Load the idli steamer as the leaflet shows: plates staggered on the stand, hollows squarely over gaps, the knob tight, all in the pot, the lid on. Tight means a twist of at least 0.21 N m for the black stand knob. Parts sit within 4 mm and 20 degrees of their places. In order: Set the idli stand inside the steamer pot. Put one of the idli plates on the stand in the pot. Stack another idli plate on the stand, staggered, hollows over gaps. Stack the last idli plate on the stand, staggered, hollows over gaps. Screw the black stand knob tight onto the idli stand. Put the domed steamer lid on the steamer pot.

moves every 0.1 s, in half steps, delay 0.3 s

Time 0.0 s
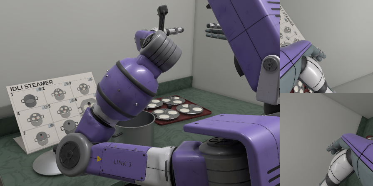C516 R568504488404487526525512596096t515488623i521606624m504606625r487607622e650568463 L519506437554487583582490444096t515512623i521394624m504394625r487393622e471570374

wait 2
Li501500500r500511501
Li502500500m501500500r500542494
Lm502500500r502564467
Li502500500r503552448
Lr503525455
Lr501503475
Lr500500492
Lr500499496
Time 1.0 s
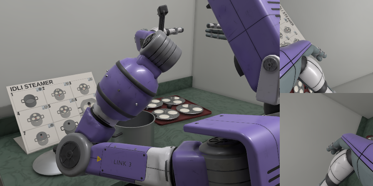C516 R568504488404487526524512596096t515488623i521606624m504606625r487607622e650568463 L519506437554487583582490444096t515512623i523395624m506394625r489457592e471570374

Lr500500498 B501499500
B502497501
B504494501
B506491502
B508487503
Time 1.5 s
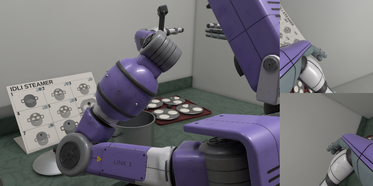C516 R568504488404487526524512596096t515488623i521606624m504606625r487607622e650568463 L519506437554487583582490444096t515512623i524395624m506394625r490460566e471570374

B510484504
B512481504
B513479504
B515477505
B517474506
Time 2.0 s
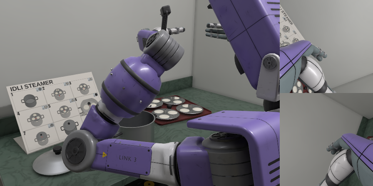C516 R570504494404487525524512596096t515488623i521606624m504606625r487607622e652568469 L521506442554487583583490445096t515512623i524395624m506394625r490460566e473570378

B518472507
B520469507
B521467507
B522466507
B523465508
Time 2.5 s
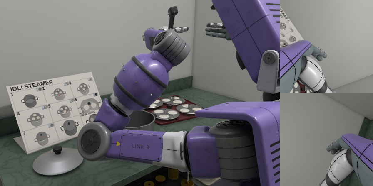C516 R573504508404487523522512597096t515488623i521606624m504606625r487607622e656568484 L526506455552487584584490447096t515512623i524395624m506394625r490460566e479570390

B524464508
B524462509
B525461509
B525461509
B526460509
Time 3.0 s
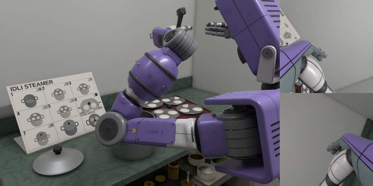C516 R578504527403487520519512598096t515488623i521606624m504606625r487607622e662568506 L532506473550487586585490449096t515512623i524395624m506394625r490460566e488570407

B525461508
B525461508
B526460509
B525461509
B524463508
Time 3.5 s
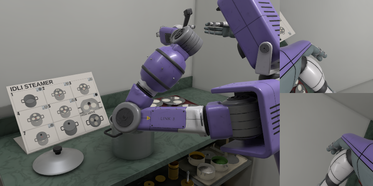C516 R583504550402487517516512598096t515488623i521606624m504606625r487607622e667568531 L539506494547487588587490452096t515512623i524395624m506394625r490460566e497570426

B523464508
B523465508
B522466508
B521468507
B519470507
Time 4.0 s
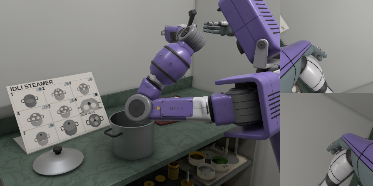C516 R587504571402487514513512599096t515488623i521606624m504606625r487607622e672568556 L545506514544487589589490455096t515512623i524395624m506394625r490460566e505570445

B517473506
B516475505
B515477505
B513480505
B511483504
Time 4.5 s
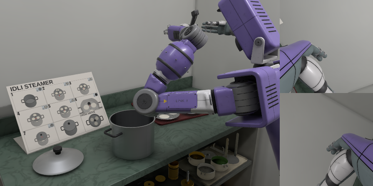C516 R590504589401487511510512599096t515488623i521606624m504606625r487607622e675568576 L549506531542488590590490457096t515512623i524395624m506394625r490460566e511570461

B509487503
B507489502
B505492502
B503495501
hold
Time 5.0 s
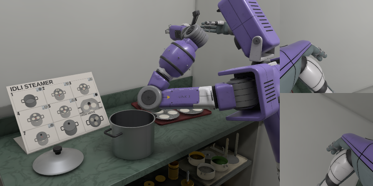C516 R591504600401487510508512599096t515488623i521606624m504606625r487607622e676568588 L551506541540487591590490459096t515512623i524395624m506394625r490460566e514570471

hold
hold
hold
L501502503i500502501
L497508508496498500500t500494501i500509501m500506500
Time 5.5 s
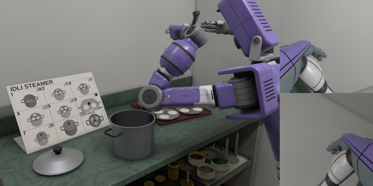C516 R591504602401487509508512599096t515488623i521606624m504606625r487607622e677568591 L552506543540487591591490459096t515512623i524395624m506394625r490460566e515570473

L496516518491496499500t500489501i500514501m500512500
L490530539483494497500t500489501i500512500m500512500
L485544554474492496500t500487500i500510499m500512500
L479558565471488498500t500487500i500511500m500512500
L475566567468486499500t500487500i500512500m500512500
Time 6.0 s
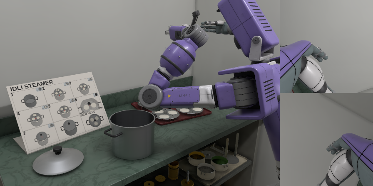C516 R591504602401487510508512599096t515488623i521606624m504606625r487607622e677568591 L551507545538490592591488461090t515507624i524404626m506400625r490460566e515569474

L472572568468486499500t500487500i500513500m500512500
L472572565468486502500t500489500i500512500m500512500e508498521
L468576563469488504500t500490500i500511500m500512500e507500519
L468576560471488505500t500491500i500505500m501510500e507504519
L464580558472490506500t500496500i500504500m501505500e510508518
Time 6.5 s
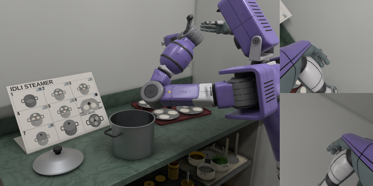C516 R591504602401487510508512599096t515488623i521606624m504606625r487607622e677568591 L545524562529514595594477475053t515487624i524422625m506419625r490460566e517569481

L465578553474492508500t500497500m500503500e509508515
L463584552473494509500t500501500i500501500
L464582551477494511500t500494499i499504499m500504499r500500499
L463580548478496512500t500498500i499500500m500501500r500500501
L461584549477500514500t500495499i500502499m500502499r500499500
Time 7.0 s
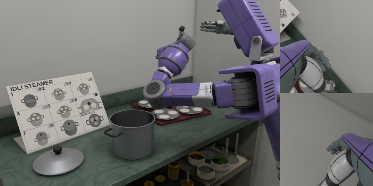C516 R591504602401487510508512599096t515488623i521606624m504606625r487607622e677568591 L536546578518541590597478490030t515476624i524432625m507431625r490460566e520570485

L458586545477502514500t500501500i501498500m500499500r500500501e509508512
L458584542479504515500m500499500e506506509
L460576539482506517500t500501501i500498501
L466568533483508516500
L474548524488506511500
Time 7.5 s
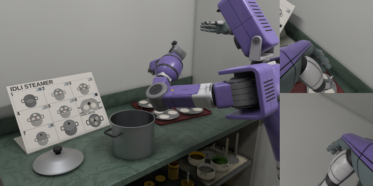C516 R591504602401487510508512599096t515488623i521606624m504606625r487607622e677568591 L525569591511561579599488496023t515472624i524435625m506434625r490459566e523573490

L484528514493504507500
L494514506
hold
L500500500502500501500
L500498500
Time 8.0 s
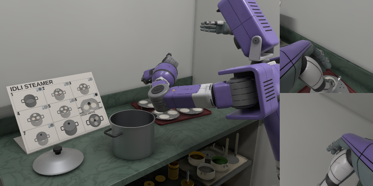C516 R591504602401487510508512599096t515488623i521606624m504606625r487607622e677568591 L517585598507572569600499491026t515473625i524432626m506433625r490460567e525575492

hold
hold
hold
L499508506
L498516515
L498532529
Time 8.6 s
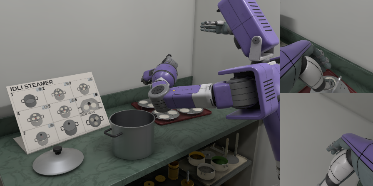C516 R591504602401487509508512599096t515488623i521606624m504606625r487607622e677568591 L516586598506572569600500491026t515473625i524432626m506433625r490460567e525576492

L501540540t500496500i500504500m500502501
L502540539t500495500i500505500m500504501e520504524
L503532530499502502500t500497500i500502500m500501500
L501522522t500492498i500504499m500503498r500500498
L502518515500500500500t500499500i500501500m500502500r500500499
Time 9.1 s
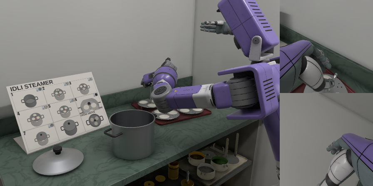C516 R591504602401487510508512599096t515488623i521606624m504606625r487607622e677568591 L516593605507572569600500491023t515472625i524434626m506434626r490460567e528578496

L502508508m500502500
Lr500500501
hold
Lt500497500i500504500m500503500
Lt500494500i500506500m500505500
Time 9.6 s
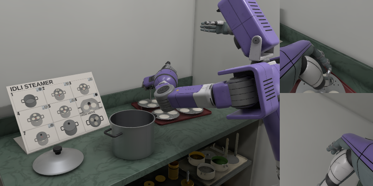C516 R591504602401487509508512599096t515488623i521606624m504606625r487607622e677568591 L517597610507572569600500490016t515468625i524437626m506438625r490460566e531578500

Li500506500
Lt500494500i500506500m500505500
Lt500495500i500506500m500505500
Lt500498499i500502499m500505500
Lt500496499i499504499m500501500
Lt501490497i499505498m500502498r500500499
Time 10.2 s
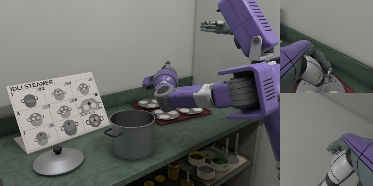C516 R591504602401487509508512599096t515488623i521606624m504606625r487607622e677568591 L517597609507572569600500490004t515462625i524444626m506443625r490460566e531578500

Lt501485495i498507497m500504497r500500497
Lt501484494i498508497m499505497
Lr500500497
Lt502486495m499506497r500500497
Lr500500497
hold
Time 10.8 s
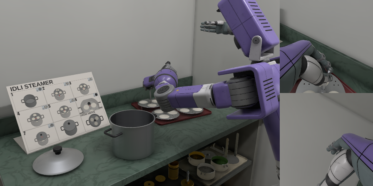C516 R591504602401487510508512599096t515488623i521606624m504606625r487607622e677568591 L517597610507572569600500490001t515460624i524445626m506444625r490460564e531578500

Lr500500497
hold
L499490497
L498478492r500499498
L495460478
L491448457
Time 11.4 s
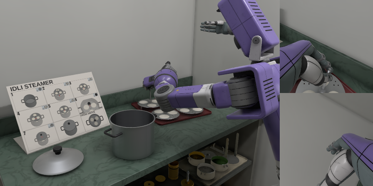C516 R591504602401487509508512599096t515488623i521606624m504606625r487607622e677568591 L517597609507572569600500490000t515460624i524445626m506444625r490460559e531578500

L486440435499502502500r500499499
L484440420499504502500e453482436
L481442408500506500500e452480426
L482446404498506499500r499499499e456480419
L483452402497506501500
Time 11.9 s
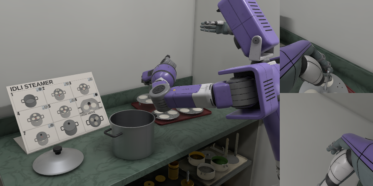C516 R591504602401487509508512599096t515488623i521606624m504606625r487607622e677568591 L514586599507572569599501490000t514460624i524445626m506444625r490458557e526576494

L482454400497506501500
L480458399498506499500
L480460396500506500500
L480464396499506502500e485482399
L480466396497506501500e490476398
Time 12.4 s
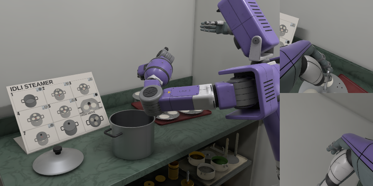C516 R591504602401487509508512599096t515488623i521606624m504606625r487607622e677568591 L510572573509573568599501485000t514460624i524446626m506444625r489457555e515571472

L481470394t504487496i498508497e498476393
L482474392498506499500
L481476394499506502500
L480478391499506502500
L482482392498506499500
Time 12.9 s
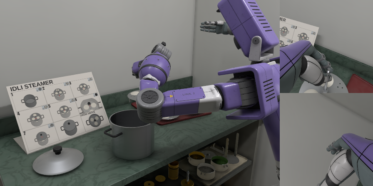C516 R591504602401487509508512599096t515488623i521606624m504606625r487607622e677569591 L504564545512574567598502481000t514460624i524445626m506444625r489457555e511567445

L482486392498506499500
L484490393499506502500
L483492391499504502500
L483492391499504502500e597438400
L481494394
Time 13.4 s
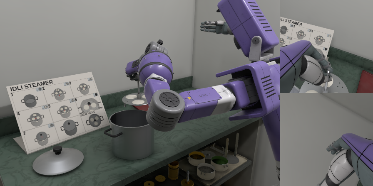C516 R591504602401487509508512599096t515488623i521606624m504606625r487607622e677568591 L500559516515574565597503475000t514460625i524445626m506445625r489457555e521558413

L483496405500502500500
L488500424498502499500
L492500445
L494500464
L497500482
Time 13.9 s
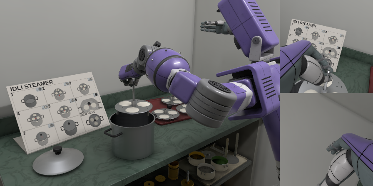C516 R591504602401487509508512599096t515488623i521606624m504606625r487607622e677568591 L495558489516575564596504472000t514460625i524445626m506445625r489457555e545544388

hold
Lt505487495
L500498500
hold
L501504498500496500500
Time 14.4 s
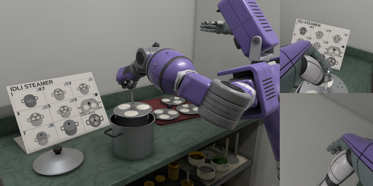C516 R591504602401487509508512599096t515488623i521606624m504606625r487607622e677568591 L494559482516575564596503472000t514460625i524445626m506445625r489457555e551543384

L500510496500490500500
L501518494500486500500
L501524494500484500500
L500538496500488500500
L498552499
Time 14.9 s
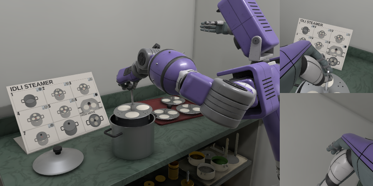C516 R591504602401487509508512599096t515488623i521606624m504606625r487607622e676568591 L494560482513575564597503476000t515460624i524445626m506445625r489457555e553542384

L498560499
L500564500e502504497
L500564500e494510501
L502564501
L500562500
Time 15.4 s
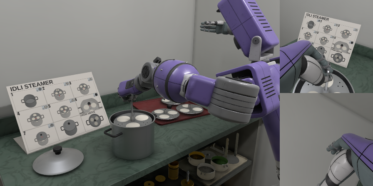C516 R591504602401487509508512599096t515488623i521606624m504606625r487607622e676568591 L494573481509575565599503483000t515460624i524445626m506445625r489457555e556540382

L500560500
L500554500
L500544500
L502532501
L502520501
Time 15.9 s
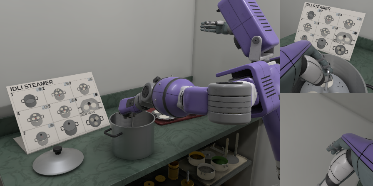C516 R591504602401487509508512599096t515488623i521606624m504606625r487607622e677568591 L494590481509575565598503483000t515460624i524445626m506445625r489457555e554542383

L502510504
L502508504
L502504504
Lt503487496
hold
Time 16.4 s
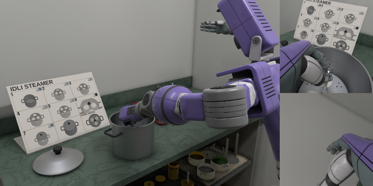C516 R591504602401487509508512599096t515488623i521606624m504606625r487607622e677568591 L494597482509575565598503483000t515460624i524445626m506445625r489457555e552545383

hold
L500502500t501493498i499504499m500503499
Lt500500499i500501500m500501500
Lt500501500i500499500m500499500
Lt500502500i500499500m500498500
Lt500502500i499498499m500497500
Lt500503500i500497500m500496500
Lt500506500i500492499m500494500r500501504
Li500494500m500496501r500501505
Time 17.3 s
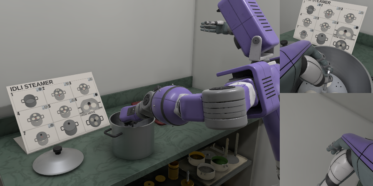C516 R591504602401487509508512599096t515488623i521606624m504606625r487607622e677568591 L494597482509575565598503483004t515462625i524444626m506444625r489457555e552545383

Li500497500r500500506
Lr501501506
L500492500t500504500i500497500m500496500
L500480500t500509500i500492500m500491500r501502504
L501468503r500501502
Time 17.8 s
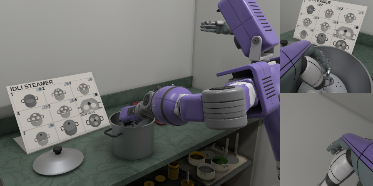C516 R591504602401487509508512599096t515488623i521606624m504606625r487607622e677568591 L494597482509575565598503483016t515468625i524437626m506438626r489458560e552545383

L502454508
L509456527
L518472554497502501500
L529486579496506502500
L537496596496510502500
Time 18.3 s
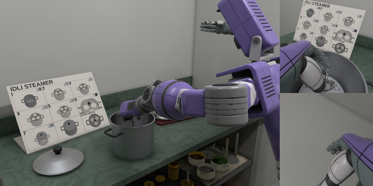C516 R591504602401487510508512599096t515488623i521606624m504606625r487607622e677568591 L494591483509575565598503483033t515477625i524430626m506429626r490460566e552543383

L543502602493512503500
L547506602491512504500
L552510603491514504500
L554512599492514502500
L554512595492512502500e433546612
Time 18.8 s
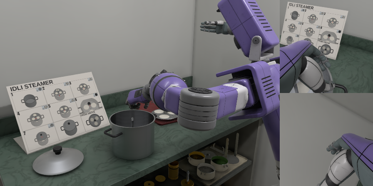C516 R591504602401487510508512599096t515488623i521606624m504606625r487607622e677568591 L503587503512578561597504477034t515477625i524429626m506429626r490460566e536550394

L558512592491514504500e445538616
L561512595491514504500e454534624
L564514594491514504500e466534627
L565514589491514504500e479526626
L567512586492514502500e489518620
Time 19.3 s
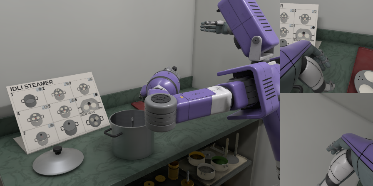C516 R591504602401487510508512599096t515488623i521606624m504606625r487607622e677568591 L518590529516584552593504464034t515477625i524429626m506429626r490460566e517563422

L573514587492514502500e500516625
L574514586491514504500e510512621
L573516583491514504500e520508616
L575518580491512504500e525506607
L578518579493512503500e535502606
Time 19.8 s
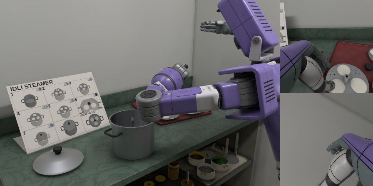C516 R591504602401487510508512599096t515488623i521606624m504606625r487607622e676568591 L536594553521588543588503452034t515477625i524429626m506429626r490460566e512569456

L579518575493512503500e542502599
L579518570493512503500e546504589
L574522562494508501500e548506579
L559524546e540508557
L539520529500502500500
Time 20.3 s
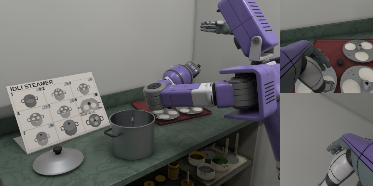C516 R591504602401487510508512599096t515488623i521606624m504606625r487607622e676568591 L557599574522592532581501442034t515477625i524429626m506429626r490460566e520571486

L519514514
hold
hold
L500500500
hold
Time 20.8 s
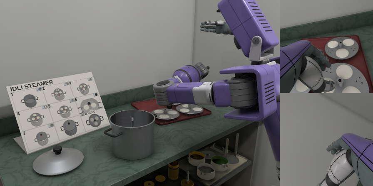C516 R591504602401487510508512599096t515488623i521606624m504606625r487607622e676568591 L570604585523593529579500439034t515477625i524429626m506429626r490460566e529572500

L502506501
L502514504
L506530509
L510548514
L513556517502500501500t500497499i500503499m500502499
L511550516t501492499i500505499m500504499r500500499
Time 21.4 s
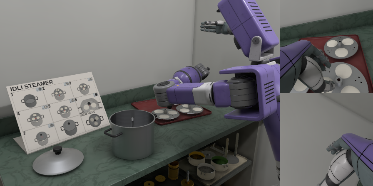C516 R591504602401487509508512599096t515488623i521606624m504606625r487607622e676568591 L570606586523593529579500439034t515477625i524429626m506429626r490460566e530573500

L510538514t500498500i500502500m500502500r500500501e511516505
L506526509t500495499i500502499m500502499r500500499e507506504
L504518505t500501500i500500501m501501500r500500501
Li500501500
Lt500502501i500500501
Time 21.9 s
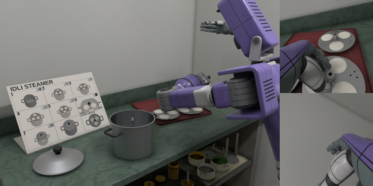C516 R591504602401487510508512599096t515488623i521606624m504606625r487607622e677568591 L573618590522593529579500438025t515472624i524433625m506432625r490460565e534580502

Lt500500501i500503500m500502501
Lt500497500i500506500m500505500
Lt500495500i500507500
Lt500495500i500506500m500506500
Lt500496500i500506500m500505500
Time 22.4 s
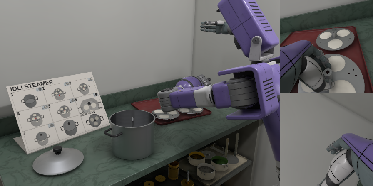C516 R591504602401487509508512599096t515488623i521606624m504606625r487607622e677568591 L574621590522593530579501439025t515473624i524434626m507433625r490460566e534581502

Lt500501500i500502499m500505500
Lm500506500
Lt500494499i499505499m499502499r500500499
Lt501487497i499506499m499502498r500500497
hold
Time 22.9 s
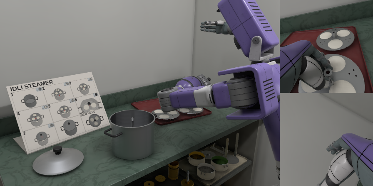C516 R591504602401487509508512599096t515488623i521606624m504606625r487607622e677568591 L574620590522593530579501439015t515470625i524440626m507440626r490460566e534581502

Lr500500497
Li499506498m500503499r500500497
hold
Lr500500497
hold
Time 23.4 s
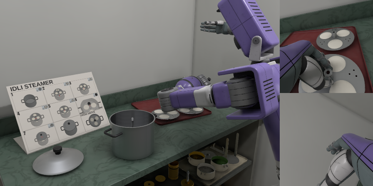C516 R591504602401487509508512599096t515488623i521606624m504606625r487607622e677568591 L574620590522593530579501439013t515469625i524441626m506441625r490460563e534581502

L500498500i498507498r500499497
L500490500
L499478497
L497460493t502489497r500499498
L492444486
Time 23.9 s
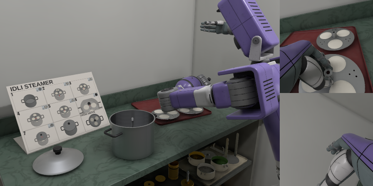C516 R591504602401487509508512599096t515488623i521606624m504606625r487607622e677568591 L574620590522593529579500439013t515469625i524441626m506442625r490459559e534581502

L481430470500502500500e473462483
L471422452499502502500t502487496i499508497m500504498r500499499e461456469
L461428434499502502500t502486496i498509497e453462450
L455438425499504502500e452470437
L449448419497504501500i498509497e450474425
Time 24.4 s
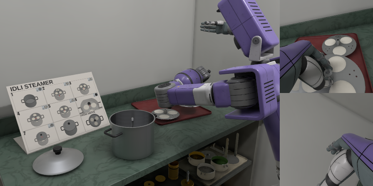C516 R591504603401487509508512599096t515488623i521606624m504606625r487607622e677568591 L571607585522593529578501438013t514469625i524441626m506441625r490458556e531575501

L447456415497504501500e452478414
L443464413e457480405
L442470412497502501500
L437474412497504501500
L437478412499504502500
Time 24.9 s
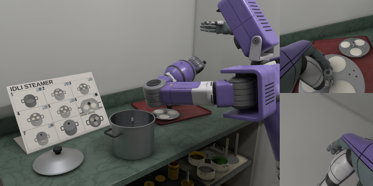C516 R591504602401487509508512599096t515488623i521606624m504606625r487607622e677568591 L558592564522593528577502436012t514468624i524441626m506442625r490457556e518567483

L439482413499504502500
L439482413496504502500e496478373
L436484413
L434484412499504502500
L433488411
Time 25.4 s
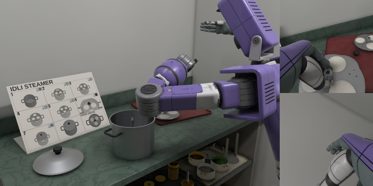C516 R591504602401487509508512599096t515488623i521606624m504606625r487607622e677568591 L542586541522594527574502433012t514468624i524441626m506442625r490457556e511564453

L433488414499504502500
L434490417
L431492417497502501500
L431494417497504501500
L429494416
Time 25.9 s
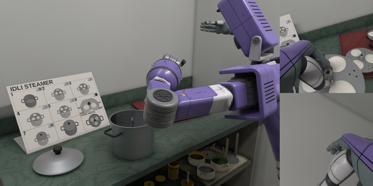C516 R591504602401487509508512599096t515488623i521606624m504606625r487607622e677568591 L524582517521595525572502431012t514468624i524441626m506442625r490457556e518559419

L429494416499502502500
L430496419498502503500e545490455
L437498428
L446500443499502502500
L463504461
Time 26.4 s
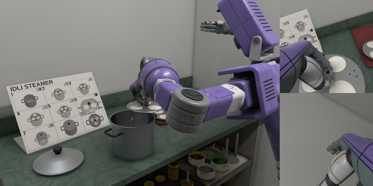C516 R591504602401487509508512599096t515488623i521606624m504606625r487607622e677568591 L505581495521595523571502429012t514468624i524441626m506442625r490457556e533552397

L477504476499500502500
L490502489
hold
Lt503486496
hold
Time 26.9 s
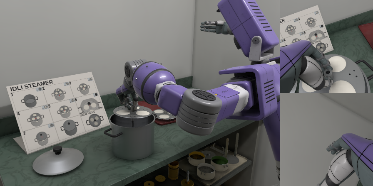C516 R591504602401487509508512599096t515488623i521606624m504606625r487607622e677568591 L494582483519595523570503429012t514468624i524441626m506442625r490457556e539551391

L500500500
L498508499502500497500
L498518499504500493500
L497524501506500494500
L497526501506500494500
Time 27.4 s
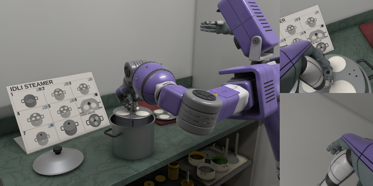C516 R591504602401487509508512599096t515488623i521606624m504606625r487607622e677568591 L494582483520595523570503429012t515468624i524441626m506442625r490457556e539551391

L498526499
L501522498501500498500
L500524500
L500530500
L500544500
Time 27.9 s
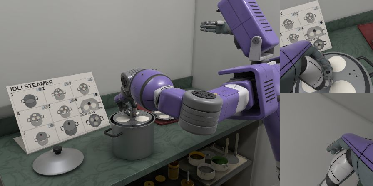C516 R591504602401487509508512599096t515488623i521606624m504606625r487607622e677568591 L493589483524593526570502429012t515468624i524441626m506442625r490457556e540551391

L500556500
L500564500
L500560500
L500550500i498510496m500503499
L498534499
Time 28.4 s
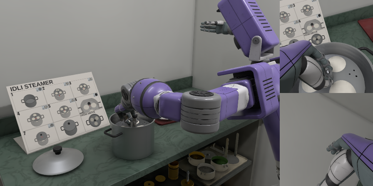C516 R591504602401487509508512599096t515488623i521606624m504606625r487607622e677568591 L493600483525593526570502428012t515468624i524441626m506442625r490457556e540551391

L500522500
L500514500
hold
hold
L500500500
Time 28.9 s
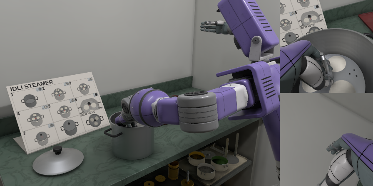C516 R591504602401487509508512599096t515488623i521606624m504606625r487607622e677568591 L493611483524593527570502429012t515468624i524441626m506441625r490457556e539551392

hold
Lt502489497i499508497m500502499
Lt501496499i499503499m500501500
Lt500501500i500499500m500499500
Lt500501500m500499500
Lt500502500i500498500m500498500
Lt500502500i500498500m500497500
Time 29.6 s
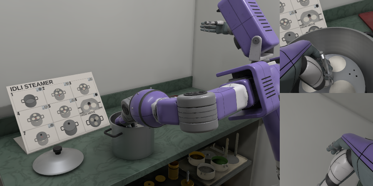C516 R591504602401487509508512599096t515488623i521606624m504606625r487607622e677568591 L493611483524593527570502429014t515469625i524440626m506441625r490457556e538551392

Lt500506500i500493500m500494500r500501502
Lt500504500m500494500r500501505
Lt500502500m500495500r500501505
Lr500501506
L500498500i499499499m500498500r500501505
L500488500t501503500i499496499m500496500r500501504e501506498
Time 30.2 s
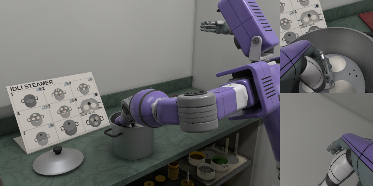C516 R591504602401487509508512599096t515488623i521606624m504606625r487607622e677568591 L493611483524593527570502429026t514475625i524433626m506434625r490458559e538551392

L500472500r500501503
L500446500i500497500
L500426500r500500501
L500416500
L503420502
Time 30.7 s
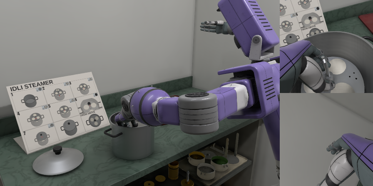C516 R591504602401487509508512599096t515488623i521606624m504606625r487607622e677568591 L493607483525593527570502429033t515477625i523429625m506429625r490460566e539552391

L508442517500502500500
L514468539501506498500
L522490563500516500500
L529502582500526500500
L532506588500534500500
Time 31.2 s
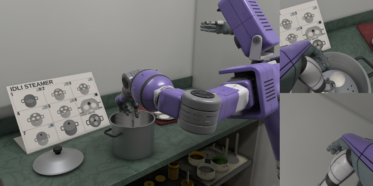C516 R592504602401487510508512599096t515488623i521606624m504606625r487607622e677568591 L495588485525593526569502428034t515477625i523429625m506429625r490460566e539551391

L531508587500538500500
L529512582499540502500
L529512582499540502500
L530512580500540500500
L531512583500540500500
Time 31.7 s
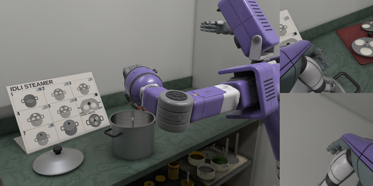C516 R591504602401487510508512599096t515488623i521606624m504606625r487607622e677568591 L503589506531593518547502412034t515477625i523429625m506429625r490460566e526555405

L531514583500538500500
L529512582502538501500e472514595
L530512580501540503500
L530512577499538502500
L532514581500538500500
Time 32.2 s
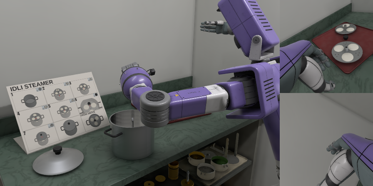C516 R591504602401487510508512599096t515488623i521606624m504606625r487607622e677568591 L511592528535593505511501401034t515477625i523429625m506429625r490460566e514563428

L530514580500538500500
L532514581499538502500
L532514581499538502500
L534516582501540503500e529494624
L534518582501540503500e542488625
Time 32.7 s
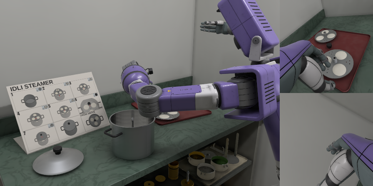C516 R591504602401487510508512599096t515488623i521606624m504606625r487607622e676568591 L519596549534594492475501403034t515477625i523429625m506429625r490460566e511566457

L535520580500532500500e554488618
L534522575500522500500
L526522554501512503500
L517518529501504503500
L505512510
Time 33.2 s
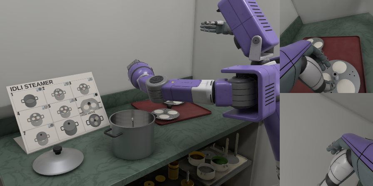C516 R591504603401487510508512599096t515488623i521606624m504606625r487607622e677568591 L528601570529594481444500417034t515477625i523429625m506429625r490460566e521565490

hold
hold
hold
L502510497
L504524493
L508544491
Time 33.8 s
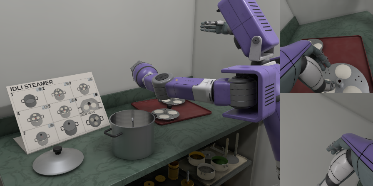C516 R591504602401487509508512599096t515488623i521606624m504606625r487607622e677568591 L531604576527594480441500419034t515477625i523429625m506429625r490460566e528565500

L515556488t500496500i500502500m500503500
L515556488501500498500t500497500i500501500m500501500
L514546490t500492499i500503500m500503499r500500499
L510532492t500499500i500503500m500502500r500500499
L505522496t500496499i500502500m500502500
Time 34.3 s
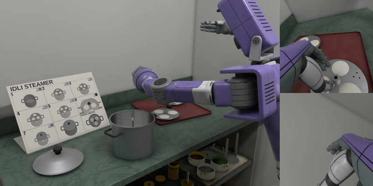C516 R591504602401487509508512599096t515488623i521606624m504606625r487607622e677568591 L533612574527594480442500419033t515477625i523429625m506429625r490460566e526570496

L504512498t500502500i500501500r500500501
Lr500500501
hold
Lt500499500i500502500m500502500
Lt500496500i500504500m500505500
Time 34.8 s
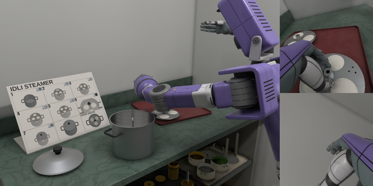C516 R591504602401487509508512599096t515488623i521606624m504606625r487607622e677568591 L536621572528594480441501419024t515471624i523432625m506433625r490460565e526576493

Li500504500
Lt500496500i500504500m500505500
Lt500497500i500504500m500505500
Lt500497500i500504500m500505500
Lt500501500i500505500m500499500
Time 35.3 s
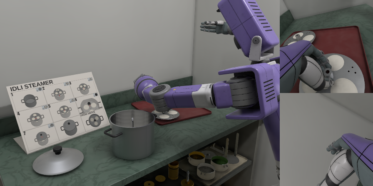C516 R591504602401487509508512599096t515488623i521606624m504606625r487607622e677568591 L536621572528594480442501419018t515470624i523436625m506437625r490460566e525576493

Lt500499500i500501500m500501500
Lt500493498i500502499m500503498r500500499
Lt501489497i499503499m500506498r500500497
Lt500493498i500501499m500503499
Lt500493498i499502499m500503499r500500497
Lt500492498i499503499m499504499r500500497
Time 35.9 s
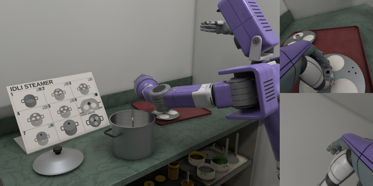C516 R591504602401487509508512599096t515488623i521606624m504606625r487607622e677568591 L536620572528594480441501419014t515469624i524439625m507440625r490460566e525576493

Li499504499m499505498
Lt501491498r500500497
L500498500r500500497
L498490499
L498478496t501490497r500499497
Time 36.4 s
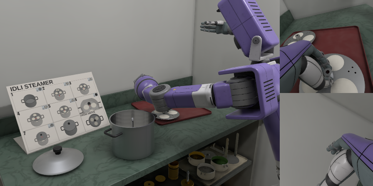C516 R591504602401487509508512599096t515488623i521606624m504606625r487607622e677568591 L536620572528594480441501419014t515468624i523439625m506440625r490460561e525576493

L492462486i499505498e484478481
L485448472500498500500
L471440452502496501500t501489497i499506498m500505498r500499499
L461436434502494501500
L456438423502492501500r500498499
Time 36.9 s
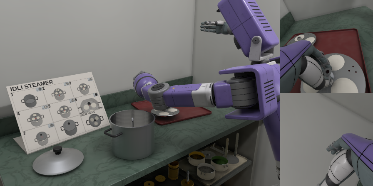C516 R591504603401487509508512599096t515488623i521606624m504606625r487607622e677568591 L534615570528594481442500419013t515467624i523439625m506441625r490459557e524574492

L455438420502492501500
L455442420500492500500m500506498e475472423
L455442420500492500500
L458442420500494500500
L460442421502494501500
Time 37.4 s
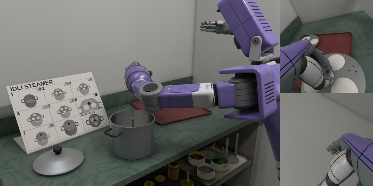C516 R591504602401487509508512599096t515488623i521606624m504606625r487607622e677568591 L524598551527595484447501415012t516467624i523439625m506441625r490457556e514568473

L458444415502492501500
L460450412502492501500
L458458408501492503500e502482428
L459468406499492502500e506484429
L460482402500492500500e511484422
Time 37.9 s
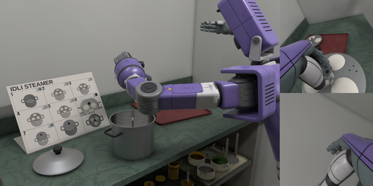C516 R591504602401487509508512599096t515488623i521606624m504606625r487607622e677568591 L512583529528595488453502412012t516467624i523439625m506441625r490457556e511562453

L461494400502492501500
L461502400501494503500
L461506403499494502500
L468512419500496500500
L475512438500498500500
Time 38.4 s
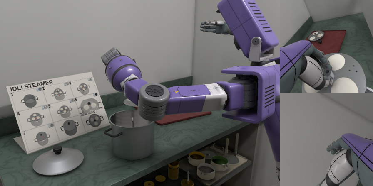C516 R591504602401487509508512599096t515488623i521606624m504606625r487607622e676569591 L501578504526596491460503408012t516467624i523439625m506441625r490457556e513558432

L482512453
L486508466
L493504481499500502500
L499500494
Lt500489496i499507498m500505497
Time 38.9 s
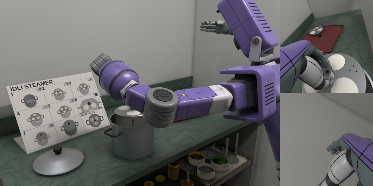C516 R591504602401487509508512599096t515488623i521606624m504606625r487607622e676569591 L494581485526596492463503407012t516467624i523439625m506441625r490457556e518558419

hold
L500500500
L500508500502498501500
L500518500505496503500
L499526497507496504500
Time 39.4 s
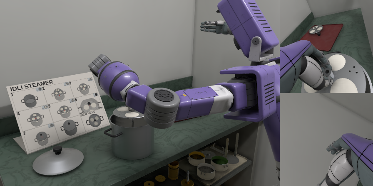C516 R591504602401487509508512599096t515488623i521606624m504606625r487607622e676569591 L493582484526596492463502407012t515467624i524439625m506441625r490457556e518558417

L499528497507496504500
L501524498503496502500
L500522500
L500526500
L500530500
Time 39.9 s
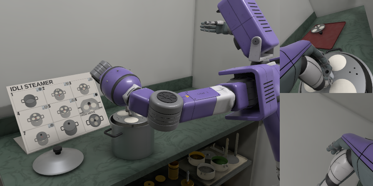C516 R591504602401487509508512599096t515488623i521606624m504606625r487607622e676569591 L493587484523597497466505406012t514467624i524440625m506441625r490457556e520559413

L500542500
L500552500
L498550499
L498536499t502489497m500505498
L500524500
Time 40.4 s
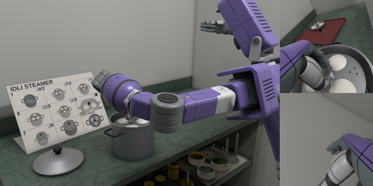C516 R591504602401487509508512599096t515488623i521606624m504606625r487607622e676569591 L493597484523597497466505406012t514467624i524440625m506441625r490457556e521559412

L500516500
hold
L500502500
hold
hold
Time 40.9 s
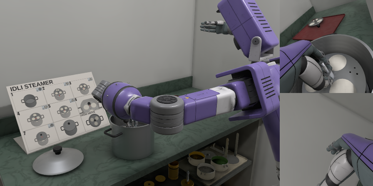C516 R591504602401487509508512599096t515488623i521606624m504606625r487607622e676569591 L493605483523597497466505406012t515467624i524439625m506441625r490457556e522561411

Lt502492498i499505499m500504499
Lt501497499i500502499m500501499
Lt500501500i500499500m500499500
Lt500501500i500499500m500498500
Lt500502500i500498500m500498500
Lt500502500i500498500m500497500
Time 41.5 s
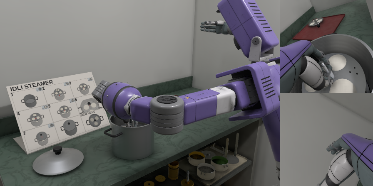C516 R591504602401487509508512599096t515488623i521606624m504606625r487607622e676569591 L493605483523597497466505406013t515467624i524439625m506441625r490457556e522561411

Lt500504500i500496500m500495500
Lm500495500r500501502
Li500497500m500496500r500501505
Lr500501505
L500498500t500503500i500497500m500497500r500501505
L500486500t500505500i500496500m500496500r500501505
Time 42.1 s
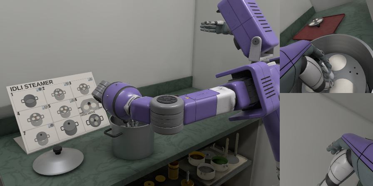C516 R591504602401487509508512599096t515488623i521606624m504606625r487607622e676569591 L493605483523597497466505406024t515472624i524434625m506434625r490457557e522561411

L500470500m500496500r500501504
L500444500r500501503
L502428501r500501502
L505434510e494490510
L509450527e489490517
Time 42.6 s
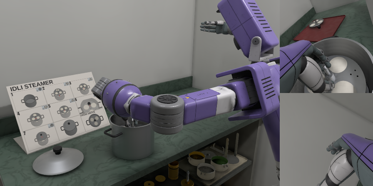C516 R591504602401487509508512599096t515488623i521606624m504606625r487607622e676569591 L493600483523597497466505406033t515477624i524430625m506429625r490459564e522560411

L517470555501496498500
L527484582500490496500
L533492598501482491500
L535498604502476489500
L535502606503472488500
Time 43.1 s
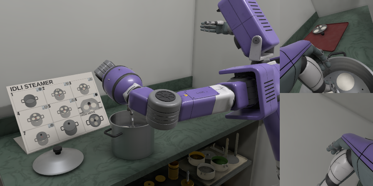C516 R591504602401487510508512599096t515488623i521606624m504606625r487607622e677568591 L496587492524597498469506405034t515477624i524429625m506429625r490460566e519558415

L535506604504472486500
L536508605504470486500
L538510606504470486500e487506548
L536512602503470488500
L537514603503470488500
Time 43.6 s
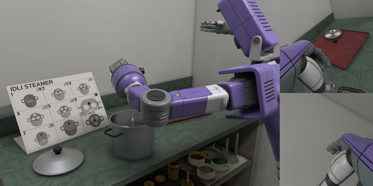C516 R591504602401487510508512599096t515488623i521606624m504606625r487607622e677568591 L506586520534594506492509401034t515477624i524429625m506429625r490460566e515562427

L536516602503470488500
L537516603504470486500
L539516604504470486500e496504568
L538518606503470488500
L537520603503468488500
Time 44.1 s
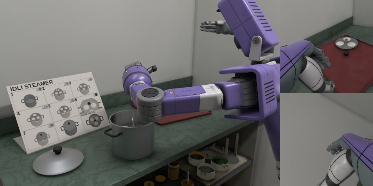C516 R591504602401487510508512599096t515488623i521606624m504606625r487607622e677568591 L516589548542589518520510403034t515477624i524429625m506429625r490460566e511564442

L537520600503470488500
L537524603503470488500
L538524601503470488500
L539526600503468488500e528514588
L538528601503468488500e536512590
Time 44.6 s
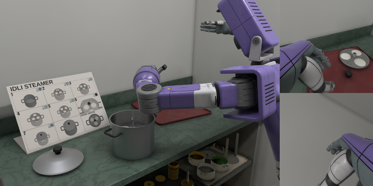C516 R591504602401487510508512599096t515488623i521606624m504606625r487607622e676568591 L527594577547583532546507412034t515477624i524429625m506429625r490460566e512566463

L539530600503472488500e543514590
L540532598502474489500
L537532591501480494500
L531530578502486497500
L523528554501492498500
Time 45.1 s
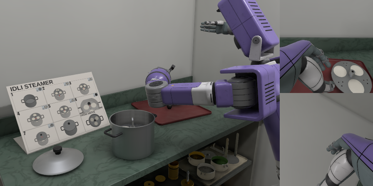C516 R591504602401487510508512599096t515488623i521606624m504606625r487607622e677568591 L539600604547576545568502427034t515477624i524429625m506429625r490460566e520570487

L516522536
L505512515
hold
hold
hold
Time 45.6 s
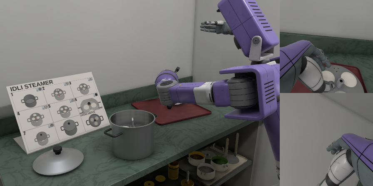C516 R591504602401487510508512599096t515488623i521606624m504606625r487607622e677568591 L546607620545574550574500433034t515477624i524429625m506429625r490460566e533574504

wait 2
L504510505
L511520512
L521536523
L528546531t500498500i500503500m500502500
L526544530500498500500t501499500i499501500m500501500
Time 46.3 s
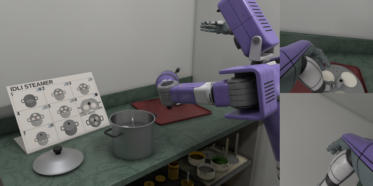C516 R591504602401487509508512599096t515488623i521606624m504606625r487607622e677568591 L546608621545574550574500433034t515477624i524429625m506429625r490460566e534574505

L523536524t501494499i499503499m500503499r500500499
L516526517t500497500i500502500m500503500r499500500
L511518512i500502500m500501500r500500499
L506510506t500502501i500500501m500500501r500500501
L501504503t500499500i500501500m500501500
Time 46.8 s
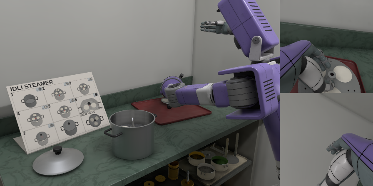C516 R591504602401487510508512599096t515488623i521606624m504606625r487607622e677568591 L553618628545574550575500434028t515474623i523432625m506431625r490460566e544579512

Lt501493499i500503499m500504499r500500499
Lt501492499i500504499m500504499r500500497
Lt501490498i499505499m500505499
Lt500492498i499505499m500504499r500500497
Lt500492498i500505499m500504499r500500497
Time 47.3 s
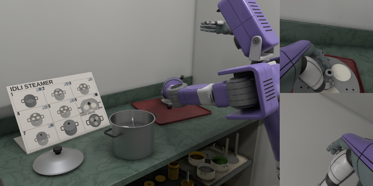C516 R591504602401487509508512599096t515488623i521606624m504606625r487607622e677568591 L553620629544574550575500434022t516470624i524434625m506434624r490460565e547580513

Lm500503499
Li500506499m500503499r500500497
Lt501493498
Lt501492498m500503500r500499497
Li499506499
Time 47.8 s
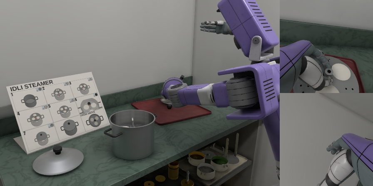C516 R591504602401487509508512599096t515488623i521606624m504606625r487607622e677568591 L553620629544574550575500434014t515466623i524437625m506438624r490460561e547580513

L500498500i499506498m500504499r500499498
L499490497t501491498i499507498r500499498e492488497
L497476493
L491460480
L484448462499498502500t502489497m500505499r500499499
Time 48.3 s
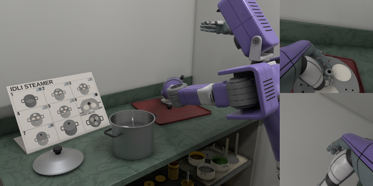C516 R591504602401487509508512599096t515488623i521606624m504606625r487607622e677568591 L553620629544574550575500434013t515466623i524438625m506439624r490459557e547580513

L474442439499496502500
L467440421500492500500
L461444410500490500500e426480421
L462450406499488502500e435478422
L461454403497488501500e443480418
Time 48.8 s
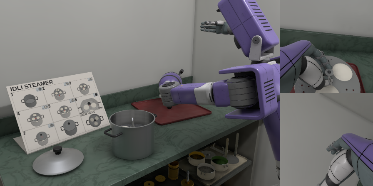C516 R591504603401487509508512599096t515488623i521606624m504606625r487607622e677568591 L549608619542575551577500436013t515466624i524438625m507439625r490457555e536575506

L460458402497488501500t503490496i499507498m499505497e451482416
L457462398497488501500e456482412
L458466397497486501500e463484411
L459468399500486500500e470484408
L459470399500488500500e476482405
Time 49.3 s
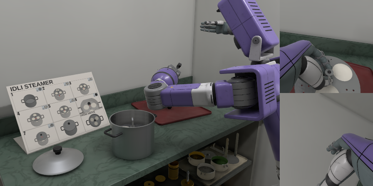C516 R591504602401487509508512599096t515488623i521606624m504606625r487607622e677568591 L538596593535576555584501445013t515466624i524438625m506439625r490457555e519571484

L460476398497488501500e483484405
L460476398497486501500e489480404
L458478397497486501500
L458478394497488501500
L458482394497488501500
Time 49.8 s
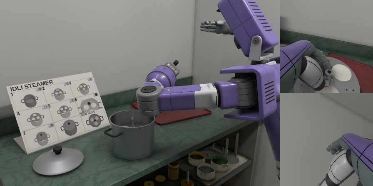C516 R591504602401487509508512599096t515488623i521606624m504606625r487607622e677568591 L527588566527576559590502457013t516466623i524438625m506440624r490457555e512567459

L459484395497486501500
L458486394497486501500
L458488394497486501500
L461490396498488499500
L460492393500486500500
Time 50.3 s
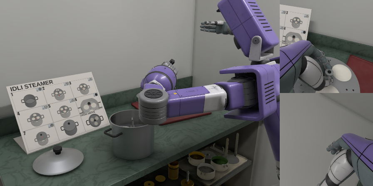C516 R591504602401487509508512599096t515488623i521606624m504606625r487607622e677568591 L515583538518578560595502468013t516466623i524438625m506440624r490457555e513562431

L461494396499486502500
L461496396497486501500t503489498i498508498e573474409
L460498393497488501500e580482416
L463498397497492501500e582482428
L465500408497494501500e574486442
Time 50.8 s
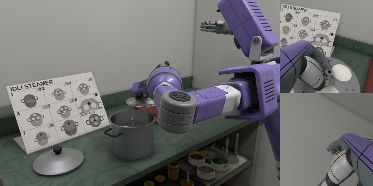C516 R591504602401487509508512599096t515488623i521606624m504606625r487607622e677568591 L504581510510578562598502481013t516466623i524438625m506440624r490457555e527555403

L470502420e564486457
L478502444500498500500
L487502464
L495500485
hold
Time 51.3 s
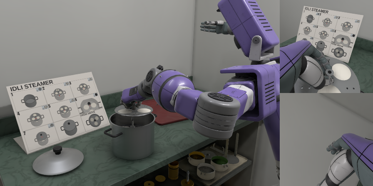C516 R591504602401487509508512599096t515488623i521606624m504606625r487607622e677568591 L495582485506579561599503487013t517467624i523438626m506440624r490457555e548551385

hold
hold
L500508500503502499500
L499518497506504499500
L499526494506506499500t501489496m500504499
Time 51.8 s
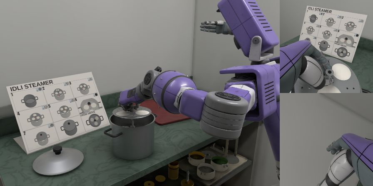C516 R591504602401487509508512599096t515488623i521606624m504606625r487607622e677568591 L494582482506579561599502487013t517467624i523438626m506440624r490457555e551550383

L499528494506506499500
L501524498506504499500
L500520500
L500522500
L500528500
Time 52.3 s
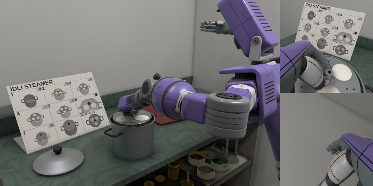C516 R591504602401487509508512599096t515488623i521606624m504606625r487607622e677568591 L494587482509576564599502483013t516466624i523438626m506440625r490457555e553549382

L500532500
L498532499
L498524499
L499516497
L499508497
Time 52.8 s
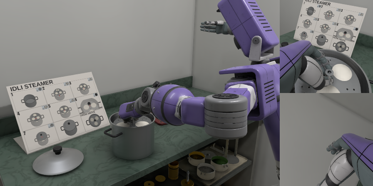C516 R591504602401487509508512599096t515488623i521606624m504606625r487607622e677568591 L494595482510576565598502483013t516467624i523438626m506440625r490457555e552550382

hold
hold
L500502500t501491498i499506498m500502499
Lt500497499i500502499m500501499
Lt500501500i500499500m500499500
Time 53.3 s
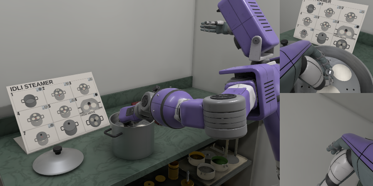C516 R591504602401487509508512599096t515488623i521606624m504606625r487607622e677568591 L494598481510576565598502483013t516467624i523438626m506440625r490457555e552550383

Lt500501500i500499500m500498500
Lt500502500i500498500m500497500
Lt500502500i500498500m500497500
Lt500504500i500496500m500496500
Lr500501503
Lt499503500m500497501r500502506
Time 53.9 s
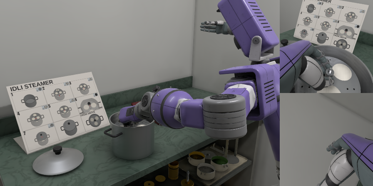C516 R591504602401487509508512599096t515488623i521606624m504606625r487607622e677568591 L494598481510576565598502483017t516469624i523437626m506438624r490457555e552550383

Lr500503507
L500496500t499503500i500498500m500497501r500502506
L500486500t500508500i500493500m500491500r500500505
L500472500t500509500i500491500m500490500e503502499
L500456504m500493500e504500498
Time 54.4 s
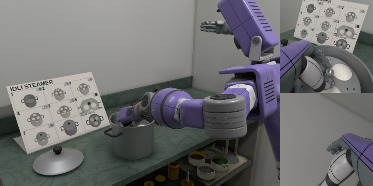C516 R591504602401487509508512599096t515488623i521606624m504606625r487607622e677568591 L494598481510576565598502483025t515473624i523433626m506434625r490460562e552550383

L500450512t500504500r500500501e497498501
L505462538497502501500e469508516
L506476570496506502500
L510494593491512506500
L515500608488518509500
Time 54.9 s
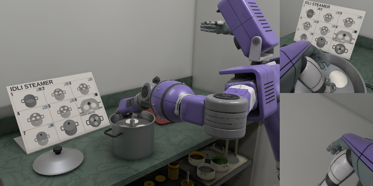C516 R591504602401487509508512599096t515488623i521606624m504606625r487607622e676569591 L494588483510576564598502483044t515482624i524424626m506424625r490459566e552550383

L522502612486522510500
L525504612485524512500
L528508611484526514500
L532510612483526513500
L536510609483526513500
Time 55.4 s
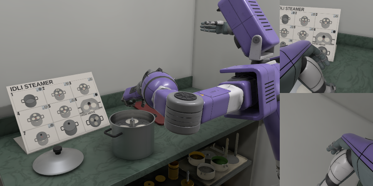C516 R591504602401487510508512599096t515488623i521606624m504606625r487607622e677568591 L498587510513583554594506468044t515483624i524423626m506424625r490460566e531554399

L539510609485526512500
L543514609485526512500
L546516608483526513500e475504623
L547514607483526513500e486496625
L550514606483526513500e498496626
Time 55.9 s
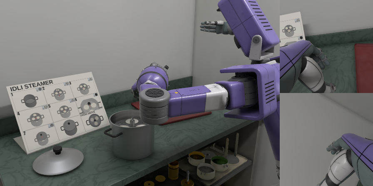C516 R591504602401487510508512599096t515488623i521606624m504606625r487607622e677568591 L508590539515592537583510444044t515483624i524423626m506424625r490460566e514561429

L553518604484526514500e509498623
L556518600484526514500e520498620
L560520601483526513500e530494622
L562520597485526512500e538492613
L565524597485526512500e548494612
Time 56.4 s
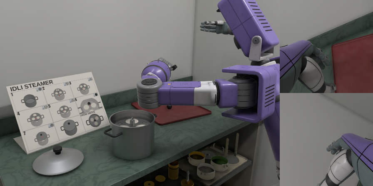C516 R591504602401487510508512599096t515488623i521606624m504606625r487607622e677568591 L521595566510598518565508425044t515483624i524423626m506424625r490460566e512561463

L567526593486524510500e557496609
L565526585490518508500e560500593
L559526572494512506500e557504575
L542522550
L524518529
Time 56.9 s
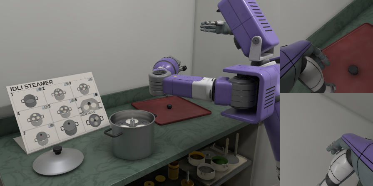C516 R591504602401487510508512599096t515488623i521606624m504606625r487607622e677568591 L537601591502600502546501411044t515483624i524423626m506424625r490460566e523559494

L510512511502500501500
hold
L500500500500500500500
hold
hold
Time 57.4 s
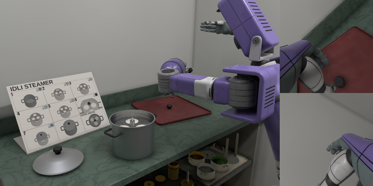C516 R591504602401487509508512599096t515488623i521606624m504606625r487607622e677568591 L546606601500600500542500409044t515483624i524423626m506424625r490460566e533561506

L498510499
L499524497
L499546497
L498560499t500497500i500503500m500503500
L498562499t500496500i500502500m500502500
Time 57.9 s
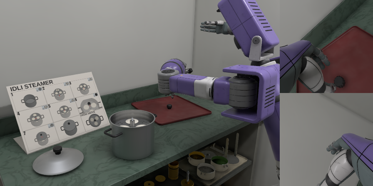C516 R591504602401487509508512599096t515488623i521606624m504606625r487607622e677568591 L545607601500600500542500409044t515483624i524423626m506424625r490460566e533561506

L500548500t500492499i500504499m500504499r500500498
L500536500t500499500i500501500m500501500r500500501e503512499
L502524501t500496499i500504499m500503499r500500499
L502512501t500502500i500501500m500500501r500500501
Lt500497500i500501500m500502500
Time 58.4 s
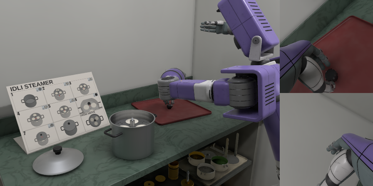C516 R591504602401487510508512599096t515488623i521606624m504606625r487607622e677568591 L545621600500600500542500409036t515477624i523427625m506427625r490460565e533569505

Lt500502501m500499501
Lt500500501i500502500m500503500
Lt500497500i500504500m500505500
Li500504500m500506500
Lt500495500i500504500m500505500
Li500504500m500505500
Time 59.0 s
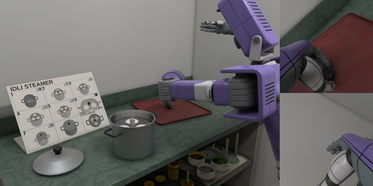C516 R591504602401487509508512599096t515488623i521606624m504606625r487607622e677568591 L545624600500600500542500409034t515477624i524428625m506428626r490460566e534570506

Lt500501500i500504500m500500499
Lt500496499i500501500m500503499
Lt501489497i499503499m500505498r500500497
Lt501484496i499504498m500507497
Li499505498r500500497
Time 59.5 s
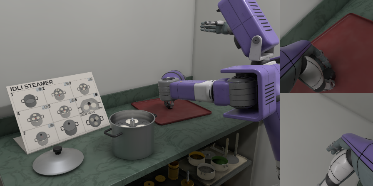C516 R591504602401487509508512599096t515488623i521606624m504606625r487607622e677568591 L545624600500600500542500409027t515475625i524433625m506434626r490460566e534570506

Li499507498m500508497r500500497
hold
Lr500500497
L498498499r500499497
L498488499
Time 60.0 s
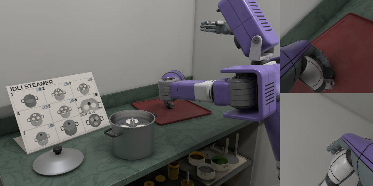C516 R591504602401487509508512599096t515488623i521606624m504606625r487607622e677568591 L545624600500600500542500409024t516473624i523433625m506435625r490460562e534570506

L495476497i500506499r500499497
L484462492500498500500
L469454486500494500500
L447452472500490500500r500499499
L426452459500486500500
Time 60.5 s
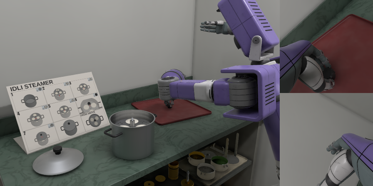C516 R591504602401487509508512599096t515488623i521606624m504606625r487607622e677568591 L545621600500600500542500409024t516473624i523434625m506435625r490458558e533569505

L414460449500480500500e460474451
L409468441500474500500e460474447
L411474438500472500500
L412476434500472500500
L415478428498472499500
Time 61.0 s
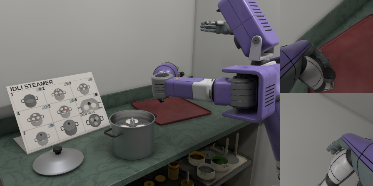C516 R591504602401487509508512599096t515488623i521606624m504606625r487607622e677568591 L529609592500600500552500415024t516473624i524434625m507435625r490457556e525563496

L418480423498472499500
L424480418500472500500e474486432
L431480415500472500500e477484434
L437476412500472500500e481486432
L442476408498474499500e485488429
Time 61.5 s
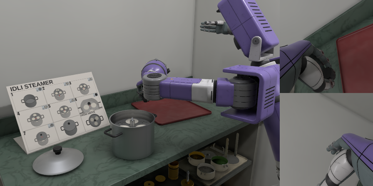C516 R591504602401487509508512599096t515488623i521606624m504606625r487607622e676568591 L506603573500600500573500431024t516473624i524434625m507435625r490457556e516560480

L451474404497474501500
L460472398497472501500
L470470397500472500500
L479470393500472500500
L491472393498472499500
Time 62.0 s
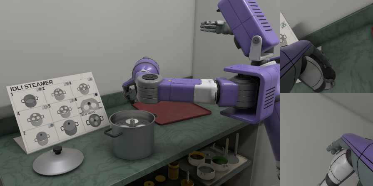C516 R591504602401487509508512599096t515488623i521606624m504606625r487607622e677568591 L490597549500600500588500452024t516473624i524434625m507435625r490457556e511556461

L500472394498472499500e509488421
L508474392498472499500e514486417
L516476390498474499500
L523482394498476499500
L529486396498478499500
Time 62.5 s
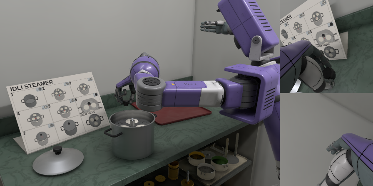C516 R591504602401487509508512599096t515488623i521606624m504606625r487607622e677568591 L485589520500600501597500476024t516473624i524434625m507435625r490457556e512554439

L529492407498486499500
L526496424498492499500
L519500446
L513502463
L506502483
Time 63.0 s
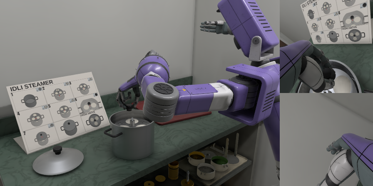C516 R591504602401487509508512599096t515488623i521606624m504606625r487607622e677568591 L491584492500600501600500496024t516473624i524434625m507435625r490457556e519554417

hold
hold
L500508500
L498516499
L499520497
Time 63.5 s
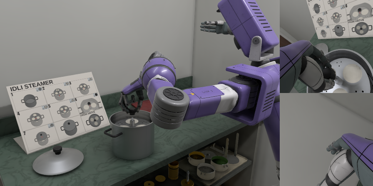C516 R591504602401487509508512599096t515488623i521606624m504606625r487607622e677568591 L494584483500600500600500498024t516473624i524434625m507435625r490457556e523555409

L501520498
L500516500
L500514500
hold
L500502500
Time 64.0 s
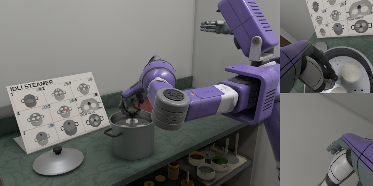C516 R591504602401487509508512599096t515488623i521606624m504606625r487607622e677568591 L494588483500600500600500498024t516473624i524434625m507435625r490457556e524555408

hold
hold
L498500499500516500500t502479494i498510497m499510497
L498502499500536500500t502477493i498511497m499511496
L499502497500564500500t502476492
L499502497500590500500
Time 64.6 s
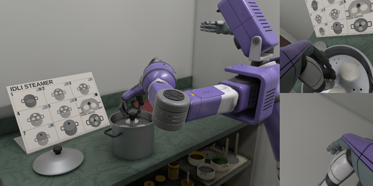C516 R591504602401487509508512599096t515488623i521606624m504606625r487607622e677568591 L494590483500600500600500498024t516473624i524434625m507435625r490457556e524556408

L498502499500602500500t500478493
L498502499501604498500e529506469
L498502499501606498500t498480494m500509497
L497502501500606500500t498481494i499510497m500508497
L499502502500604500500t498483495
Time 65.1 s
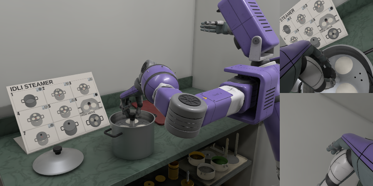C516 R591504602401487509508512599096t515488623i521606624m504606625r487607622e677568591 L494590483500600499579500439023t518472624i524433625m506436625r490457556e533556397

L499502502501604498500t497484495i499509497m500507497
L499502502501606498500t497484496i499509498m500507498
L500502500500606500500
L502502501500606500500t498482495i499510498m500508497e446494575
L502502501498602499500t499487496i499508498m500507497
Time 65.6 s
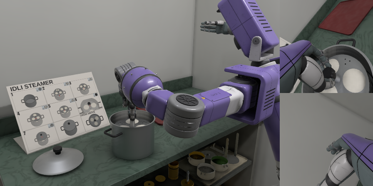C516 R592504602401487510508512599096t515488623i521606624m504606625r487607622e676568591 L493590483500600500495500400023t517473624i524433625m506436625r490457556e530556400

Re503498499 L501502498498578499500t500495499i499502499m500503499e465490563
L502502497498552499500t501501500i500499500m500499500
L502502497497526501500t501501500i500498500
L501502498t501502500i500498500m500498500
L500500500500502500500t501502500i500497500m500498500
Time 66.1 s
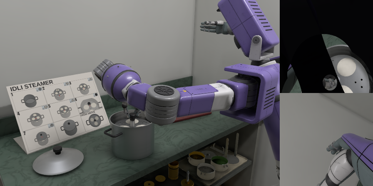C516 R591504603401487510508512599096t515488623i521606624m504606625r487607622e677568591 L494590483500600501419501441024t516473624i524433625m506435625r490457556e518555418

Lt500504500i500496500m500496500
Lt500503500i500498500
L500500500500496500500t499502500m500496500r500501503
L501500498500484500500r500502506
L502500497500464500500t499500500r500503507
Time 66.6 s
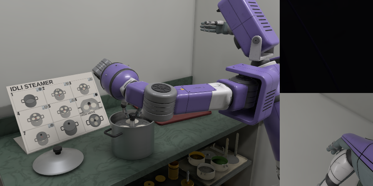C516 R591504602401487509508512599096t515488623i521606624m504606625r487607622e677568591 L494590483500600500413500451031t517476624i524429625m506432626r490457556e517555420

L502500497500434500500r500501506
L501500498500410500500t499500500r500500504
L500498500500398500500
L502498501500398500500
L502498501500396500500r500500501
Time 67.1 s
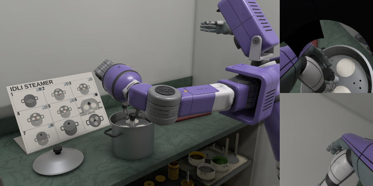C516 R591504602401487509508512599096t515488623i521606624m504606625r487607622e677568591 L494590483500600500429500429035t516478624i524428625m506428626r490460563e520555414

L501498503502396501500e541506453
L501498503502396501500
L501498503503394499500
L499498502503396499500
L497498501500396500500
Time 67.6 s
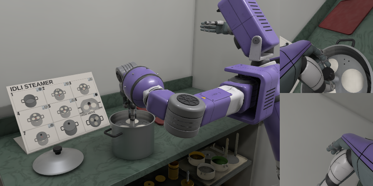C516 R591504602401487509508512599096t515488623i521606624m504606625r487607622e677568591 L494590483500600499516499401035t515478624i524429625m506428626r490460566e532556397

L496498502500396500500
L496498502500400500500t500497500i500503500m500504500
L496500500500422500500t500495500i500505500m500506500
L497500498499452502500i500505500
L498502496499490502500t499500500i500502500m500502500
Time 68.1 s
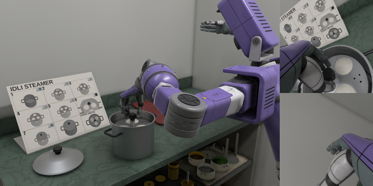C516 R591504602401487510508512599096t515488623i521606624m504606625r487607622e677568591 L494590483501600500590499457035t515478624i524429625m506428626r490460566e530556399

L499502497498526499500t501492498i499502499m500503498r500500499
L499504497498564499500t502482495i499506498m500507497r500500497
Re498500499 L498504496500590500500t502473491i498511496m500511495e549504441
L497504498500604500500t502471489i498513496m500511495r500500497
L497504501501606498500t501472490i498515496m500513495r500500497
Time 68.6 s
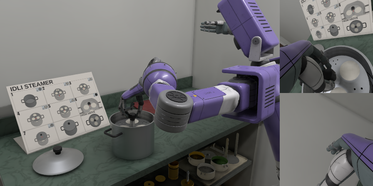C516 R591504602401487509508512599096t515488623i521606624m504606625r487607622e677568591 L494590483500600500599500486027t515476624i524434625m506434625r490460566e526556405

L497504501501606498500
L497504501501606498500r500500497
L497506501500604500500t500475491i498513496m499511496r500499497
L499506502502604501500t500479493i499510497m499509497
L499504502501604498500t499482495i499509498m500507498r500499497
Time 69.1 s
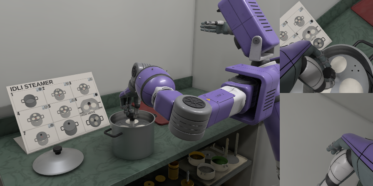C516 R592504602401487509508512599096t515488623i521606624m504606625r487607622e677568591 L494590483500600499550499413022t517472624i524434625m506436624r490460561e534556395

L499504502501608498500t499484496i499508498m501506498r500499498
L499506502500608500500t499486496
Re500500500 L502506501500602500500t499490497i499506498m500504498e452492581
L502504501498580499500t500496499i500502499m499502499
L501504498498552499500t501500500i500499500m499500500r500501501
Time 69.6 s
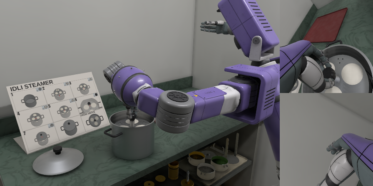C516 R591504602401487510508512599096t515488623i521606624m504606625r487607622e677568591 L493590483500600500458500409023t516472624i524434625m506435625r490458557e525556407

L502504497500512500500t501501500i500498500m500499500
L502504497500474500500t500501500i500498500m500498500
L502502497500436500500t500502500i500497500m500497500
L501500498500410500500t500503500i500496501m500496501
L503498499500398500500m500496501
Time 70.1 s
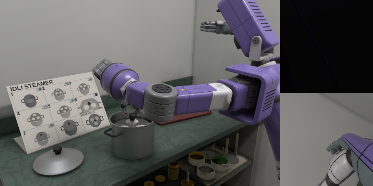C516 R591504603401487510508512599096t515488623i521606624m504606625r487607622e677568591 L494590483500600500416500446026t516475624i524433625m505434624r490459557e518555419

L502496501501394498500i500498500m500498500
L501496503503394499500r500500501
L501498503502396501500r500501504e542506451
L501498503502398501500t499501500m501499500r500501506
L501496503503396499500r500501506
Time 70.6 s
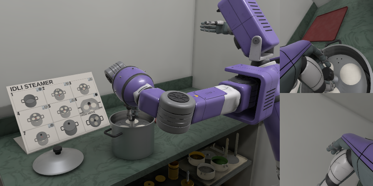C516 R591504602401487509508512599096t515488623i521606624m504606625r487607622e677568591 L494591482500600499479499402034t516478624i524429626m506429625r490459557e528556402

L501496503503396499500r500500504
L499498502500396500500r500500503
L496498502500396500500
L496498502502398501500t500498500i500502500m500502500
L497500498500420500500t500496500i500504500m500504500
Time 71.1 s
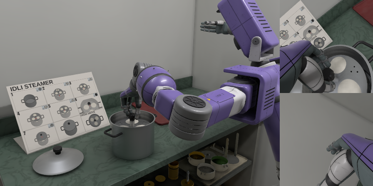C516 R591504602401487509508512599096t515488623i521606624m504606625r487607622e676569591 L494590483500600500568499427035t515479624i524428625m506428625r490460564e534556395

L498500496499450502500
L499502497497490501500t500497500i500504500m500504500
L499502497498526499500t500501500i500499500m500499500
L499504497499564497500t500493499i499502500m500502500r500500499
Re501500498 L498504499500590500500t501482495i499508498m499507497r500500497e549502441
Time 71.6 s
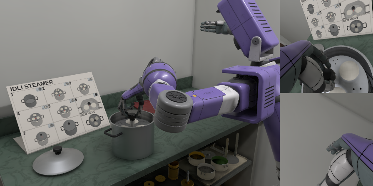C516 R591504603401487510508512599096t515488623i521606624m504606625r487607622e676569591 L494589483500600501600500494030t515476624i524432625m506432625r490460566e525556407

L498502499500604500500t503471490i498515496m499514495
L497502501503606499500t502472490i498515495r500500497
L497502501503606499500i498516495m500512495r500500497
L497502501502604501500t502473490m500512496
L498502503500604500500m500511496r500500497
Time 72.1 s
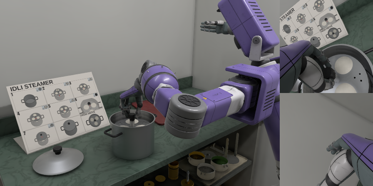C516 R592504602401487509508512599096t515488623i521606624m504606625r487607622e676569591 L494590483500600499579499439023t516472623i524433625m506435624r490460564e533556397

L498502503501606498500t501476492i498514496m500510497r500499497
L501502503501606498500t501478493i498512497m500509497
L501502503500606500500t501481494i498511497m500508497r500499498
L501504503500606500500t500484495i498509497m500507497r500499498
L502504501498600499500t500488497i499507498m500505498e453494577
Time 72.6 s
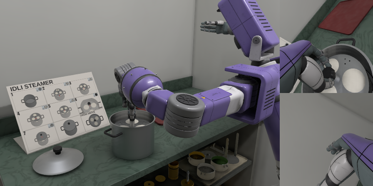C516 R592504602401487510508512599096t515488623i521606624m504606625r487607622e676569591 L493590483500600500495500400022t516472624i524434625m506435624r490460559e530556400

L503502499498580499500t500496499i500502499m500502499r500500501
L503502499498554499500t501500500i500499500m500499500
L503502499498526499500t500501500
Lt500501500i500498500m500498500
Lt500501499i500497500m500497500
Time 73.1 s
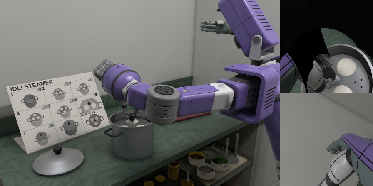C516 R591504603401487510508512599096t515488623i521606624m504606625r487607622e677568591 L493590483500600501419500441024t515473624i524433625m506435624r490458557e518555418

Lt500503499i500496500m500495500
L501500498500498500500
L501500498500484500500t500502500m500498500
L501500498500464500500t500501501r500501503
L501500498500434500500t500501501r500501505
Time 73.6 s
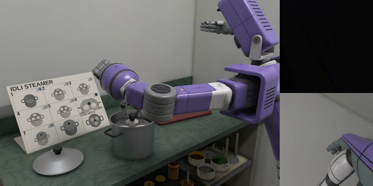C516 R591504602401487509508512599096t515488623i521606624m504606625r487607622e677568591 L494591483500600500413500451031t515476623i524430625m506431624r490459558e517555421

L501498498500410500500m500500501r500501506
L503498499500400500500
L502498501502398501500r500500503e550506427
L501498503502396501500
Re497500501 L501498503502394501500e544510452
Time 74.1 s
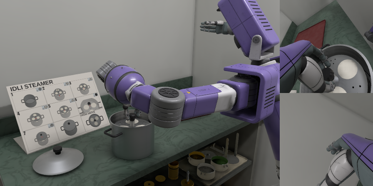C516 R591504602401487509508512599096t515488623i521606624m504606625r487607622e677568591 L494591483500600499444499417035t515478624i524428625m506429625r490460563e523555410

L501496503502396501500m500499500
L501496503503396499500
L499500502501396498500
L497498501500396500500
L497498501500396500500
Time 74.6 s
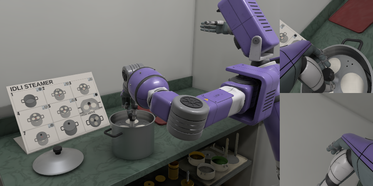C516 R591504602401487509508512599096t515488623i521606624m504606625r487607622e676569591 L494590483500600499535499406035t515478624i524428625m506429625r490460566e534557396

L497498501502398501500t500498501i500502501m500503500
L496498500501418503500t500496501i500504501m500505500
L497500498499450502500t500496500i500505500m500505500
L499502497498490499500t500494500i500506500m500505500
L499502497498528499500t500492498i499505499m500503499
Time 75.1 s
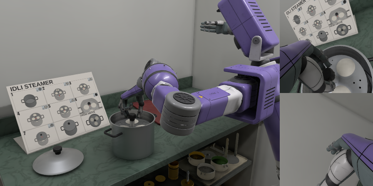C516 R591504602401487510508512599096t515488623i521606624m504606625r487607622e676569591 L494590483500600501597500474035t515478624i524428625m506428625r490460566e528556402

L499504497498564499500t501483495i499508498m500507497r500500497
L498504496498590499500t501476492i498511496m499510495e547504442
L497504498501602498500t501479494i499509497m499508497r500500497
L497504498501606498500t500480494i499510497m500509497r500500497
L496504500502604501500t500479494i499511497m500509497
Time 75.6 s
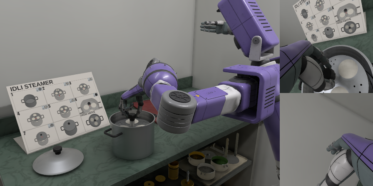C516 R591504602401487509508512599096t515488623i521606624m504606625r487607622e676569591 L494590483500600500596500472025t516473624i523434626m506434625r490460565e528555402

L497506501502604501500t500480494r500500497
L497506501501606498500
L497506501501606498500t499482495i498509498m500507498r500499497
L496506502500608500500t499483495
L498506503500604500500t499484496r500499498e449498567
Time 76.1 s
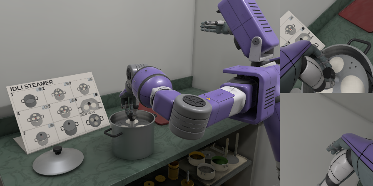C516 R592504602401487509508512599096t515488623i521606624m504606625r487607622e676569591 L494590483500600499533500406023t516472624i524435625m506435624r490460560e534556396

L499506502500606500500t498485496i499509498m500506498r500499498
Re503498499 L499506502501602498500t499489497i499506498m500505498r500499499e453492579
L502506501500580500500t500496499i500502499m500502499r500500501
L500504500500550500500t501500500i500499500m500499500
L501504498498512499500t500501500i500498500r500501501
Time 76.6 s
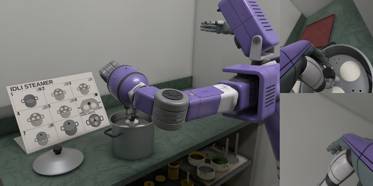C516 R592504602401487510508512599096t515488623i521606624m504606625r487607622e676568591 L494590483499600500442500419024t516472624i524434626m506434625r490458557e522556411

L502504497498474499500t500501500i500498500m500498500
L502502497500436500500t500502500i500497500m500497500
L501500498500410500500t501503500i500496500m500496500
L503498499500400500500
L502496501502398501500t500502500i500497500r500500502
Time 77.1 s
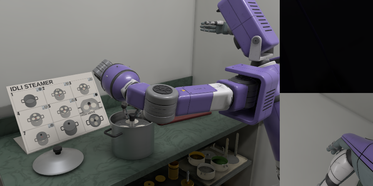C516 R591504603401487510508512599096t515488623i521606624m504606625r487607622e676568591 L494591483500600500420500440028t516475624i524433625m506433625r490459558e518555417

L501496503502394501500t499501500i500499500r500501505
L501498503502398501500r500501506e540504454
L501498503503398499500r500501505
L501496503503396499500r500500503
L501498503500398500500r500500502
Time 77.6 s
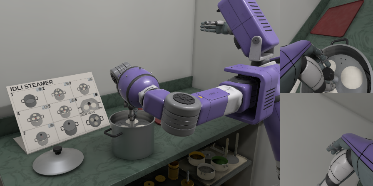C516 R591504602401487509508512599096t515488623i521606624m504606625r487607622e676569591 L494591483500600499498499400035t516478624i524428625m506429625r490459560e531556399

L499498502500396500500
L496498502502394501500r500500501
L496498502502400501500t499497500i500503500m500502501
L498498499500422500500t499495500i500505500m500504501
L498500496498452499500m500504500
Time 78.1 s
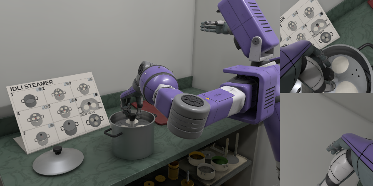C516 R591504602401487510508512599096t515488623i521606624m504606625r487607622e676569591 L494590483500600499581499441035t516478624i524428625m506429625r490460565e533555397

L498502496498490499500t500495500i500505500m500505500
L498504496500526500500t501493498i499503499m500504498
L499504497500564500500t502481495i499508498m500508497r500500497
Re498500499 L499504497498590499500t502472490i498512496m500511495e546502444
L498504499500604500500t501475491m500510496r500500497
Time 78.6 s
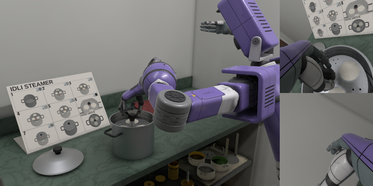C516 R591504603401487510508512599096t515488623i521606624m504606625r487607622e676569591 L494590483500600500600500493027t515475625i524433625m506433625r490460566e525556406

L497504501500604500500t500475491i498514496m500511496r500500497
L497504501500606500500t500476492i498513496r500500497
L496506502501606498500t499478493i498512497m500510497
L499506502503606499500t499479493i498511497m500509497r500499497
L499506502503606499500t498481494i499510497m500508497
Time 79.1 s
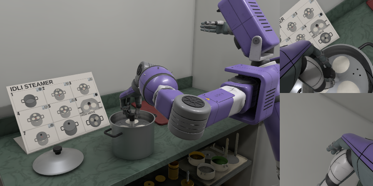C516 R592504602401487509508512599096t515488623i521606624m504606625r487607622e676569591 L494590483500600499566499425023t517471624i524433625m506435624r490460562e534556395

L498506503500604500500t498483495i499509498m500507498r500499497
L500506504500606500500t498485496i499508498r500499498
L501506503500606500500m499506498
L501506503498602499500t499489497i499505499m500504499e452494578
L502504501498580499500t500496499i500502499m500502499
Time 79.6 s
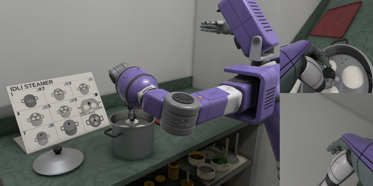C516 R592504602401487510508512599096t515488623i521606624m504606625r487607622e676569591 L493590483500600500476500403023t516472624i524434625m507435625r490459558e527556403

L502504501498552499500t501500500i500499500m501500500r500501501
L503504499501528498500t500501500i500498500m500499500
L501504498t500501500i500498500m500497500
L500502500500502500500t500501500i500497500m500497500
Lt500503500i500496500m500496500
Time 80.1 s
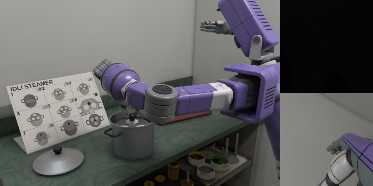C516 R591504603401487510508512599096t515488623i521606624m504606625r487607622e677569591 L494590483500600500415500447025t516474624i524434625m506435624r490458557e517555420

Li500498500
L500500500500498500500i500499500
L501500498500484500500r500500504
L502500497500464500500i500499500m500499500r500501506
L502500497500436500500r500501506
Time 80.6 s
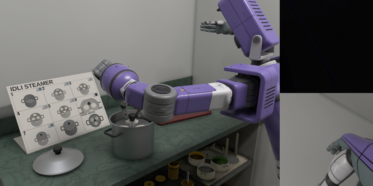C516 R591504602401487510508512599096t515488623i521606624m504606625r487607622e677568591 L494591483500600500413500451033t516477624i524429625m506430625r490459558e517555420

L501498498500412500500i499499500r500500504
L502498501500398500500t499500500r500500503
L502498501502396501500e549504429
L501498503502396501500
L501496503503394499500e542506451
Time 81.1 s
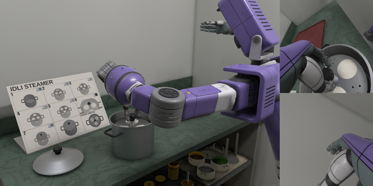C516 R591504602401487509508512599096t515488623i521606624m504606625r487607622e677569591 L494591483500600499443499418035t516478624i524428625m506428625r490460564e523555409

L501496503503396499500
L501498503502398501500
L499498502500394500500
L496498502500394500500
L496498502502396501500
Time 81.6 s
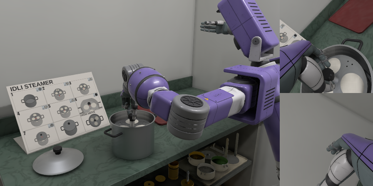C516 R591504602401487509508512599096t515488623i521606624m504606625r487607622e676569591 L494591483500600499535499406035t515478624i523428625m506428625r490460566e534556395

L497498501502398501500t500497500i500501500m500502500
L498498499500420500500t500495500i500503500m500504500
L498500499500452500500
L498502496498490499500t500496500i500504500m500504500
L498504496498526499500t500501500m500504501
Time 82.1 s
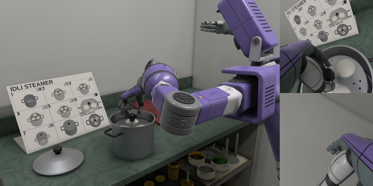C516 R591504602401487510508512599096t515488623i521606624m504606625r487607622e676569591 L494590483500600500597500475034t515477624i523428625m506429625r490460566e528556403

L498504496498564499500i500503501
Re501500498 L499504497500592500500t500493499i500501500m500501500e550500442
L498504499500604500500t501480495i499506498m500506497r500499498
L499504502503604499500t503472491i499511496m499510495r500500497
L499504502501604498500t502475492
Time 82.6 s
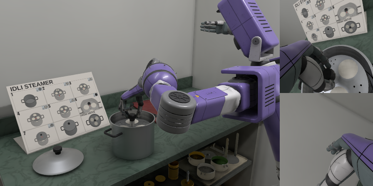C516 R591504602401487509508512599096t515488623i521606624m504606625r487607622e676569591 L494590483500600500596499472028t515476625i523433625m506434626r490460566e528556402

L498502503503606499500t502477492i499512497m500510496r500500497
L498502503503606499500t501478493r500500497
L500502504500604500500t501479493i498510497m500508497
L500502504500604500500t501480494r500500497
L501502503501606498500t501482495i498509498m500507498
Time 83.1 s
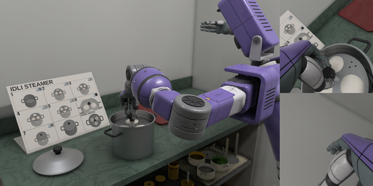C516 R591504602401487509508512599096t515488623i521606624m504606625r487607622e676569591 L493591483500600499532499405023t516472624i524433625m506436624r490460563e534556396

L502502504501606498500t500483495i499509498m500506498r500499497
L503502502500602500500t500487497i499507499m500505499e452496578
L504502500498580499500t500496499i500502499m500502499r500500501
L503502499498550499500t501500500i500499500m500500499
L504502498498510499500t500501500i500498500m500499500
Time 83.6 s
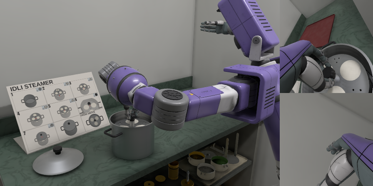C516 R591504602401487510508512599096t515488623i521606624m504606625r487607622e676569591 L493591483500600500441500419023t516472624i523433625m506435625r490459558e522556411

L505502496498474499500t500501500i500498500m500498500
L505500496498438499500t500501500i500497500m500497500
L504500498500410500500t501502500i500497500m500496500
L503498499500398500500t501502499i500499500m500496500
L502496501500394500500i500501500m500498500e550504427
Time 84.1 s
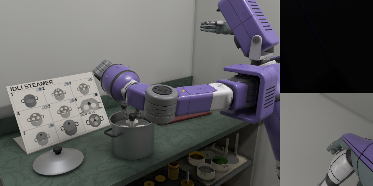C516 R591504603401487509508512599096t515488623i521606624m504606625r487607622e676569591 L494591483500600500420500440028t515475625i524431625m506434625r490459559e518556417

Re502498501 L501496503500396500500t500502500i500501500m500499500r500501503
L501498503502396501500i500499500m500499500r500501505e542504451
L502496501502398501500i500499500r500500505
L502498501503396499500m501499501
L501498503503396499500r500500502
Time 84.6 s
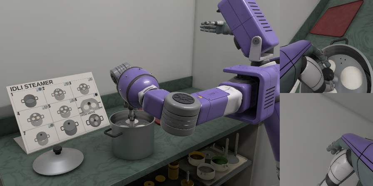C516 R591504602401487509508512599096t515488623i521606624m504606625r487607622e676569591 L494591483500600498498498400033t516477624i524430625m506430625r490460560e530556399

L498498503502396501500
L496498502500394500500t499500500r500500501
L497498501500400500500t499497500i500502500m500503500
L498498499500420500500t500495500i500504500m500506500
L497500498499450502500t500495500i500504500
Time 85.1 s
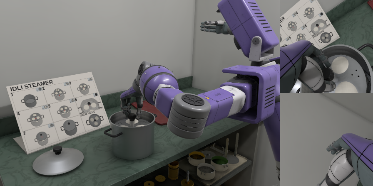C516 R591504602401487510508512599096t515488623i521606624m504606625r487607622e676569591 L494590483500600500581500441035t516479624i524429625m507428625r490460565e533555397

L498502496498490499500t500495500i500504500m500504500
L499504497498528499500t500495499i500501500m499503499
L499504497498564499500t501483495i499506498m499508496r500500498
Re498500499 L499504497500590500500t502473490i498511496m499513494r500500497e550500442
L497504498500604500500t501475491m500512495
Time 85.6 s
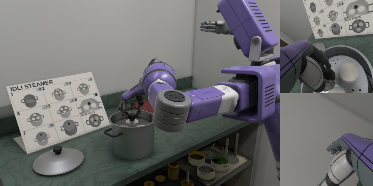C516 R591504603401487510508512599096t515488623i521606624m504606625r487607622e676569591 L494590483500600500600500493027t515475625i524433625m507433626r490460566e525556407

L496504500501606498500t500475491i499512496m500513495r500500497
L496504500501604498500t499475491r500500497
L497504501503604499500i499512497
L497504501502606501500t498476492i498511498m500512496r500500497
L496504502502604501500t498478493i498510498m500511497
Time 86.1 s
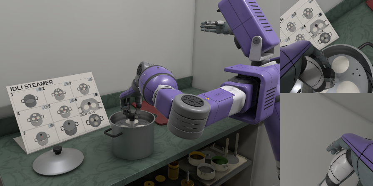C516 R592504602401487509508512599096t515488623i521606624m504606625r487607622e676569591 L494591483501600499566499425023t517472624i523434624m506434625r490460563e534556395

L498506503501606498500t498480494i498509498m500510497r500499497
L498506503501606498500t498482495i499508498m499509497
L498506503500608500500t497485495i499506498m500508497r500499498
L501506503500602500500t498489497i500504499m500505498e452496578
L501504503500578500500t499496499i500501499m500502499r500500501
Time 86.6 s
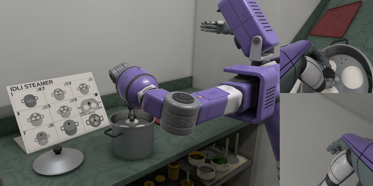C516 R592504602401487509508512599096t515488623i521606624m504606625r487607622e676569591 L494591483500600500477500403023t517472624i523435625m507434625r490460558e528556403

L499504502500554500500t501500500i500499500m500499500
L500504500498528499500t500501500i499498500m500499500
Lt500501500i499498500m500498500
Lt499502500i500498500m500497500
Lt499504500i500496500m500496500r500501501
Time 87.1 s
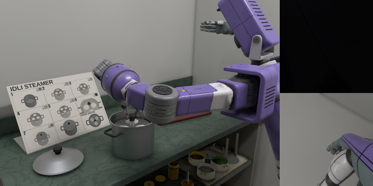C516 R591504602401487510508512599096t515488623i521606624m504606625r487607622e676569591 L494591483500600501415500447025t517474624i524434625m506433625r490459558e517555419

L502500501500498500500r500501504
L503500499500484500500t499502500r500501506
L501500498500464500500
L501500498502434501500t499500500r500500504
L501498498502410501500
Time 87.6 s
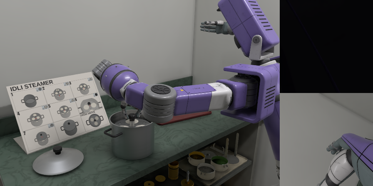C516 R591504602401487510508512599096t515488623i521606624m504606625r487607622e676569591 L494591483500600500413500450034t516478624i523429625m506429625r490460559e517556421

L501498498500400500500
L502498501501398498500r500500501e549504429
L501498503502394501500
L502498501502396501500e542504451
L502496501502396501500
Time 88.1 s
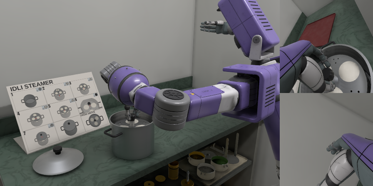C516 R591504602401487509508512599096t515488623i521606624m504606625r487607622e676569591 L494591483500600499459499409035t515478624i523429625m506429625r490460565e525555406

L501498503503398499500
L500498504501396498500
L498498503500396500500
L496498502500396500500
L496498500502398501500t500498500i501501500m500502500
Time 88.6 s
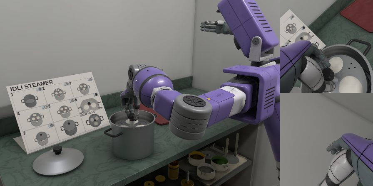C516 R591504602401487509508512599096t515488623i521606624m504606625r487607622e676569591 L494591483500600499553499415035t515478624i523429625m506429625r490460566e535556395

L497498498499422502500t500495500i501503500m500504500
L499500497499450502500m500504500
L499502497498490499500t500496500i500503500m500504500
L499504497498526499500t500501500i500503500m500503500
L498504496498564499500i500503500m500500501
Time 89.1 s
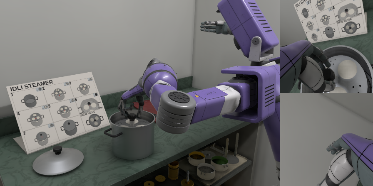C516 R591504602401487510508512599096t515488623i521606624m504606625r487607622e676569591 L494590483500600501599500486032t515477624i524430625m506430625r490460566e526556405

Re501500498 L498504499500590500500t500495499i499500500m500502499e550498442
L498504499501602498500t501482495i499505498m500507497r500499498
L499502502501604498500t502472491i498511497m499513495r500500497
L497504501501606498500t502470489i498514496m499513494
L498502503503606499500m499513495r500500497
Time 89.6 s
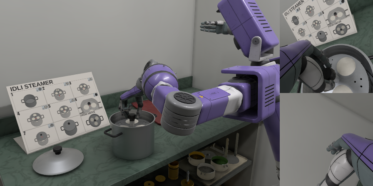C516 R591504602401487509508512599096t515488623i521606624m504606625r487607622e676569591 L493591483500600499589500454027t515475624i524433625m506433625r490460566e531555399

L498502503502604501500i499514496m500513495r500500497
L498502503502604501500t501472490m500512496
L501502503501604498500t501474491i499513496m500511496r500500497
L501502503498604499500t500477492i498511497m500510496
L502502504498604499500t500480494i498509498m500509497r500499497
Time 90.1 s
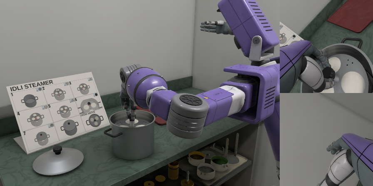C516 R592504602401487509508512599096t515488623i521606624m504606625r487607622e676569591 L493591483500600499513499401023t516472624i523433625m505435624r490460562e532556397

L503502502500600500500t499486496i499507498m500506498e453498577
L504502500500580500500t500495499i500502499m500502499r500500501
L503502499498550499500t500500499i501500500m500499500
L504502498498510499500t500501500i500499500
L504502498497474501500t500501500i500498500m500498500
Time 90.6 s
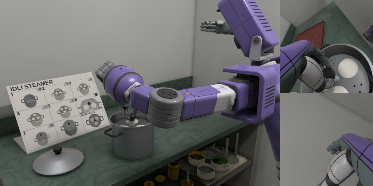C516 R591504602401487510508512599096t515488623i521606624m504606625r487607622e676569591 L493591483500600501427500431024t516473624i523433625m506435625r490459558e520556415

L502502497497436501500t500501500i500497500m500497500
L502500497498410499500t501502500i500496500m500496500
L503498499500398500500i500498500
L502496501502396501500t500502500m500498500r500500501e550502427
Re504498500 L502496501502396501500m500498500r500501504
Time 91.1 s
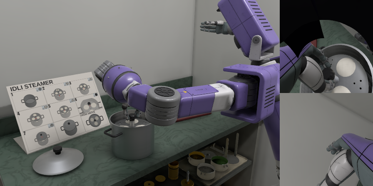C516 R591504602401487509508512599096t515488623i521606624m504606625r487607622e676569591 L494591483500600500429499429029t516476624i524431625m506433625r490459560e520556414

L502498501503396499500t499501500r500501505e541502453
L501498503503394499500i500499500
L501498503500396500500r500500503
L501498503500396500500
L498498503502396501500
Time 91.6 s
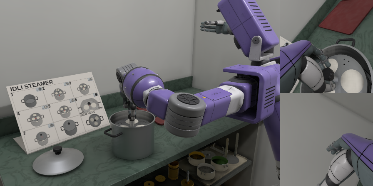C516 R592504602401487509508511599096t515488623i521606624m504606625r487607622e676568591 L494591483500600499517499401034t516478624i524429625m506429625r490460563e533556397

L496498502502396501500
L496496500502400501500t499498500i500501500m500502500
L497498498500420500500t499496500i500503500m500504500
L498500499500448500500t500496500
L499502497498488499500t500496500i500503500m501504500
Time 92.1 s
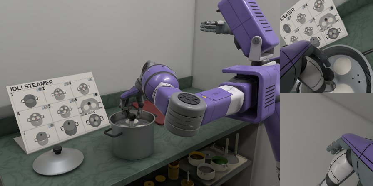C516 R591504602401487510508512599096t515488623i521606624m504606625r487607622e676569591 L494591483500600500590500456035t515478624i524428625m506428625r490460566e530555399

L499502497498526499500t500497500i500503500m501504500
L499504497498564499500t500501500
L499504497500592500500i500503500m500499500e549498441
L498504499500602500500t500494499i500501500m500502499
L499502502503606499500t501481495i499507498m499508497r500499498
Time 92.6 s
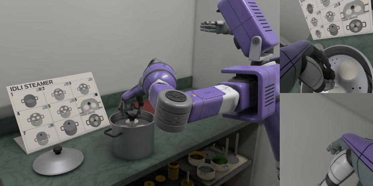C516 R591504602401487509508512599096t515488623i521606624m504606625r487607622e676569591 L494590483500600500599500486027t515474624i524432625m507433625r490460566e526556405

L499502502501604498500t503471490i498512496m499514495r500500497
L499502502503604499500t503471489i498514496m499514494
L499502502502604501500r500500497
L500500504500604500500t501473490m500513495r500500497
L500500504500604500500t500474491i498512497
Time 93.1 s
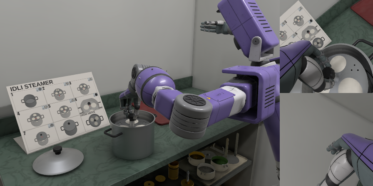C516 R592504602401487509508512599096t515488623i521606624m504606625r487607622e676569591 L493591483500600499550499414023t516472624i524433625m506434625r490460564e535555395

L502502504500604500500t500477492i499511497m500511496r500500497
Re498500499 L503502502500606500500t499480494i499509498m500510497e448496576
L503502502498604499500t499486496i499506498m500507498
L503500499497582501500t501495499i499502499m500502499r500500501
L504502498497554501500t501500500i500499500m500500499r500500502
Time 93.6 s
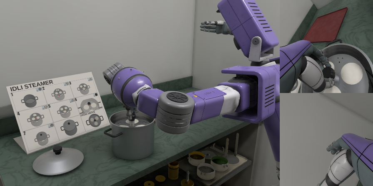C516 R591504602401487510508512599096t515488623i521606624m504606625r487607622e676569591 L493591483500600501459500409023t516472624i524434625m506435625r490460560e525557406

L504502498497526501500t501501500i500498500m500499500
Lt500501500i500498500m500498500
Lt500501499i500497500m500497500
Lt500503499i500496500m500496499
Li500498500m500496500
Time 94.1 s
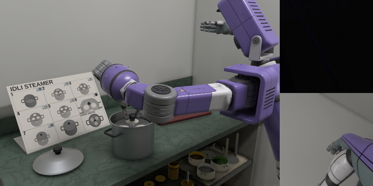C516 R591504603401487510508512599096t515488623i521606624m504606625r487607622e676569591 L494591483500600501413500450026t516474624i524433625m506434625r490460560e517556420

L500500500500498500500m500498500
L499500497500484500500t500502501m500499501r500500502
L499500497500464500500t499501501r500500504
L501498498500434500500r500500504
L503498499500408500500i500499500r500500503
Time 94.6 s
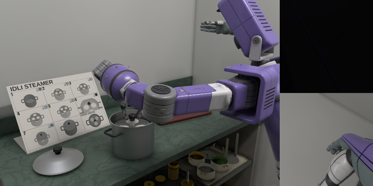C516 R591504602401487509508512599096t515488623i521606624m504606625r487607622e676569591 L494592483500600500413500450034t516478623i524429625m506429625r490460561e517556420

L503498499500394500500m501500500r500500502
L500498500502390501500
L500496500502390501500e552500436
L502496501502392501500
L501498503502394501500
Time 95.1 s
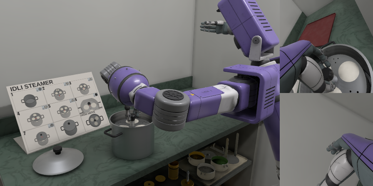C516 R591504602401487509508512599096t515488623i521606624m504606625r487607622e676569591 L494591483500600499460499408035t515479624i524428625m506429625r490460565e525556406

L501498503502398501500e511502486
L499498502503398499500
L496496502502394501500
L496498502500392500500
L496498502500394500500t500498500i500501500m500502500
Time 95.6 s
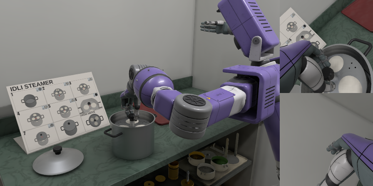C516 R591504602401487509508512599096t515488623i521606624m504606625r487607622e676569591 L494591483500600499555499416036t515479624i524428625m507429625r490460566e535556395

L496498500500416500500t500495500i500504500m500505500
L498500496500444500500t500495500
L500502496500486500500t500495500i500504500m500505500
L499502497498524499500t500501500i500504500
L498504496498562499500t500499500i500501501m499500500
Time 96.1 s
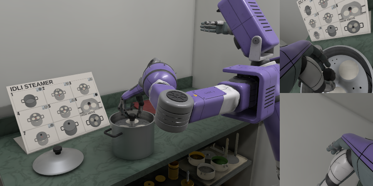C516 R591504603401487510508512599096t515488623i521606624m504606625r487607622e676569591 L494590483500600501600500492032t515477624i524429625m507430625r490460566e525556407

L498504499500588500500t500489497i500503499m499504498r500500499
L501504498500602500500t501477493i499508497m499509496r500500497e547502442
L500502500500604500500t502472490i498512496m500512495
L497502501503606499500t502476492i498514496r500500497
L499502502503604499500t502475492i498515496m500512496r500500497
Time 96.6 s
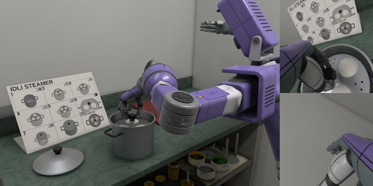C516 R591504602401487509508512599096t515488623i521606624m504606625r487607622e676569591 L493591483501600500593499462026t516474624i524433626m506435625r490460566e530555400

L499502502500602500500t502476492
L501502503500602500500t501481494i499512497m500509497r500500498
L502502501502580501500t500493498i499504499m500504498r500500501
L506502499502554501500t500501500i500499500m500499500
L507502497500514500500t500501500i500498500
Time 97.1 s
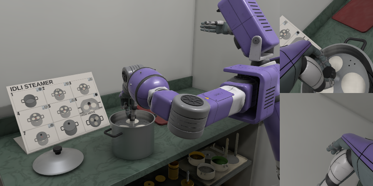C516 R591504602401487509508512599096t515488623i521606624m504606625r487607622e676569591 L493591483500600499522499402022t516471624i524432625m506436625r490460561e533556397

L506502499498478499500t500502500i500498500m500498500
L503502499498440499500t500502500i500498500m500498500
L503500499498410499500t501503500i500498500m500497500e532500463
L502496501500398500500i500499500
L501496503501400503500t500501500i500501500
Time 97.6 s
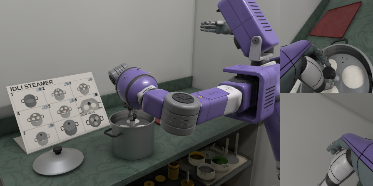C516 R591504602401487509508512599096t515488623i521606624m504606625r487607622e676569591 L494591483500600500489500401027t515474624i524430625m506434625r490460562e530556400

L501498503499400502500t499502500i500501500m500498500r500500502
L499498502500396500500m500498500r500500503
L496496502502394501500i500499500m500498500r500500503
L496496502502394501500t499499500i500501500m500501500r500500503
L497498501502416501500t500496500i500505500m500504500
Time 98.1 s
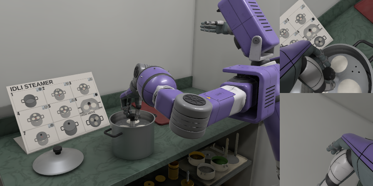C516 R591504602401487510508512599096t515488623i521606624m504606625r487607622e676569591 L494591483500600499569499428032t516476624i524429625m506431625r490460562e534555395

L498498499500442500500i500505500r500500501
L499500497498482499500t500501500i500505500m500504500
L499502497498520499500t501495499i500501499m500501499r500500499
L498504496498558499500t502484496i499505498m500505498r500500497
L499504497498588499500t503473492i498509497m500509496e549496436
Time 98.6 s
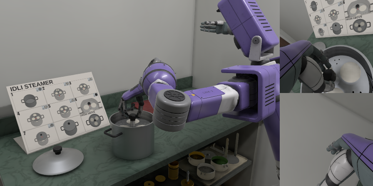C516 R591504602401487510508512599096t515488623i521606624m504606625r487607622e676569591 L494590483500600501600500500030t514477624i524433625m506432625r490460566e524556408

Re503496499 L498502496500602500500t502471490i498512497m500511496r500500497
L498504499503604499500t502473491i498515496m500512496r500500497e538504458
L497504501503604499500i498516495m499513495r500500497
L497504501500602500500t501474491r500500497
L497506501500602500500t501475492i498514496m500511496r500500497
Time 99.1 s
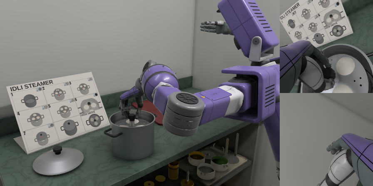C516 R591504602401487509508512599096t515488623i521606624m504606625r487607622e676569591 L494591483500600499585499448023t516472623i523434625m506435624r490460563e532555397

L499506502501602498500t500479494i499512497m500508497
L500504500501588498500t500490498i500505499m500504499r500499500
L502504501501562498500t500500499i500499500m499500500r500500502
L502504501500534500500t500501500m500499500
L502504501500514500500t500501500i499498500m500498500
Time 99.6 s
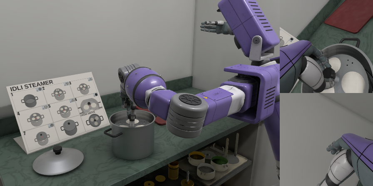C516 R592504602401487510508512599096t515488623i521606624m504606625r487607622e677568591 L493591483500600500507500400022t517472624i523434625m506436624r490460559e532556398

Lt500501500i500498500m500498500
Lt500503500i500497500m500496500
hold
L500500500500488500500m500498500
L503500499500472500500t499501500i500499500m501499500r500500502
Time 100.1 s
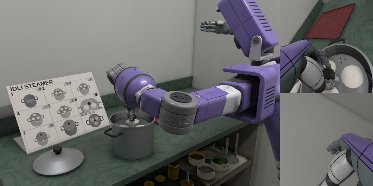C516 R591504602401487509508512599096t515488623i521606624m504606625r487607622e677568591 L494591483500600500478500403028t517475624i523432625m505433624r490460560e528556402

L504500498500444500500i500499500m501498500r500500504
L503500499500416500500m501498501r500500504e533502462
L502498501500400500500t499501500i500499500r500500503
L501496503502400501500r500500502
L501498503501400498500
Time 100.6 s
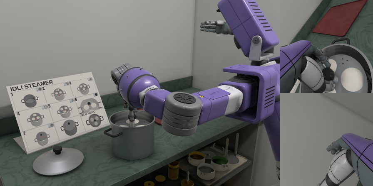C516 R591504602401487509508512599096t515488623i521606624m504606625r487607622e677568591 L494591483500600499499499400033t516478624i523429625m506430624r490460562e531555399

L499498502501398498500
L497498501502394501500
L497498501501394503500
L497498501500412500500t500496500i500504500m500505500
L497500498498438499500
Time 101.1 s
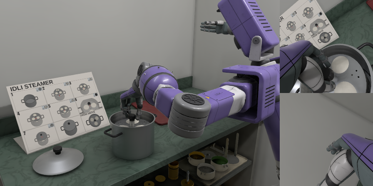C516 R591504602401487510508512599096t515488623i521606624m504606625r487607622e676568591 L494591483501600500580499440035t515478624i523429625m506428625r490460566e533555396

L498502496498474499500t500496500i500504500m500505500
L499502497498512499500t500497500i500504500m500503500
L499502497500550500500t500501500i500499500m500501500
L499504497500582500500t500489498i500505499m500505498r500500499
L499504497500600500500t501478493i499510497m500510496r500500497e551498440
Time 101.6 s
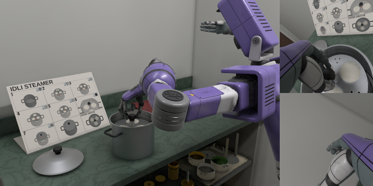C516 R591504603401487510508512599096t515488623i521606624m504606625r487607622e676568591 L494591483500600500600500501028t515475624i523432625m506433625r490460566e524556408

L500502500500604500500t502471489i498515495m500513494
L499502502501606498500t502474490r500500497
L499504502501602498500t502474491i498516495m499513495r500500497
L499504502502602501500t502475492i498515496
L501502503502602501500t502476492m499512496r500500497
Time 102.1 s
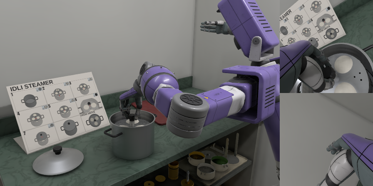C516 R591504602401487509508512599096t515488623i521606624m504606625r487607622e676569591 L493591482500600499576499435023t515471623i524433625m506435625r490460563e534555396

L503502502500592500500t501488496i499507498m500505498r500500499
L504502500500568500500t500500499i500500499m501500500r500500501
Lt500501500i500499500m501499500r500500502
L506502499498492499500t500501500i500498500m501498500
L506500499498458499500t500501500i500498500m500498499
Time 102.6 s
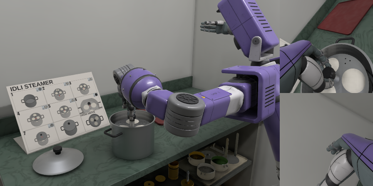C516 R591504602401487509508512599096t515488623i521606624m504606625r487607622e676569591 L493591483500600500496500400022t515472624i523433625m505436625r490460560e530556399

L506500499500432500500t501501500i500497500m500497500e528500466
L503498499500420500500t501502500i500498500m500497500
L500496500500416500500
L499498502500424500500
L497498501502442501500
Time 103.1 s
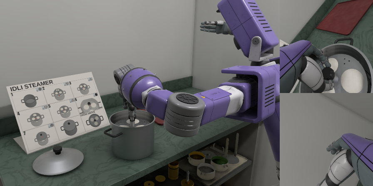C516 R591504602401487509508512599096t515488623i521606624m504606625r487607622e676569591 L494592483500600500510500400029t515475624i524430625m506432624r490460561e532556397

L497498501502466501500t500501500m500499500r500500502
L500498500500486500500i500499500r500500503
L500500500t500501501m500498501r500500504
Lt500501501
hold
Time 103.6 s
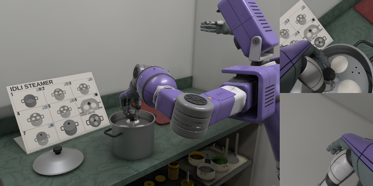C516 R591504602401487510508512599096t515488623i521606624m504606625r487607622e676569591 L494591483500600500563500422032t515477624i524429625m506430625r490460562e535555394

L502500501500490500500
L502500501500476500500
L502500501500456500500
L501500503500434500500
L501498503500420500500
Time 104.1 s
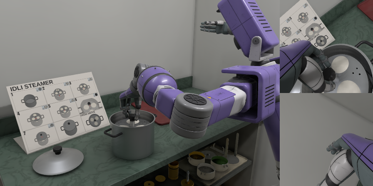C516 R591504602401487509508512599096t515488623i521606624m504606625r487607622e676569591 L494591483500600500567500425035t515478625i524428625m506428626r490460566e535555395

L499498502500416500500
L499496502499424502500t500494500i500504501m500506500
L500494500499442502500
L500494500498464499500i500504500m500506500
Lt500497499m500501499
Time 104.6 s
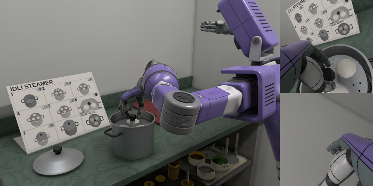C516 R591504602401487510508512599096t515488623i521606624m504606625r487607622e676569591 L494591483500600501597500476035t515478625i524428625m506428626r490460566e528555402

Lt501489497i500504498m500504497r500500498
Lt502483495i499507498m500507497r500500497
Lt502476492i499510497m500511496
L498498499t502480494i499508498m500509497r500500497
Lt502480494i499509498m500510497r500500497
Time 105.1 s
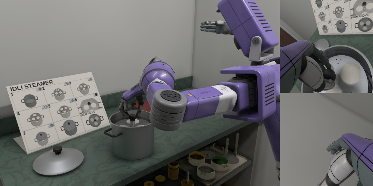C516 R591504602401487509508512599096t515488623i521606624m504606625r487607622e676569591 L494590483500600500600500506026t515474624i524433625m506433625r490460565e522557410

hold
Lr500500497
Lt502479493
Lr500499497
hold
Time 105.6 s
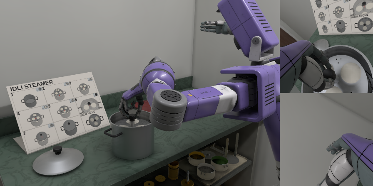C516 R591504602401487509508512599096t515488623i521606624m504606625r487607622e676569591 L494590483500600500600500505023t515472624i524435625m506434625r490460561e522557410

hold
Lr500499499
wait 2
L500500500r499499499
L501504498
L499508497500512500500
L499512497500534500500
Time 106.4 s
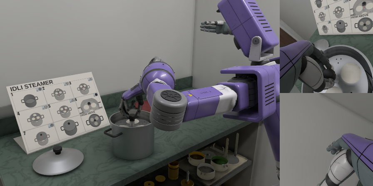C516 R591504602401487509508512599096t515488623i521606624m504606625r487607622e676569591 L494590483500600500600500505023t515472624i524435625m506434625r490458556e522557410

L499514497500550500500t502476492i498510497m499511496
L498512499499556497500t502474490i498512496m499512495
L498512499499558497500t501471489i498514496m499513495
L498512499498558499500m500513495
L498510499498558499500i498513496
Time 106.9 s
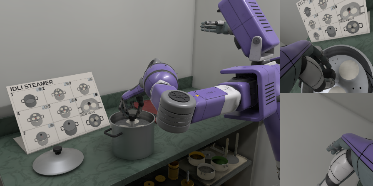C516 R592504602401487509508512599096t515488623i521606624m504606625r487607622e676569591 L494590483499600500598501479022t517472624i524434625m506435625r489457556e526556404

L498512499499556497500
L500512500501556498500
L500512500500558500500
L500512500500546500500
hold
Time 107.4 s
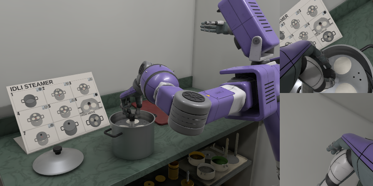C516 R592504602401487509508512599096t515488623i521606624m504606625r487607622e676569591 L494590483500600500574500433022t517472624i523435625m506435624r489457556e534553396

L500512500498506499500
hold
hold
L499512502499512497500
L499512502499534497500
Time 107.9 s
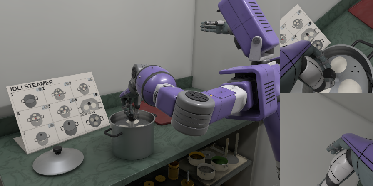C516 R592504602401487509508512599096t515488623i521606624m504606625r487607622e676569591 L494590483499600500555501416022t516472624i523435625m505435625r489457556e536553394

L497512501498550499500
L497514501498554499500t500471489
L499514502498556499500
L499514502500556500500
L499512502500556500500
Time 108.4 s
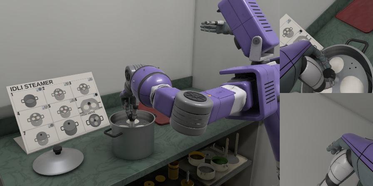C516 R592504602401487509508512599096t515488623i521606624m504606625r487607622e676569591 L494590483500600500532500405022t516472624i523435625m506435624r489457556e535553395

L499512502498556499500
L501512503498544499500
L502512501498522499500
L502512501498508499500
hold
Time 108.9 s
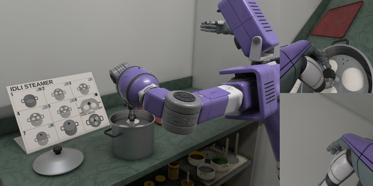C516 R592504602401487509508512599096t515488623i521606624m504606625r487607622e676569591 L494590483500600500483500401022t516472624i523435625m505435624r489457556e530555400

hold
L501512503498494499500
L501512503498486499500t499478493i499510497m500509497
Lt500492498i500503499m500503499
L499512502500496500500t501500500i500499500m500499500
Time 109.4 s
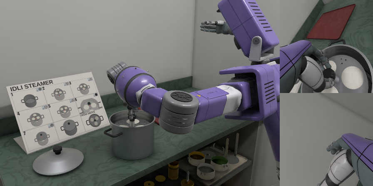C516 R592504602401487509508512599096t515488623i521606624m504606625r487607622e676569591 L494590483500600500479500402022t516472624i523435625m505435624r489457556e528555402

Lt501501500i500498500m500499500
Lt501501500i500497500m500498500
Lt500501500i500497500m500498500
Lt500505500i500494500m500494500r500501502
L502502501t500506500r500501505
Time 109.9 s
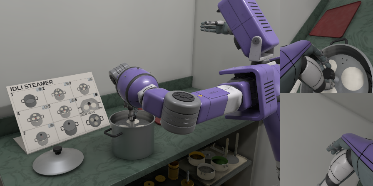C516 R591504602401487509508512599096t515488623i521606624m504606625r487607622e676569591 L494591483499600500485500401026t516475624i524433625m505434625r489457556e529555401

Lt499505500i500497501m501496501
Lt499502500i500499501r501501505
Lt499500500m501499500r501501505
Lt500499500r500501505
Lr500501503
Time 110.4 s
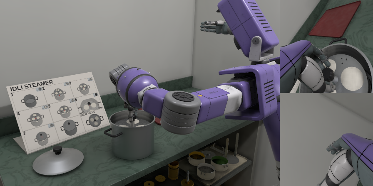C516 R591504602401487509508512599096t515488623i521606624m504606625r487607622e676569591 L494592483500600500485500401039t515481624i524427625m506427625r489458560e529555401

hold
Lr500500501
hold
hold
hold
L500502500
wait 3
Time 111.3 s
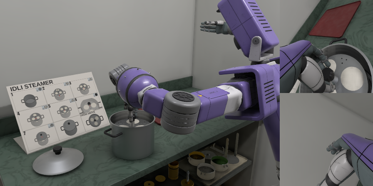C516 R591504602401487509508512599096t515488623i521606624m504606625r487607622e676569591 L494592483500600500485500401038t515480624i524427626m507427625r490460566e529555401

L501500498500484500500t500498500i500502500
L503500499500464500500t500493499i500504499m500502500r500500499
L503498499500436500500t500498500i500502500m500501500r501500500
L502498501500414500500t500501500i500499500r500501500
L502498501500404500500r500500501e522490480
L501498503501402498500
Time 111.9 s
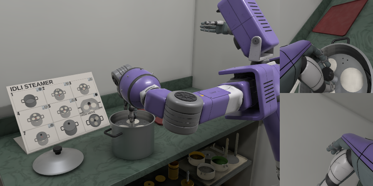C516 R591504602401487509508512599096t515488623i521606624m504606625r487607622e676569591 L494592483500600500497500400035t515478624i524429625m507427625r490460566e531554399

L498498503503398499500
L498498503502398501500
L497498501500400500500r500500499
L496496500500404500500t500498500i500503500m500502500
L496492500499424502500t500495500i500505500m500504500
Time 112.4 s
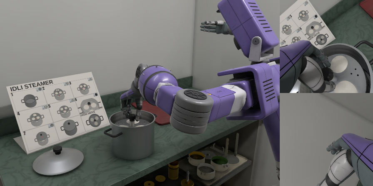C516 R591504602401487509508512599096t515488623i521606624m504606625r487607622e676569591 L494592483501600500574499433036t515479624i524428625m507428625r490460567e535552395

L497490498499450502500i500505500
L499494497498474499500t500496500i500505500m500504500
Lt500501500i500501500m500499500
Lt501492498i499504499m500503499r500500499
Lt502480494i499509497m499508497r500500497
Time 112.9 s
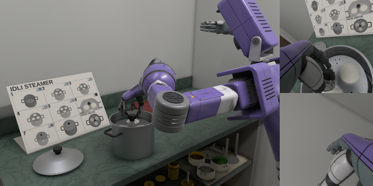C516 R591504603401487510508512599096t515488623i521606624m504606625r487607622e676569591 L494590483499600501600501501029t515476624i524432626m507431625r490460566e523558409

Lt502478494i499510497m499509497
L498498499i499510497r500500497
Lt502479494i498511497m500508498r500500497
Lt503476492i498513496m500510497
Lm500510496r500500497
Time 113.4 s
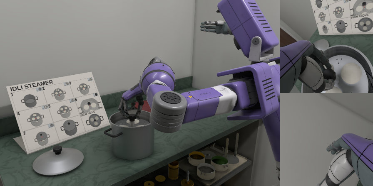C516 R591504602401487509508512599096t515488623i521606624m504606625r487607622e676569591 L494590483500600500600500505024t515473624i524435625m506434624r490460563e522558410

Lt503474491i498514496m500511496r500499497
Lt503473491i497514496
Lt503473490i497515495r500499498
Lt503472490m499512495r500499498
hold
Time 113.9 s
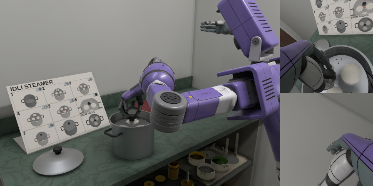C516 R591504602401487509508512599096t515488623i521606624m504606625r487607622e676569591 L493590483500600500600500505023t515473624i524435625m506435624r490459559e522558410

Lt503470489i498516495m500513495r500499499
Lr500499499
hold
L500498500
L500500500
L500504500
L500510500500510500500
L498514499500528500500
L498514499499542497500
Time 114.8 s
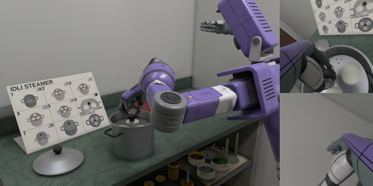C516 R591504602401487509508512599096t515488623i521606624m504606625r487607622e676569591 L493590483500600500600500505023t515473624i524435625m507435625r490457556e522558410

L500512500499548497500
L500512500498548499500
L500514500500550500500
L502512501501550498500
L501512503499548497500
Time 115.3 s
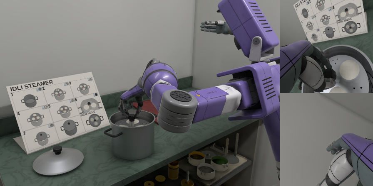C516 R592504602401487509508512599096t515488623i521606624m504606625r487607622e676569591 L493590483500600500597500475022t518473624i524435625m507436624r490457556e527555403

L501512503498538499500t497470488i497516494m499510495
L502512501500520500500
Lt495470488m500509496
hold
L501512503498502499500t493471489
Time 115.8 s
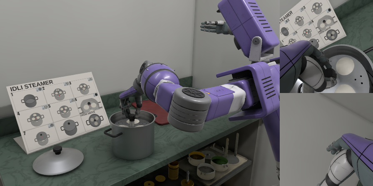C516 R592504602401487509508512599096t515488623i521606624m504606625r487607622e676569591 L493590483500600500581501442021t521472624i523435625m506437624r490457556e534551396

hold
hold
L500512500498510499500
L500512500498524499500t492471489
L500512500498534499500
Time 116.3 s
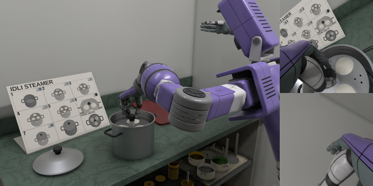C516 R592504602401487509508512599096t515488623i521606624m504606625r487607622e676569591 L493590483499600500581501441021t520472624i523434625m506437624r490457556e534551396

L499514502498536499500
L500514500499536497500
L500512500501538498500t491471489
L502512501500530500500
L502512501498516499500t490471489i499517495
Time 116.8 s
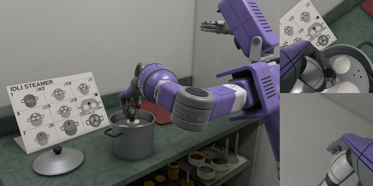C516 R592504602401487509508512599096t515488623i521606624m504606625r487607622e676569591 L493590483499600500565500424022t519472624i523435625m506437624r490457556e536550395

hold
Lt489471489
hold
L502512501500494500500
L502512501500478500500t489471488i497515495
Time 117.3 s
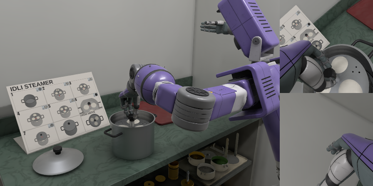C516 R592504602401487509508512599096t515488623i521606624m504606625r487607622e676569591 L493590483500600500553500415021t519472624i524435625m506437624r490457556e536550394

L500512500498476499500t495485496i499508498m500505499
L500512500498488499500t502500500i500499500m500501500
Lt503501500m500500499
Lt502501500i500498500m500499500
Lt501501500i500498500m500498500
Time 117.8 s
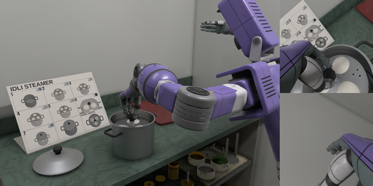C516 R592504602401487510508512599096t515488623i521606624m504606625r487607622e676569591 L493590483499600501564501423022t515473624i525435625m506436624r490457556e536550394

Lt501502500i500497500m500498500
Lt499506500i499493500m500492501r500501504
Li499494500m501490501r500501505
Lt498503500i499496500m501494501r500501505
Lt498501500m501499501r500501505
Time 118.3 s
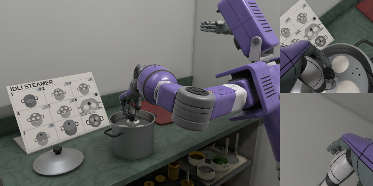C516 R591504602401487509508512599096t515488623i521606624m504606625r487607622e676569591 L493592483500600500563500423029t518476624i525431626m505433624r490457556e536550394

Lr500501505
Lr500501504
hold
hold
Lr500500501
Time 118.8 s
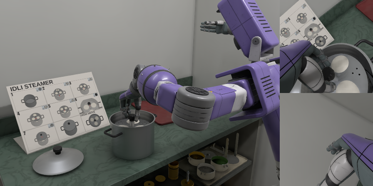C516 R591504602401487509508512599096t515488623i521606624m504606625r487607622e676569591 L493592483500600500563500423039t516480624i524426626m507426625r490459564e536549394

hold
L500502500
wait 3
L500486500t500504500i500495500m500495500
L500472500
L500458500
L494450499i500499500
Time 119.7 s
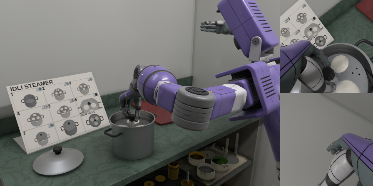C516 R591504602401487509508512599096t515488623i521606624m504606625r487607622e676569591 L493592483500600500563500423039t515480624i524426626m507427625r490459566e536549394

L471460489504496498500
L446482476508490495500
L428500467513482494500
L424512463520476491500
L422518459522472490500
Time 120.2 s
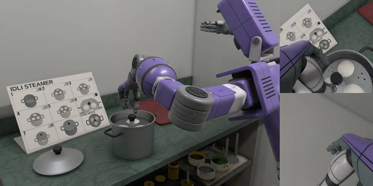C516 R592504602401487510508512599096t515488623i521606624m504606625r487607622e676569591 L491582482500600501564501423048t515484624i524422626m507422626r490459566e535550395

L423520457522470490500
L428520460522470490500
L426522459524470491500
L429524459524472491500
L429524459522472490500
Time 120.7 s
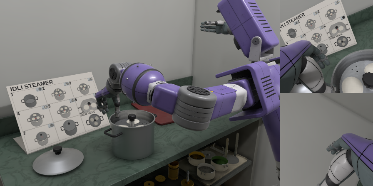C516 R591504602401487509508512599096t515488623i521606624m504606625r487607622e676569591 L471584473507598519579506440048t515484624i524422626m507422626r490459566e537549394

L430524457522472490500
L432526458522470490500
L432526458522470490500
L433526456523470489500
L433526456522472490500
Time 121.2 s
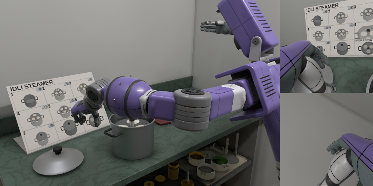C516 R591504602401487509508512599096t515488623i521606624m504606625r487607622e676569591 L452590462508590542593508465048t515484624i524422626m507422626r490459566e535551395

L433528456522472490500
L433532456520474491500
L436532458516478493500
L451526472
L469520486503494499500
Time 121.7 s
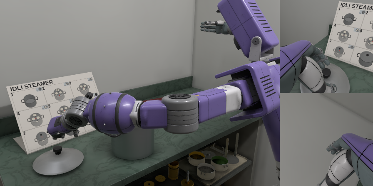C516 R591504602401487509508512599096t515488623i521606624m504606625r487607622e676569591 L433597452503578562600503492048t515484624i524422626m507422626r490459566e528556402

L487510494
hold
L498500499
hold
hold
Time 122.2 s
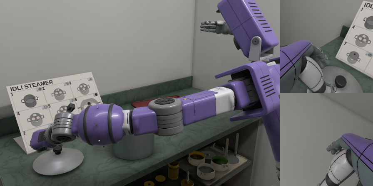C516 R591504602401487510508512599096t515488623i521606624m504606625r487607622e676569591 L422603446499573568600499503048t515484624i524422626m507422626r490459566e521563412

hold
hold
L500506507
L501516517
L502532532
L501544540t500497500i500503500m500503500
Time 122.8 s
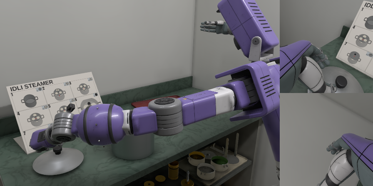C516 R591504602401487509508512599096t515488623i521606624m504606625r487607622e676569591 L422603445498573568600500503048t515484624i524422626m507422626r490459566e521563412

L500544542i500502500m500502500
L501536533t500491499i500504499m500504499r500500498e495508511
L500524523t500499500i500501500m500501500r500501500e499502509
L499518516t500493499i500505499m500504499r500500499e496502510
L499510509t500502500i500501500m500501500r500500501
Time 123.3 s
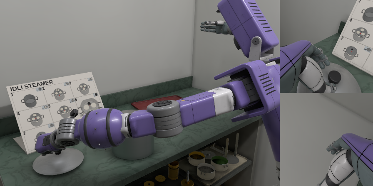C516 R591504602401487509508512599096t515488623i521606624m504606625r487607622e676569591 L422611454498573568600500503044t515482624i524424626m507424625r490459566e520565414

hold
hold
Lt500499500i500502500m500502500
Lt500496500i500504500m500504500
Lm500504500
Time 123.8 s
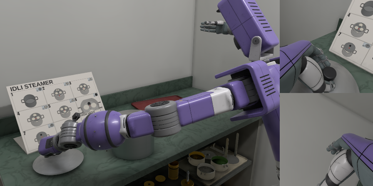C516 R591504602401487509508512599096t515488623i521606624m504606625r487607622e676569591 L422615457498573568600500503037t515479624i524427625m507426625r490460566e519566416

Lt500497500i500504500m500504500
Lt500497500i500504500m500504500
Li500501500m500504500
Lt499502500i500499500m500504500
Lt500498500i500501500m500501500
Lt500491498i499505499m500503499r500500498
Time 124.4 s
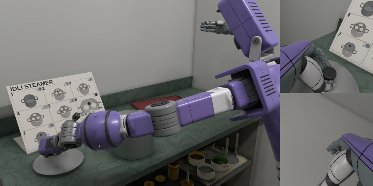C516 R591504602401487509508512599096t515488623i521606624m504606625r487607622e676569591 L422615457498573568600500503029t516476624i524431625m507432625r490460566e520566416

Lt501489498i499506499m500503498r500500497
Lt500491498i499504499
Lt501490498i500505499m499504498r500500497
Lt501489498i499506499m499505499r500500497
hold
Lt501488498i499507499m500505499r500500497
L500498500i499508498
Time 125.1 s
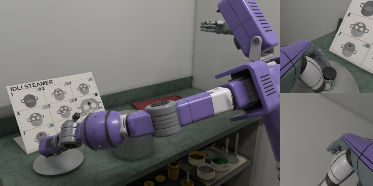C516 R591504602401487509508512599096t515488623i521606624m504606625r487607622e676569591 L422615457498573568600500503027t515474624i524432625m506434624r490460562e520566416

L500490500
L500478500t500488497r500499498
L503462499502502501500
L507448500502506501500
L516426505500514500500t503487496i499508498m500505498r500499498
L527412510501520498500t503485496i499509498m500506498
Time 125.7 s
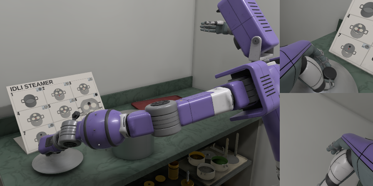C516 R591504602401487509508512599096t515488623i521606624m504606625r487607622e676569591 L422613457498573568600500503026t514474624i524432625m506435625r490459558e520565415

L541410514501524498500t503483495r500499499
L553414517501528498500t503482495i499510497m500507497
L567420520503530499500
L576430526503530499500
L583442530501530498500
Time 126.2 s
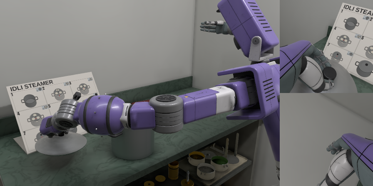C516 R591504602401487510508512599096t515488623i521606624m504606625r487607622e676569591 L428594459508573568599499489025t514474624i524432625m506435625r490458556e522560411

L589450531501530498500
L590460532501530498500
L593468536501530498500
L596476538501530498500e520498475
L596482538502530497500
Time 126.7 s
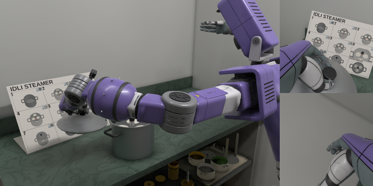C516 R591504602401487509508512599096t515488623i521606624m504606625r487607622e676569591 L450577466526572564593499463025t514474624i524432625m506436624r490457556e528555402

L597488541502530497500
L594496542501526498500t504482495m500506498
L585502538501520498500
L572504533500514496500
L548506521
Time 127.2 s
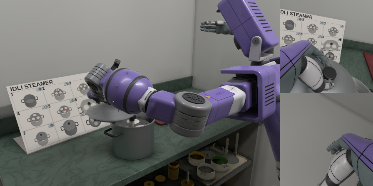C516 R591504602401487509508512599096t515488623i521606624m504606625r487607622e676569591 L476571475543572555580498440025t514474624i524432625m506436624r490457556e535554395

L529508513501502498500
L511506505
hold
L500498500
hold
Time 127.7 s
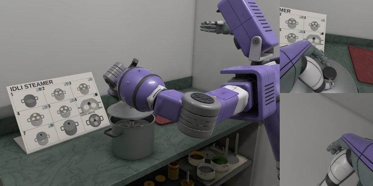C516 R591504602401487509508512599096t515488623i521606624m504606625r487607622e676569591 L492572482549571550573497432025t515474624i524432625m506436624r490457556e539553391

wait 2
L500508500
L500516500498500499500
L501522498
L499526497498500496500
L499526497i498511498m500505499
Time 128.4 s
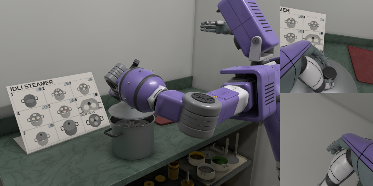C516 R591504602401487509508512599096t515488623i521606624m504606625r487607622e676569591 L493573482550571550573497432025t515474624i524432625m506436624r490457556e539553391

L500524500
L500518500
L500512500
L500506500
hold
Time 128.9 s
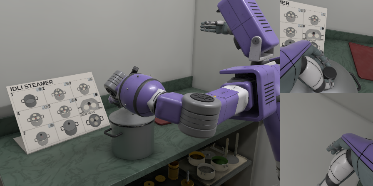C516 R591504602401487509508512599096t515488623i521606624m504606625r487607622e676569591 L493580482551571549573495432025t515474624i524432626m506436625r490457556e539553391

hold
L500500500500500500500
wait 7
Lt502487497i499508498m500504499
Lt501496499i500502499m500501499
Lt500501500i500499500m500499500
Lt500501500i500499500m500498500
Lt500502500i500498500m500498500
Lt500502500i500498500m500497500
Lt500506500i499494500m500492500r500501502
Lt500504500i500496500m500491500r500501505
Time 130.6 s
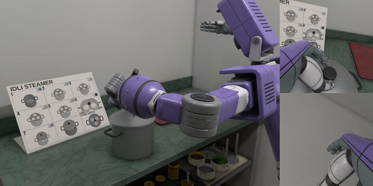C516 R591504602401487509508512599096t515488623i521606624m504606625r487607622e676569591 L493581482551571549573495432029t514476624i524430626m506434625r490457556e540553391

Lm500491500r500501505
Lt501500500r500501506
L500498500t501503500i500498499m500495500r500501505
L500490500t501508500i500492499m500494500r500501504
L503480499498500499500t500514500i500487500m500490500
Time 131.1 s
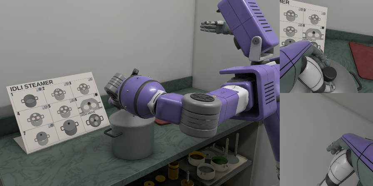C516 R591504602401487509508512599096t515488623i521606624m504606625r487607622e676569591 L493581482551571549573495432041t514480624i524426626m506424625r490459561e540553391

L509464496t500517500i500484500m500486500r500500501
L520452494t500514500i500487500m500488500r500500501
L544450485t500508500
L570454478
L585458473
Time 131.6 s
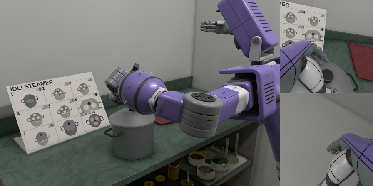C516 R591504602401487510508512599096t515488623i521606624m504606625r487607622e676569591 L494575482551571549573494432070t515495624i524410625m506410625r490460565e540552391

L589464470
L580472474
L564478481e547506477
L549484486
L535490489
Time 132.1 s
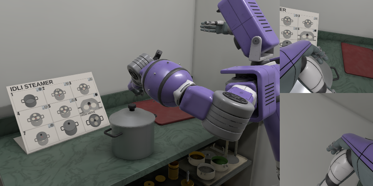C516 R591504602401487509508512599096t515488623i521606624m504606625r487607622e676569591 L514564475550571549573495432081t515501624i524406625m506406625r490460566e553550382

L519496493500502500500
hold
hold
hold
hold
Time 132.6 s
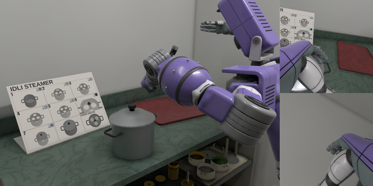C516 R592504602401487509508512599096t515488623i521606624m504606625r487607622e676569591 L524561472551571549573495432081t515501624i524406625m506406625r490460566e563550378

hold
hold
hold
hold
hold
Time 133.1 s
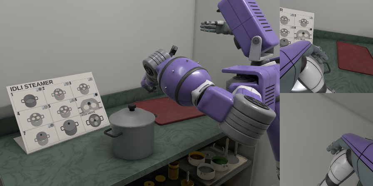C516 R591504602401487509508512599096t515488623i521606624m504606625r487607622e676569591 L524561472551571549573495432081t515501624i524406625m506406625r490460566e562551378

hold
hold
hold
hold
hold
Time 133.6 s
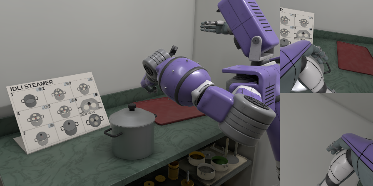C516 R591504602401487509508512599096t515488623i521606624m504606625r487607622e676569591 L524561472551571549573495432081t515501624i524406625m506406625r490460566e562550378

done
